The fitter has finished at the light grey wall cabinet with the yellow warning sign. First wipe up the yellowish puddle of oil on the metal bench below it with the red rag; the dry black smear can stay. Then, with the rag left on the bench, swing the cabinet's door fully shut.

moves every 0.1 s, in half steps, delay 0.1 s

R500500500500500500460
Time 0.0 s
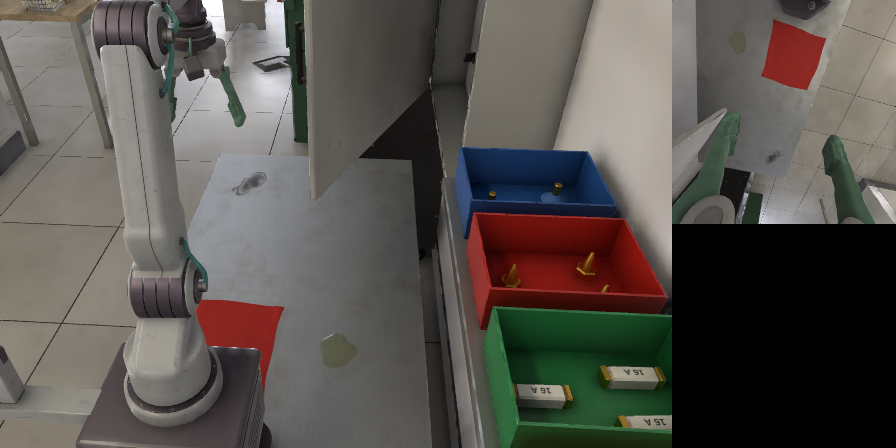C538 R446612456500600499400500505100

R499510496498500499460
R498528491498498499461
R498550483496498501500
R500572477492498500500
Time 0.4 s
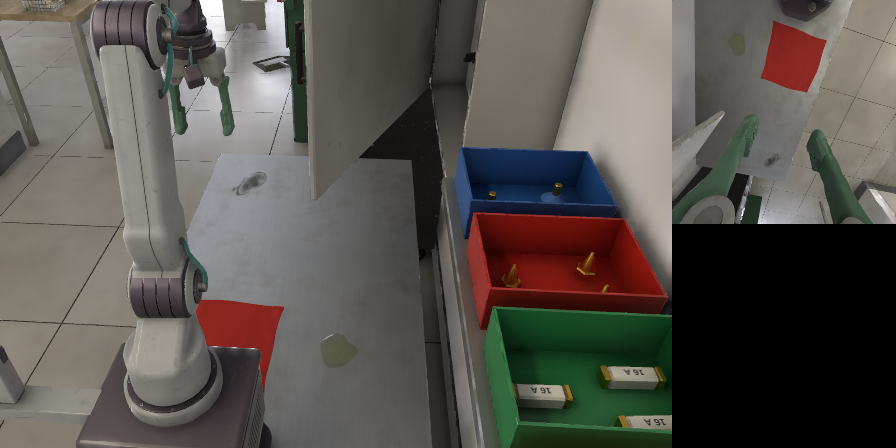C538 R446616455500600498400500504058

R499586473490496499500
R497592470490496499500
R498594468489498501500
R498594468487496501500
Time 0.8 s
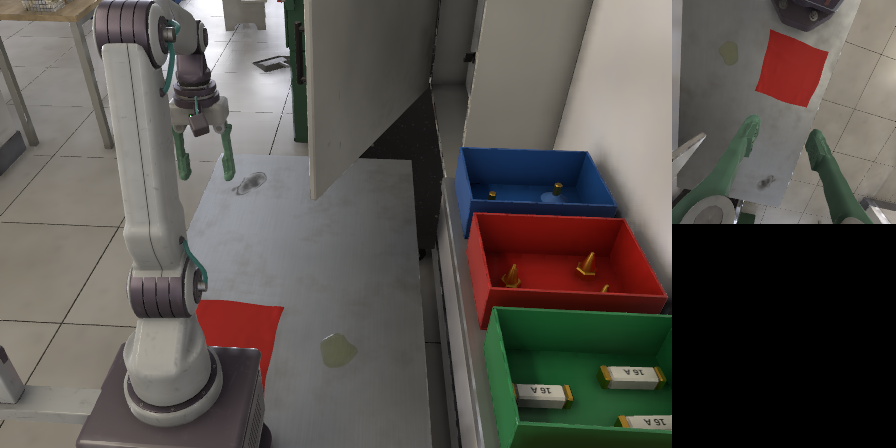C538 R446635448500600490400500502058

R498594468488496499500
R496594468490496499500
R496594468490496499500
R498594468490496499500
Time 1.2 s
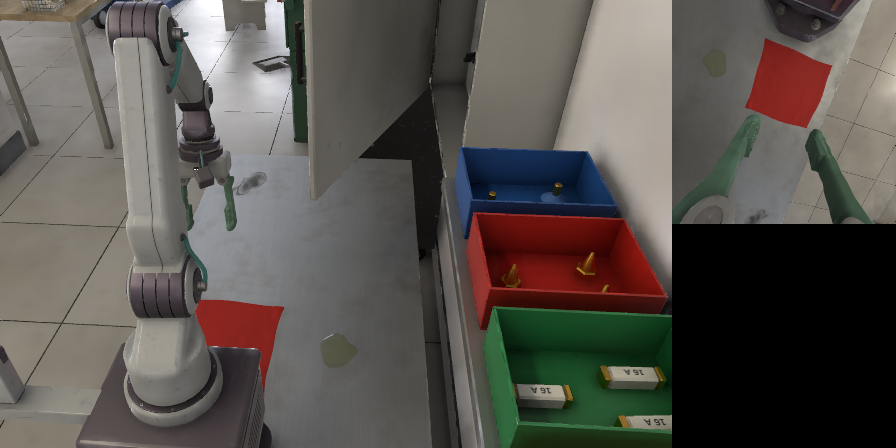C538 R445659440501598480400501498058

R497594470490498499500
R497594470489498501500
R497592470491496502500
R498590475492496500500
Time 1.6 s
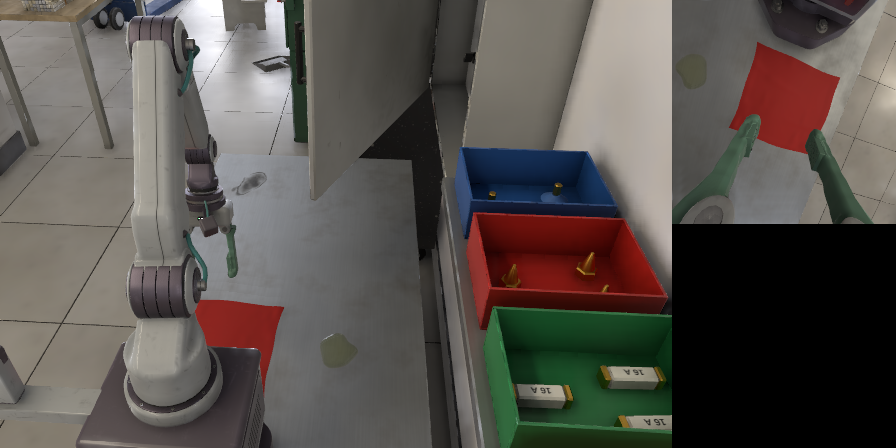C538 R445680433501596472400500496058

R499588479494498500500
R500584485496498499500
R499578489498498499500
R500572494498500499500
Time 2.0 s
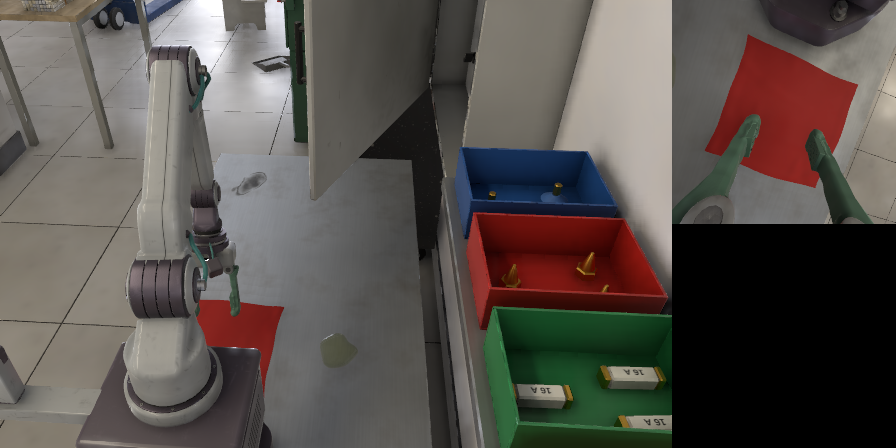C538 R444697430502595468400500494058

R501560498
R500546500
R500526500
hold
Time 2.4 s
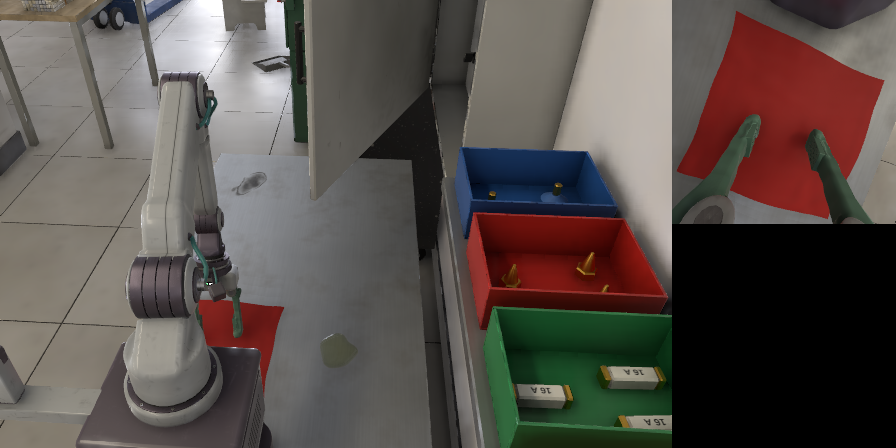C538 R444709429502595467400500495058

R500500500
hold
hold
R500502500
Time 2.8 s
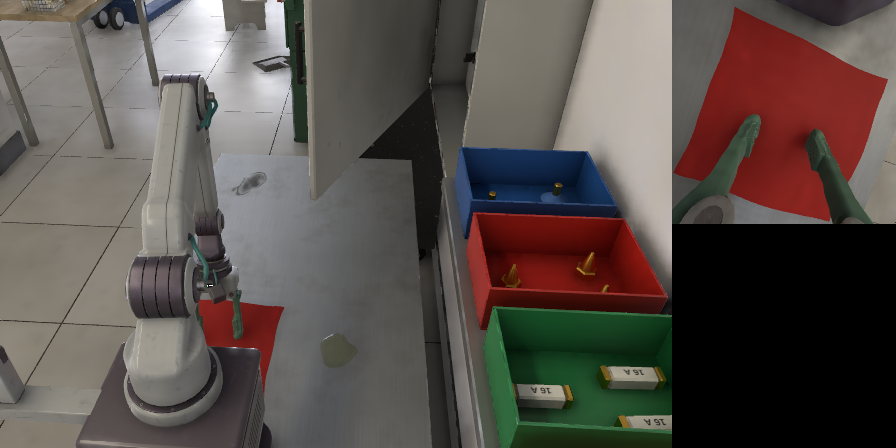C538 R444710429502595468400500495058

R500508500
R500512500
R500512500
R500510500
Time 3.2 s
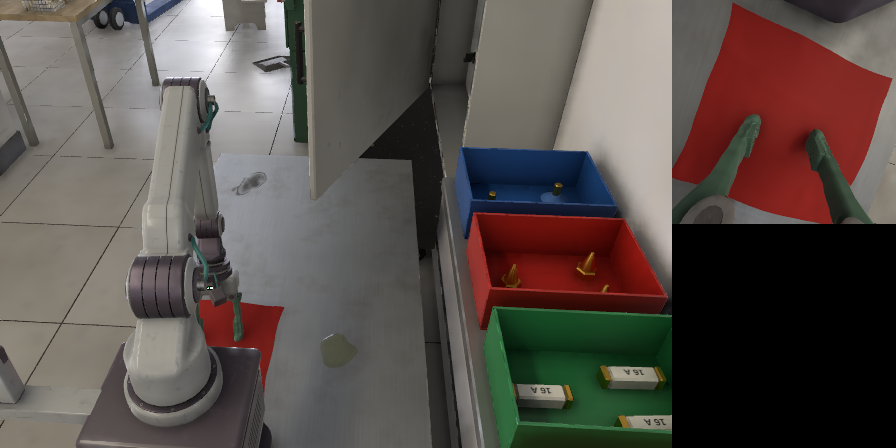C538 R444712429502595468400500495058

R500510500
R500500500
hold
hold
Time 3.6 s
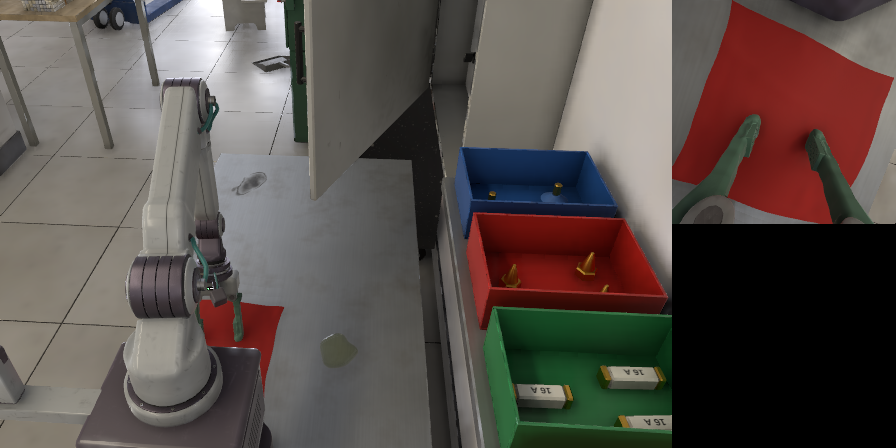C538 R444712429502595468400500495058

hold
hold
hold
R500502500500500500490
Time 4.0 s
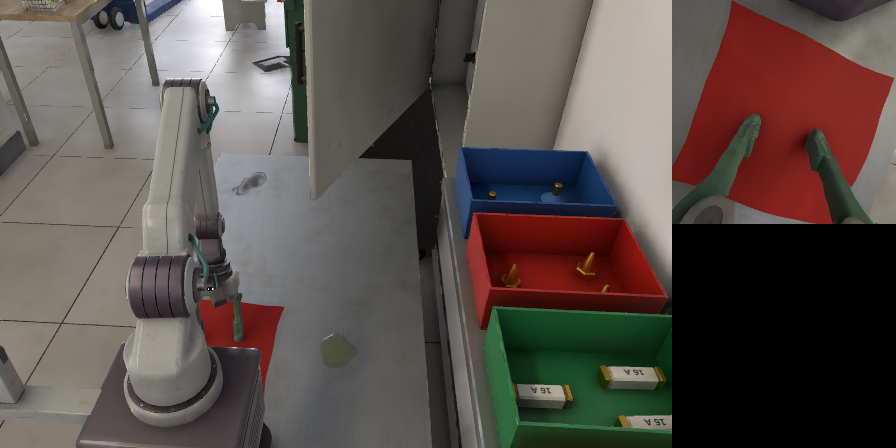C538 R444712429502595468400500495058

R500504500500500500490
R500504500500500500490
R500504500500500500490
R500504500500500500490
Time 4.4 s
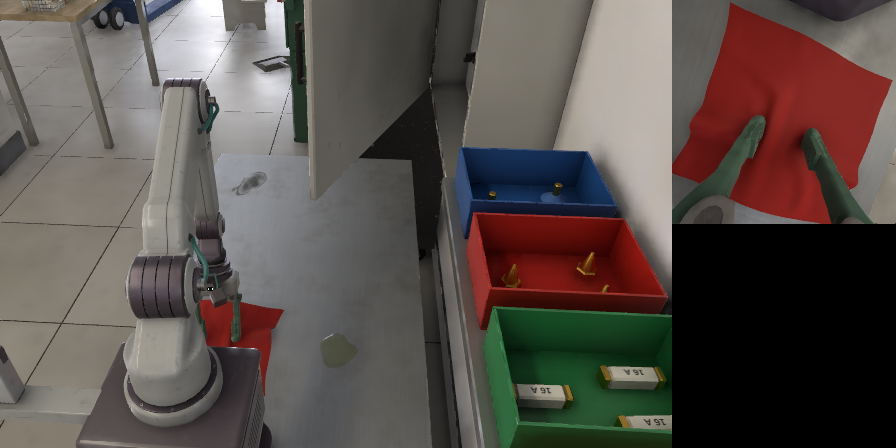C538 R444712429502595468400500495044

R500504500500500500490
R500502500500500500490
R500502500500500500490
R500502500500500500490
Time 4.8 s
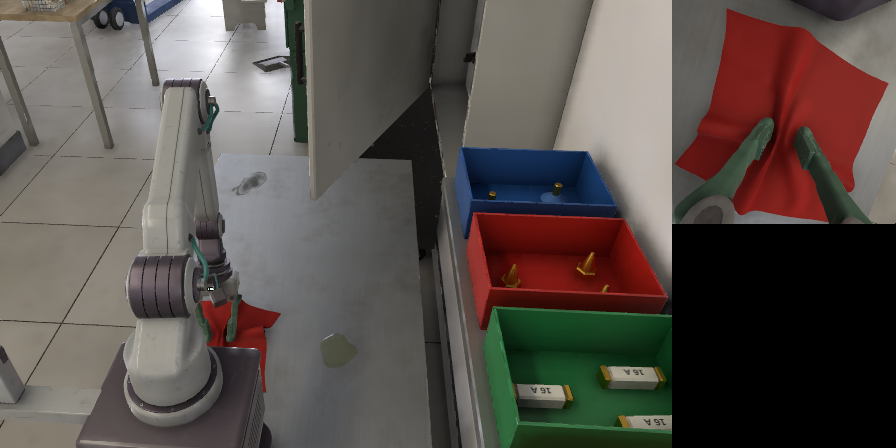C538 R444712429502595468400500495024

R500502500500500500490
R500500500500500500491
R500500500
R500500500500500500495
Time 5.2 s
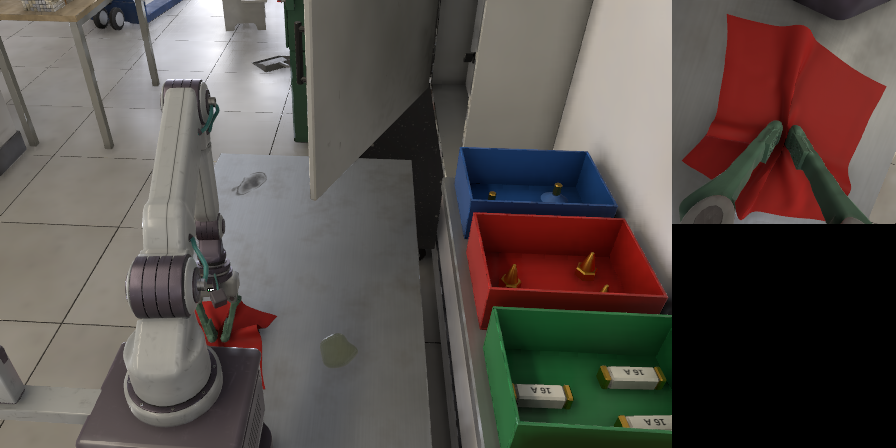C538 R444712429502595468400500495007

hold
hold
hold
R510500501500504500500
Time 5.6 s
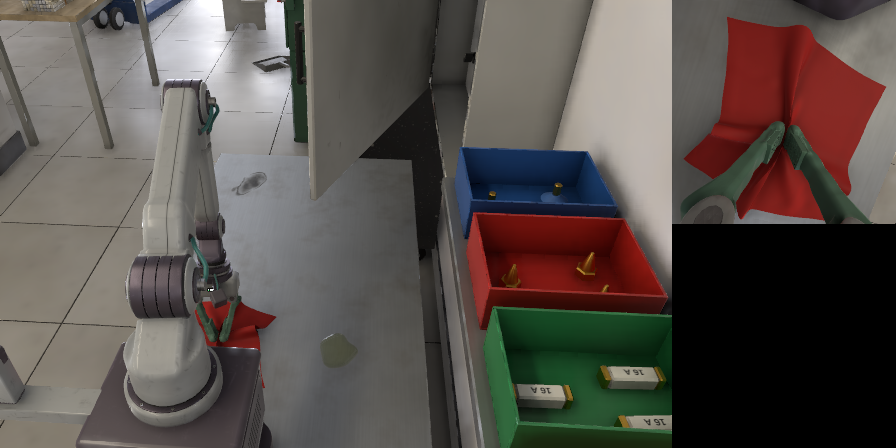C538 R444712429502595468400500495002

R527502499500510500500
R545502495502516499500
R559502495502522499500
R567502495502526499500
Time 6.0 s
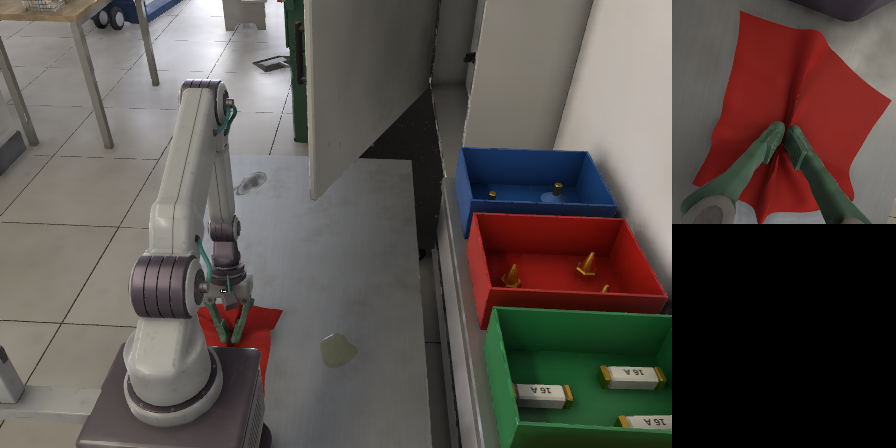C538 R453713428498595469400500506002

R569504496501526498500
R569504496501526498500
R569504496502526499500
R569502496502526499500
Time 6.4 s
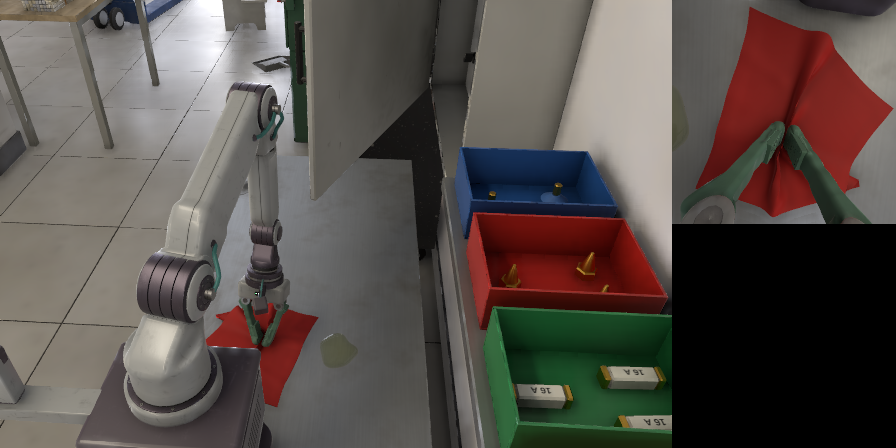C538 R469713427492595471404500527002

R569502496501526496500
R569502496501526496500
R569502496501526498500
R569502496501526498500
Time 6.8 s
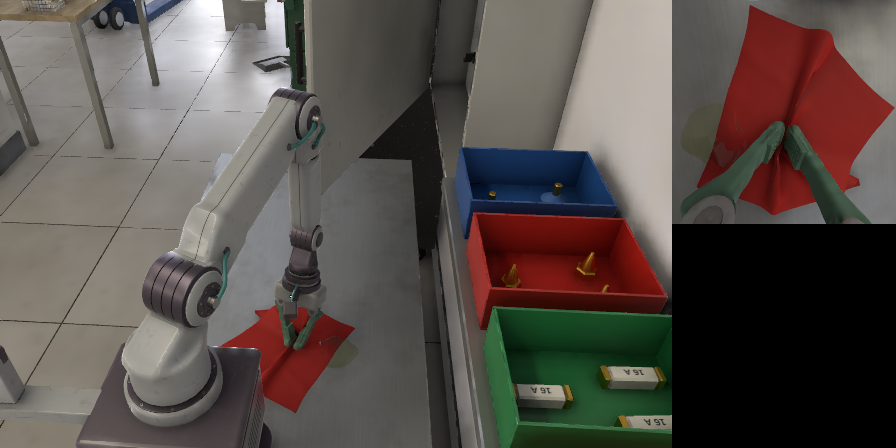C538 R482713426488596474410500543002

R569502496502526499500
R569502496502526499500
R569502496501526498500
R563502496501524498500
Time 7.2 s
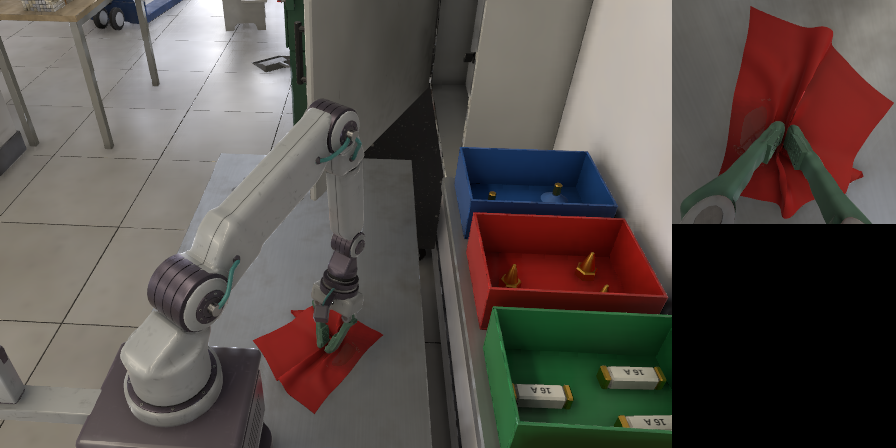C538 R499713425483596478422500563002

R554502498501520498500
R538502498501514498500
hold
hold
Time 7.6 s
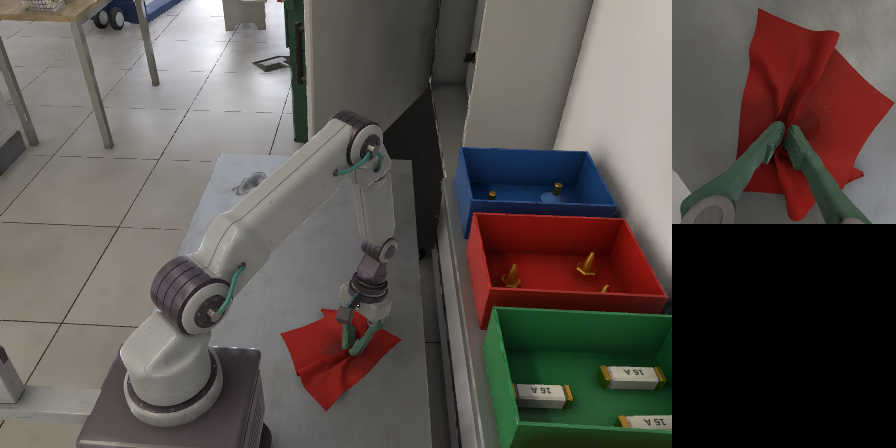C538 R507713424481596481429500571002

R499502502
hold
R500504492
R501504471
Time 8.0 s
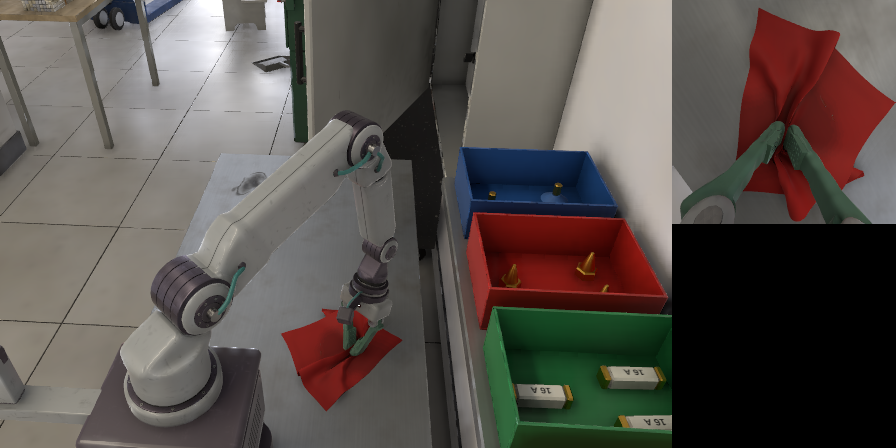C538 R507713424481596481429500571002

R516504465
R542504474
R554504498
R551504528
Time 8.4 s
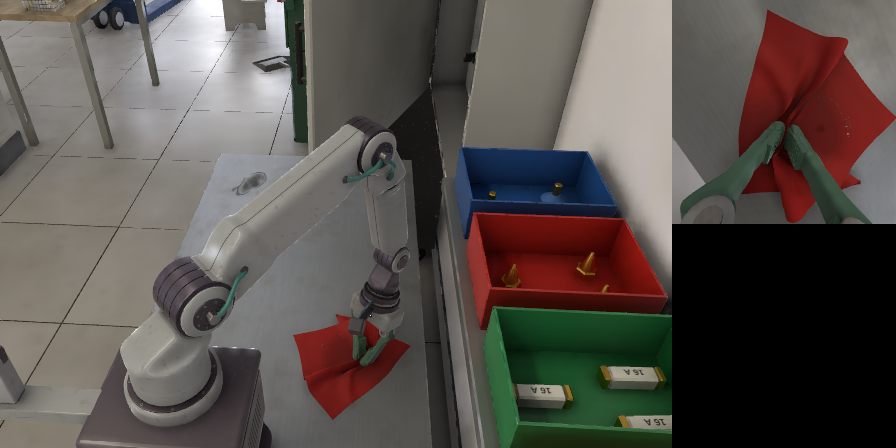C538 R514713418481596481429500571002

R531504554
R505504566
R475504562
R448506546
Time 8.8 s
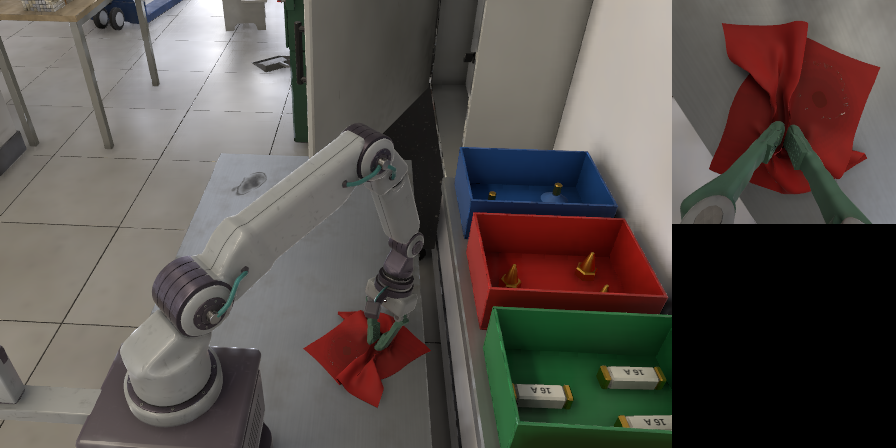C538 R518713429481596481429501571002

R435506520
R433506488
R444506462
R466506441
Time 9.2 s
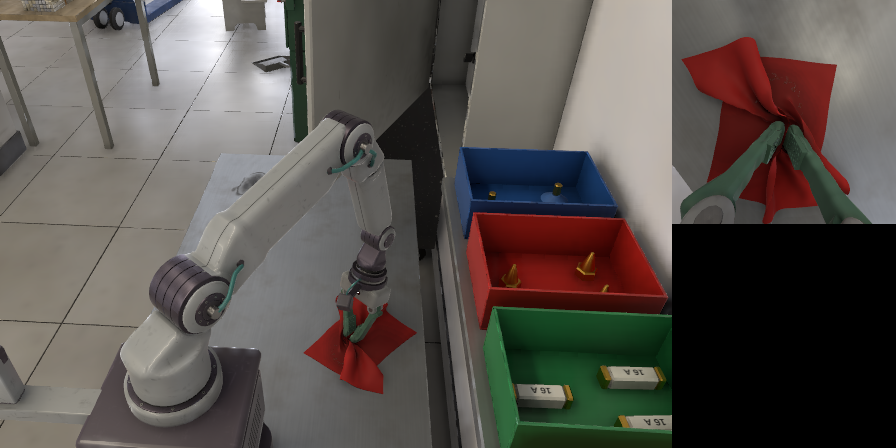C538 R506713431482597481429501571002

R495506434
R524504440
R546504458
R560504485
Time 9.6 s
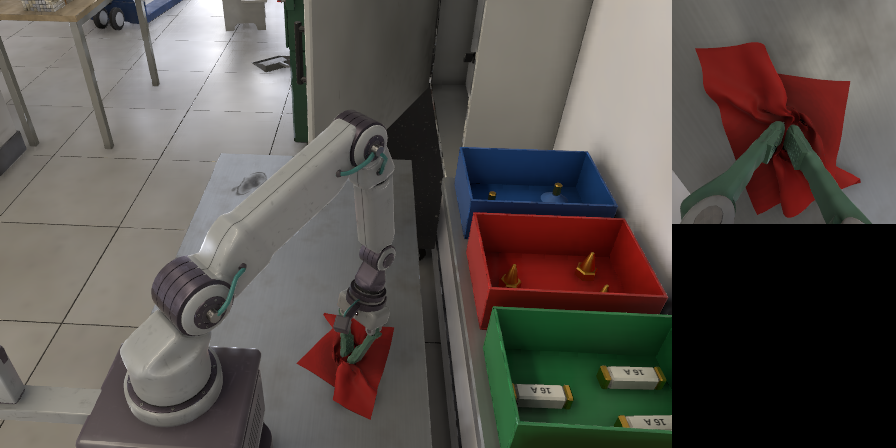C538 R508713419481596481429500571002

R560504516
R549504542
R526504559
R495504567
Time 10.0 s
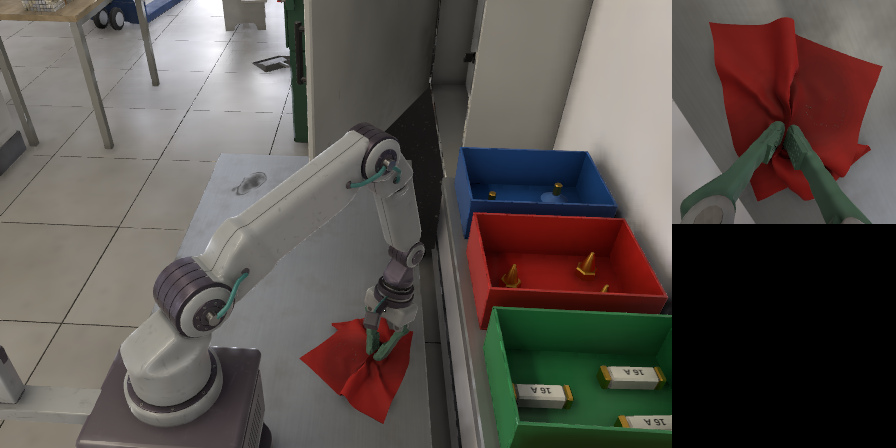C538 R519713423481596481429500571002

R466504559
R444506541
R432506513502500501500
R432506484
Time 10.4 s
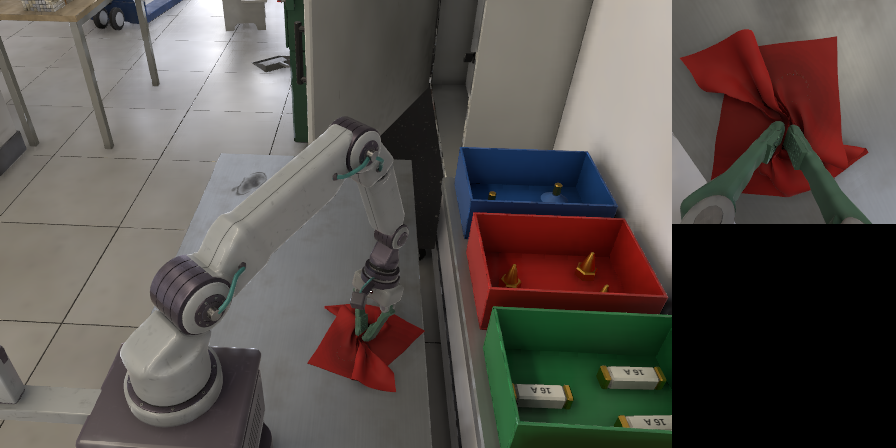C538 R512713433482597481429501570002

R447506459
R468506440
R497504435
R524504440
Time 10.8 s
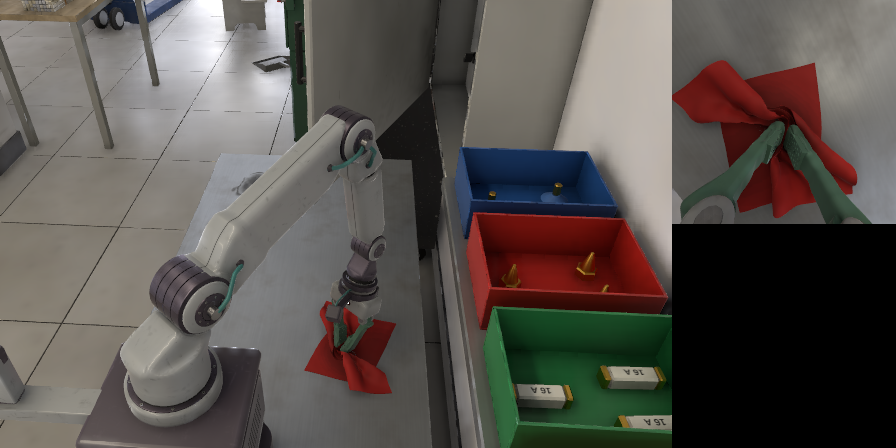C538 R503713424482597482429500571002

R545504462
R560504491
R557504519
R542504546
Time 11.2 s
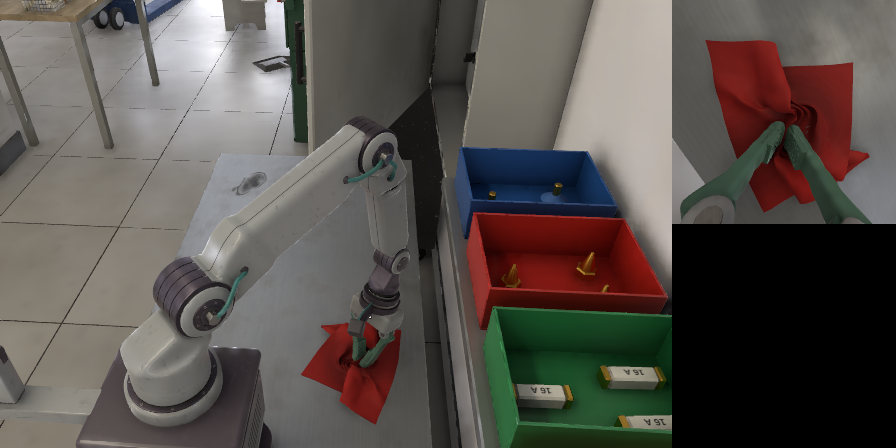C538 R515713419481596481429500571002

R517504562
R486504567
R460504556
R439504534
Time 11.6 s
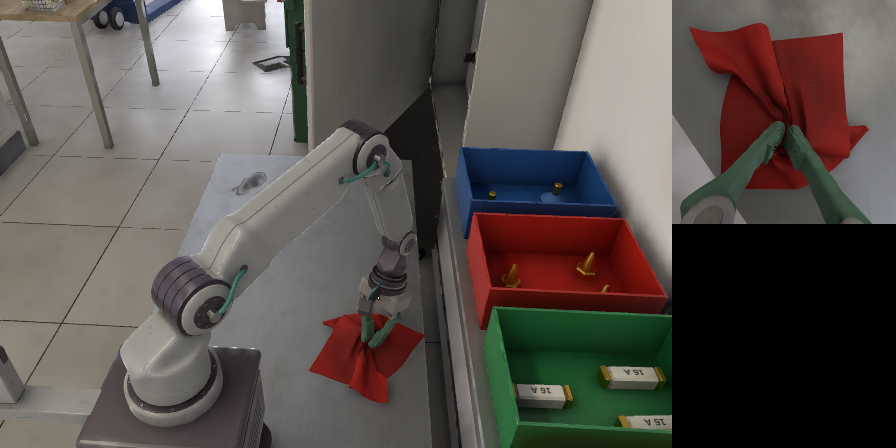C538 R514713432482596481429501571002

R433506505
R435506479
R449504458
R471504447
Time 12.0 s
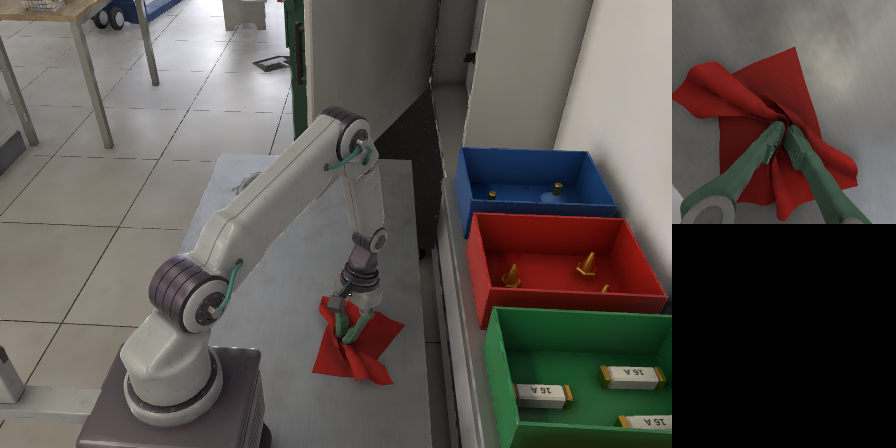C538 R503713430482597482429500571002

R487504455
R494504478
hold
hold
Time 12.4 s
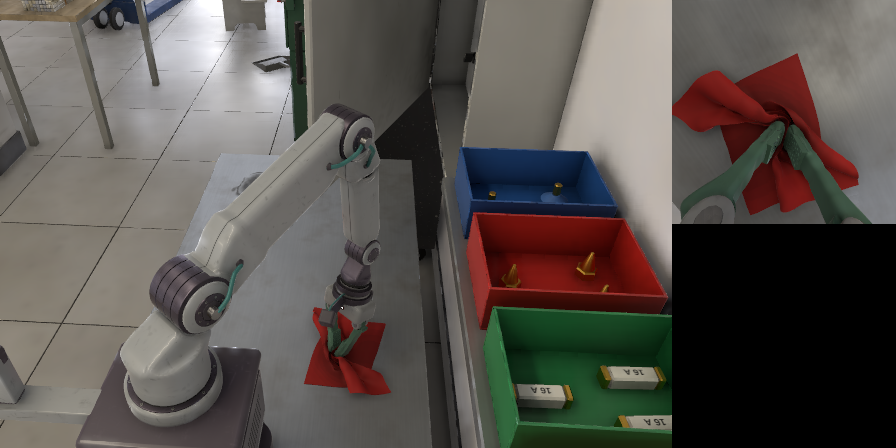C538 R500713423482597482429500571002

hold
hold
R492486500
R486466505499500498500
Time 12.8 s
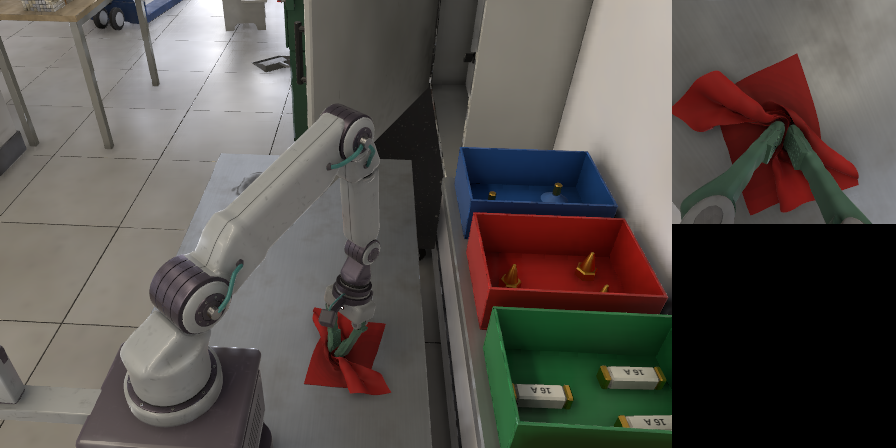C538 R500713423482597481429500571002

R476442512499500496500
R464428517499500496500
R448430525497500495500
R433444534498500493500
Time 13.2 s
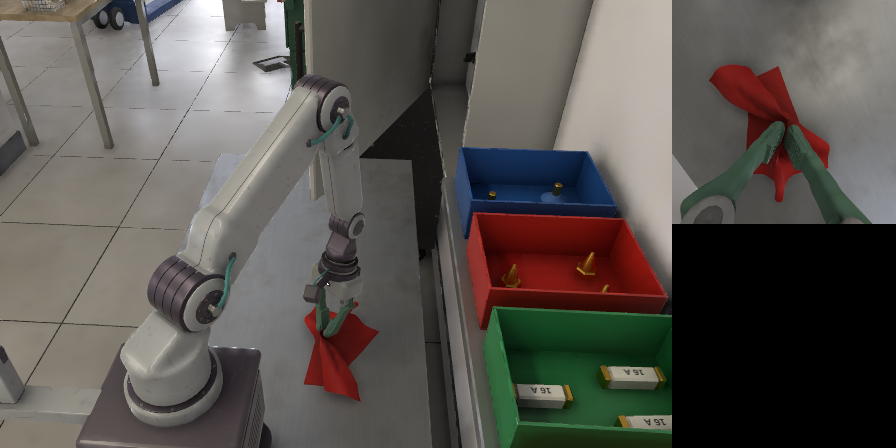C538 R492698427486597480429504571002

R419462541498500493500
R412478543500502494500
R412496543500502494500
R414512543500502494500
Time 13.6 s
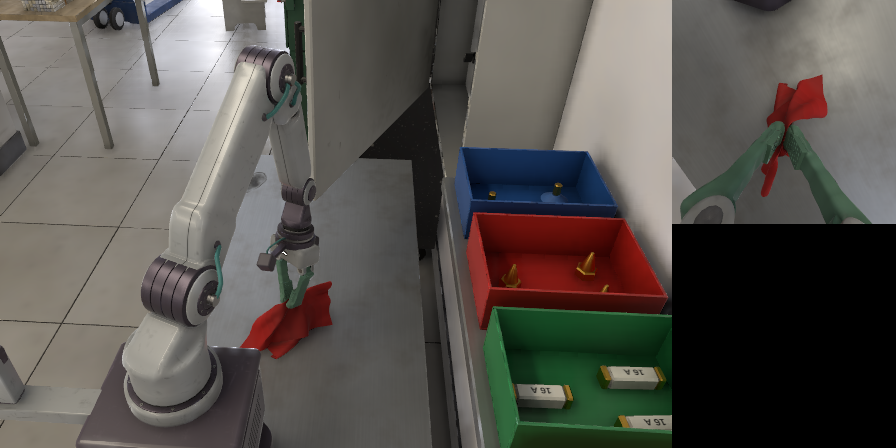C538 R476692435492597479430509571002

R426532538499502496500
R440548532499500496500
R455560523
R469564517501500498500
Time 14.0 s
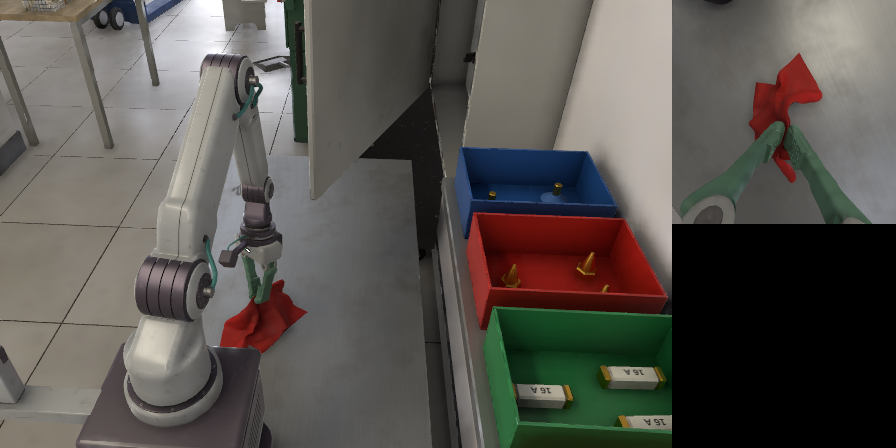C538 R461700443496597478431514571002

R483552510
R490538506
R495520503
hold
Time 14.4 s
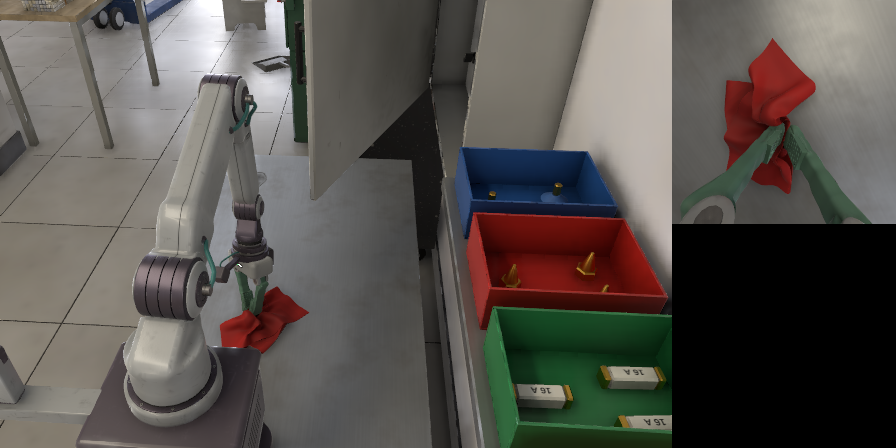C538 R458710444497597478431514571002

R500500500
hold
R500500500500502500540
R500500500500502500540
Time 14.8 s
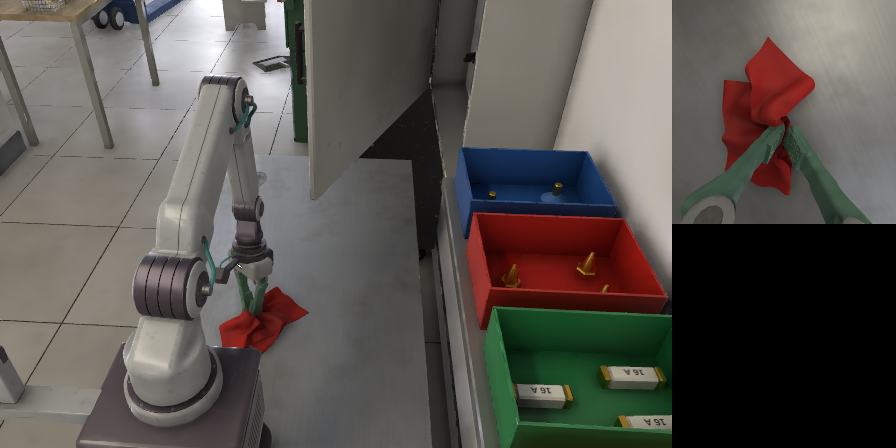C538 R458710444497598478431514571003

R501500498500500500540
R501500498500500500527
R500500500
hold
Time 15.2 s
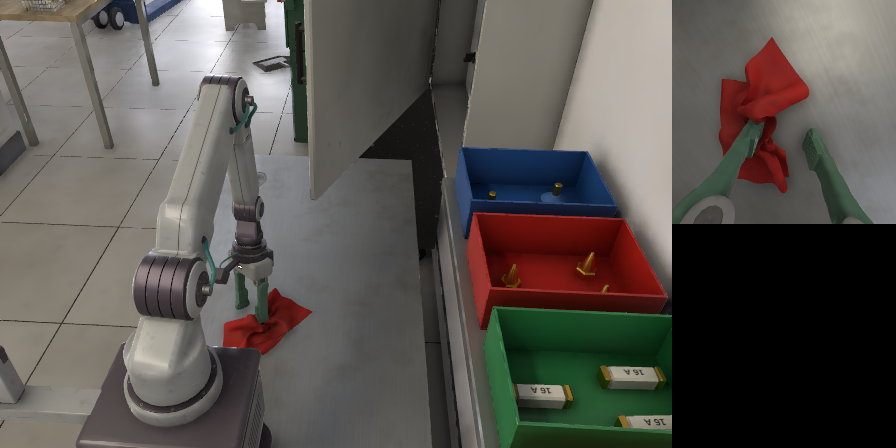C538 R458710444497598478431514572050

R500498500
R501482504
R502462509
R504442518499498498500
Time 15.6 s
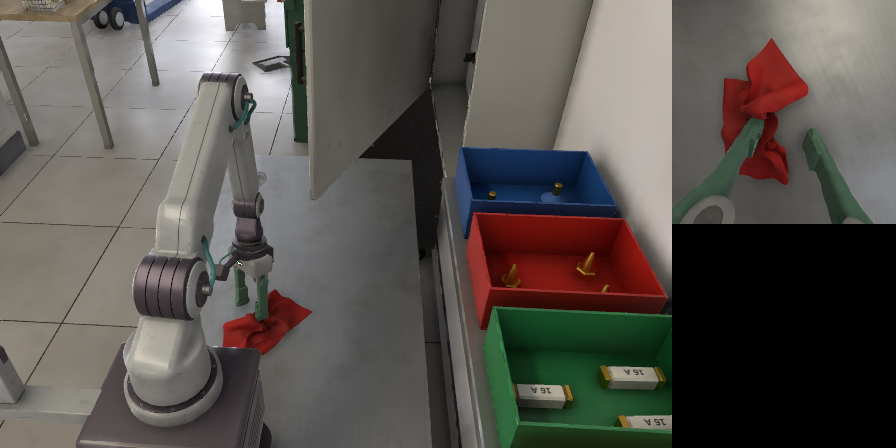C538 R458708445497598478431513572050

R505426526500496494500
R508420539501494490500
R511422553500492484500
R514430564500490475500
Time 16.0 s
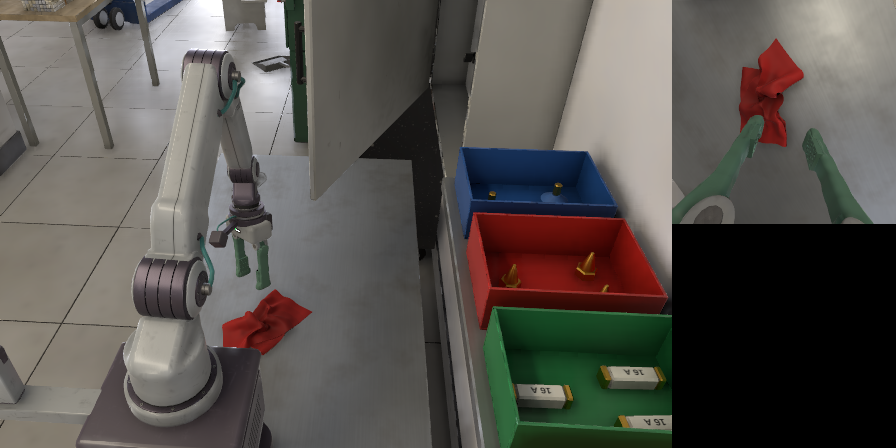C538 R460690454505598479430519568050

R517438571501488471500
R517444575502486469500
R517450575502484469500
R517450575502484469500
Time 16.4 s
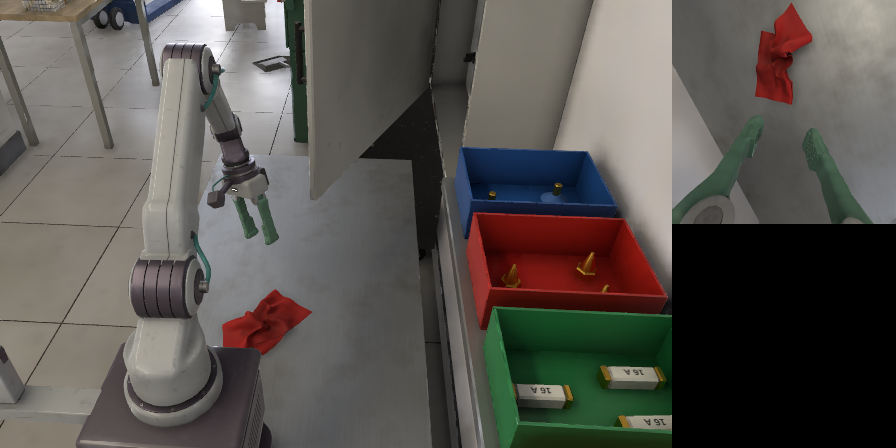C538 R464677470529594481429534561050

R518450573502486468500
R518452573502486468500
R517452575502484469500
R517450575502484469500
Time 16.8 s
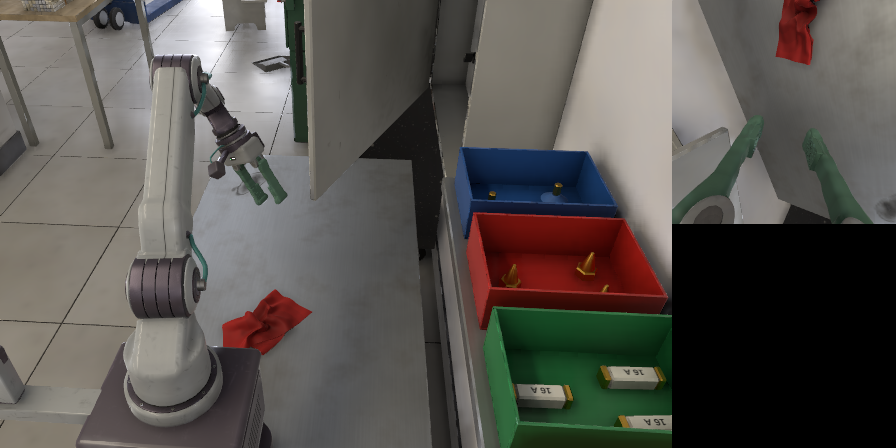C538 R468666486552584486432550553050

R518450573502486469500
R521450568502486469500
R526450557504484470500
R540452537504484470500
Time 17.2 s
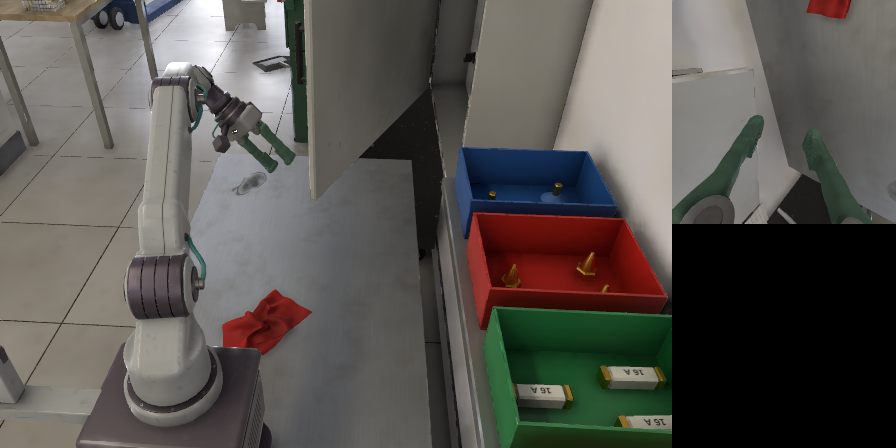C538 R473654501571571494440564547050

R551456518503486474500
R550464499501490480500
R540476488502494486500
R523488492
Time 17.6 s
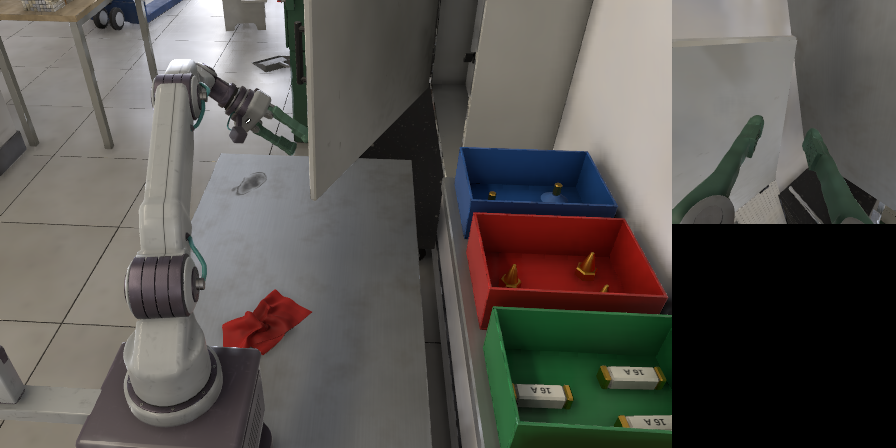C538 R482647502580559500446572543050

hold
R500500500
hold
R503500497498500499460
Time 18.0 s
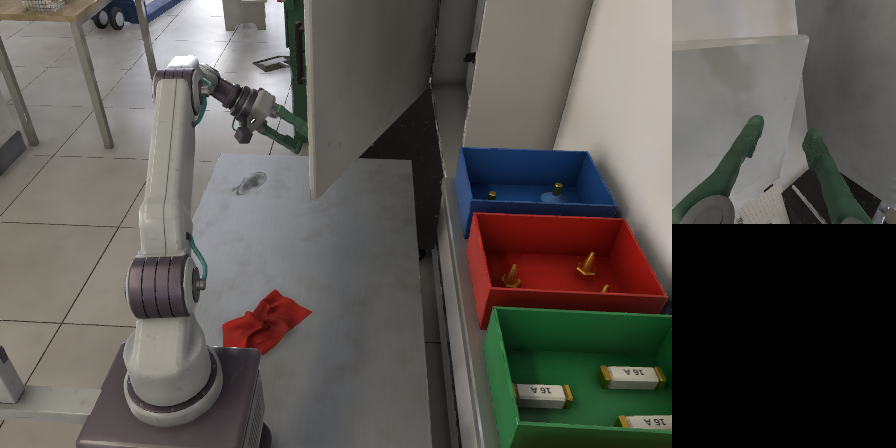C538 R484646502581558501447573543050

R520500489498498499460
R536500483500498500460
R539500479500500500474
R537500479
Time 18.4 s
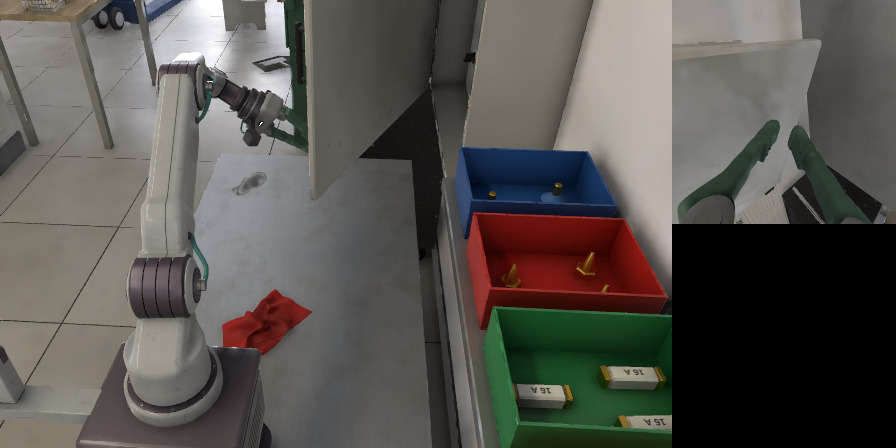C538 R489646499581558502447573542005

R532500482
R531498485
R529500485500500500500
R531500483502498501500
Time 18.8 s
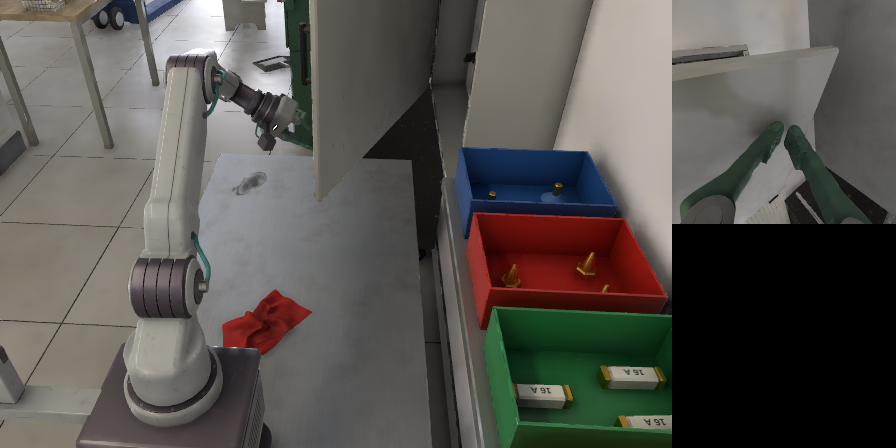C538 R497646494581558502447573542004

R536500481504498499500
R545500477504498499500
R557500474504498501500
R565498474504498501500
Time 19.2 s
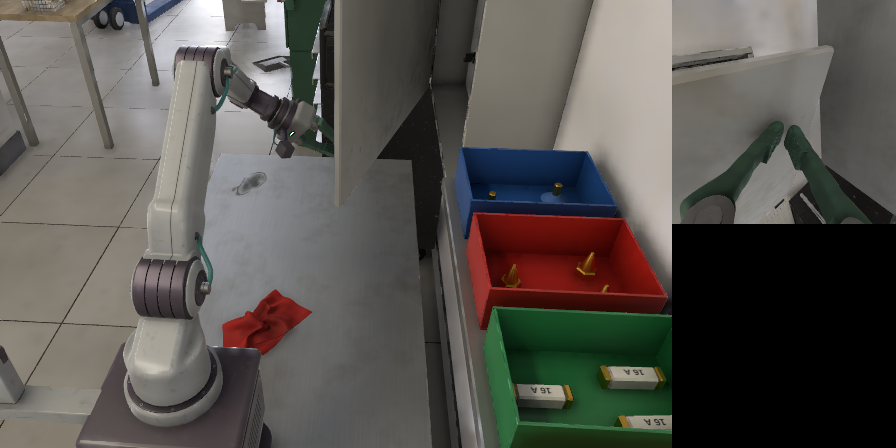C538 R505646490581558505446572543004

R569498473504498499500
R571500475504498499500
R572500478506498500500
R572500480506498502500
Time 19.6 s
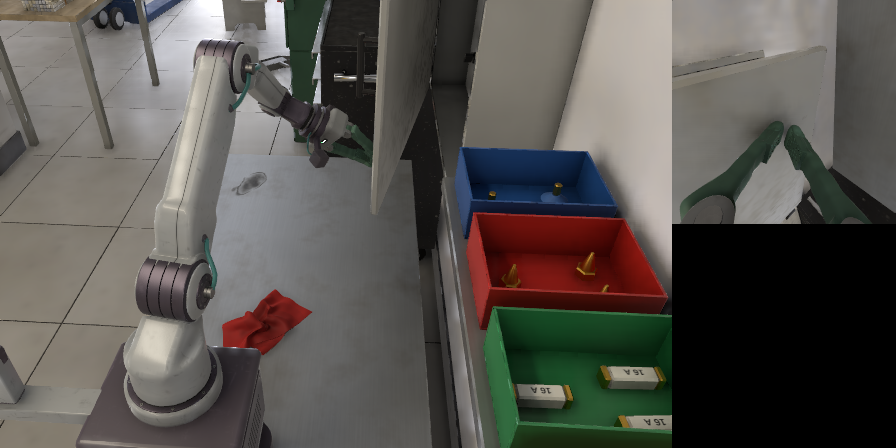C538 R521646484581558508445570545004

R567500482504496501500
R562498485504496499500
R553498489504498499500
R546500491
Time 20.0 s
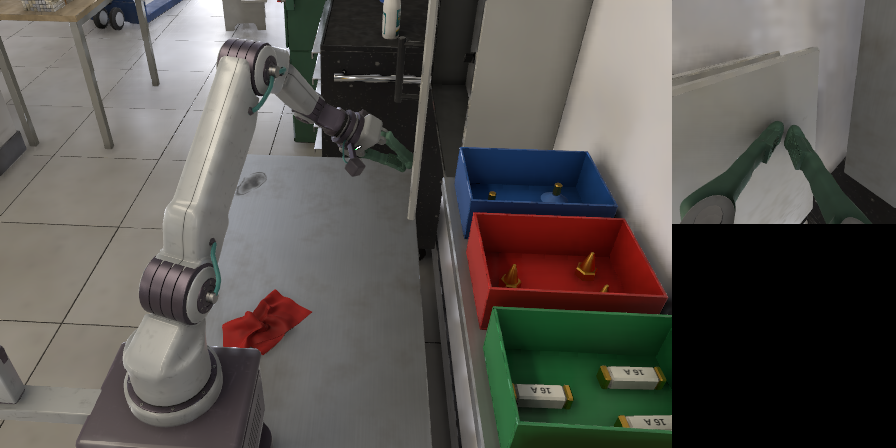C538 R535646481581558512444568547004

R539500494502500501500
R535500495504498501500
R528498497
R523498498
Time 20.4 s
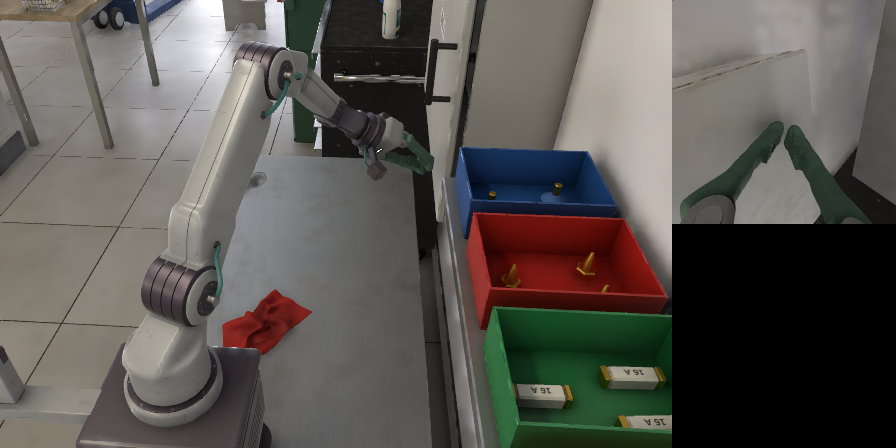C538 R543646479580558514443567547004

R519500499
R515502498502500501500
R509500498
hold
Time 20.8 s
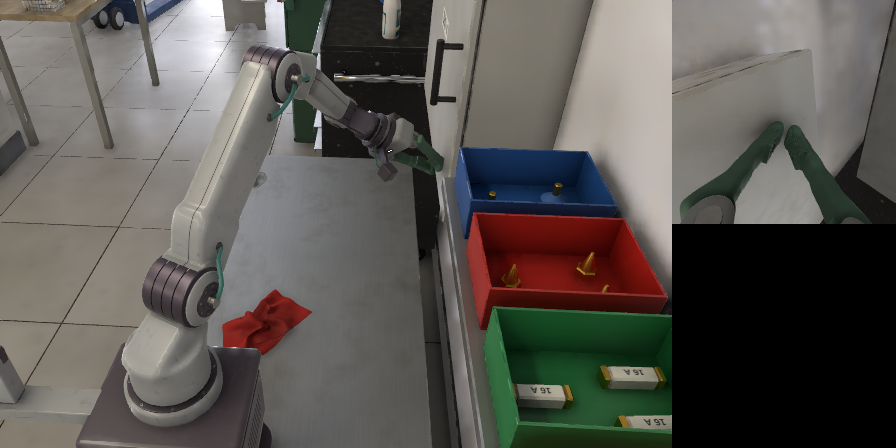C538 R547646479580558515443566548004

hold
hold
R467496501500500500540
R433490505500500500540
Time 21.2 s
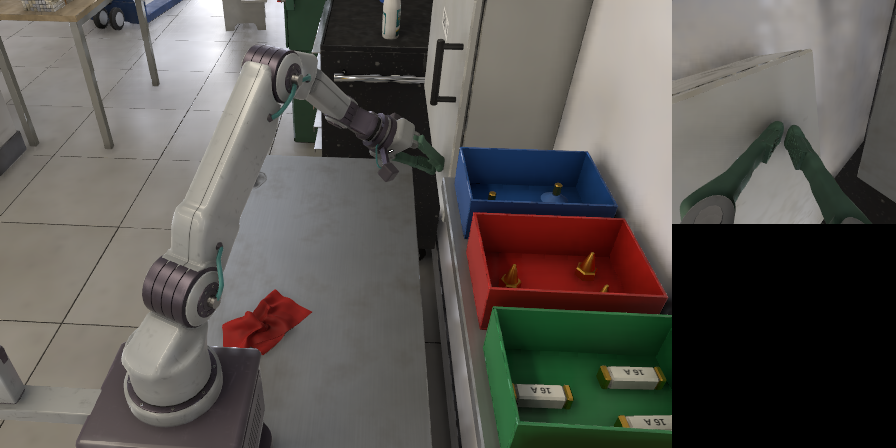C538 R547646479580558515443566548004

R416486505500500500540
R410486503500500500540
R410488505500500500540
R416488505500500500540
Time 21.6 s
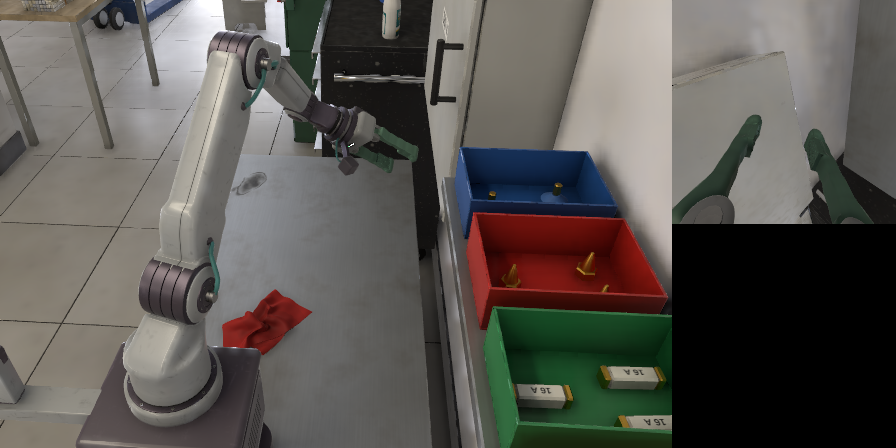C538 R528643480580558515443567548062

R435492503500500500529
R456494503
R479498501
R494500500
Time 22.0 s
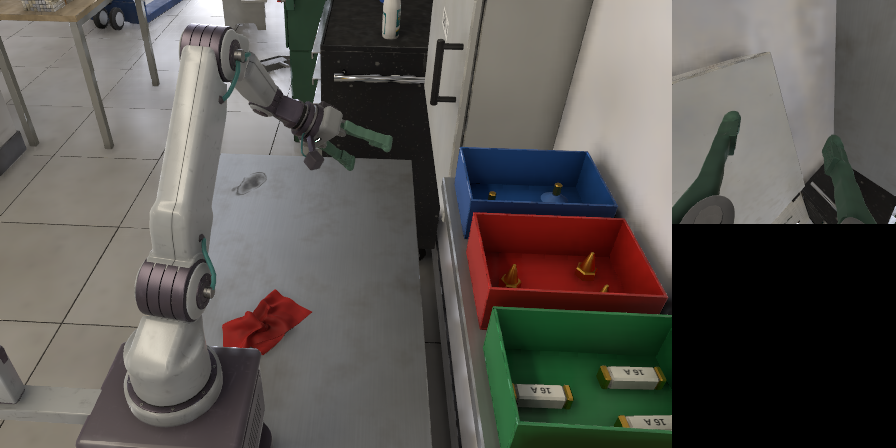C538 R515641481580557515443567548100

hold
hold
hold
hold
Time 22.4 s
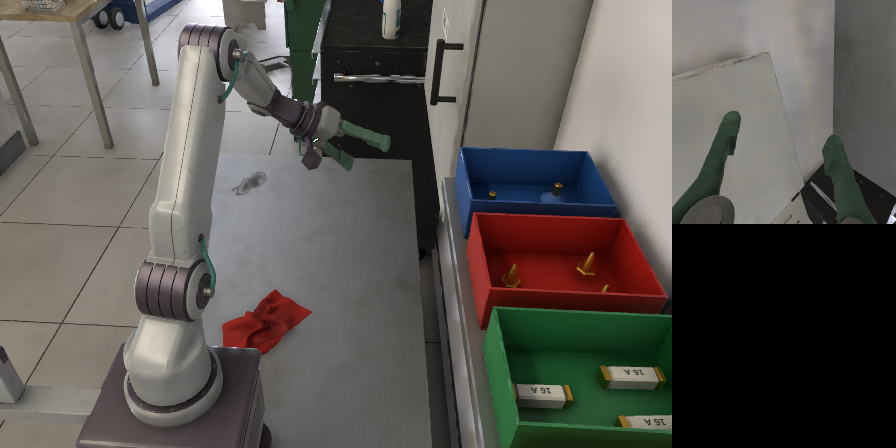C538 R515641481580558515443567548100

hold
hold
hold
hold
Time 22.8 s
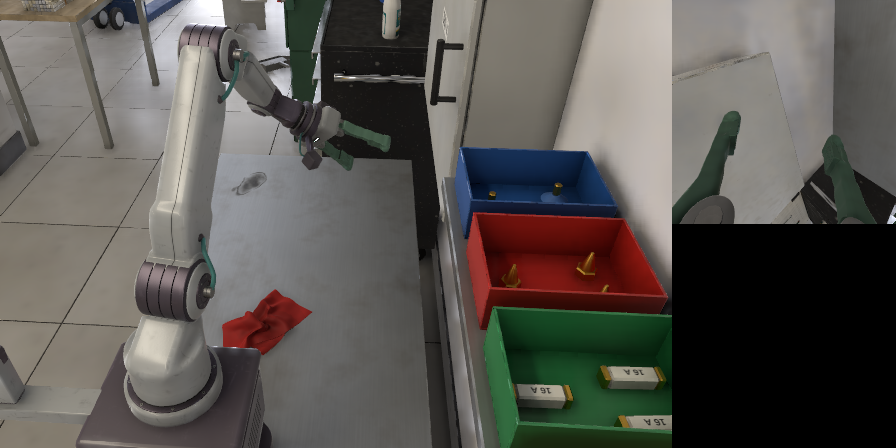C538 R515641481580558515443567548100

hold
hold
hold
hold
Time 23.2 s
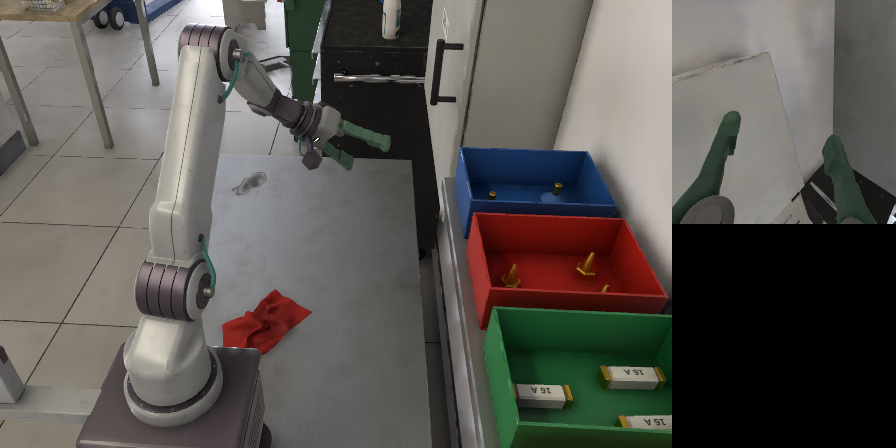C538 R515641481580558515443567548100

hold
hold
hold
hold
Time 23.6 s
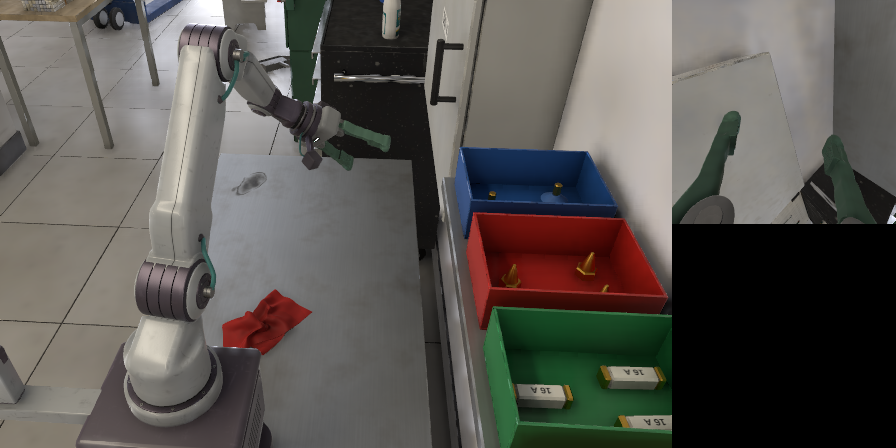C538 R515641481580558515443567548100

done
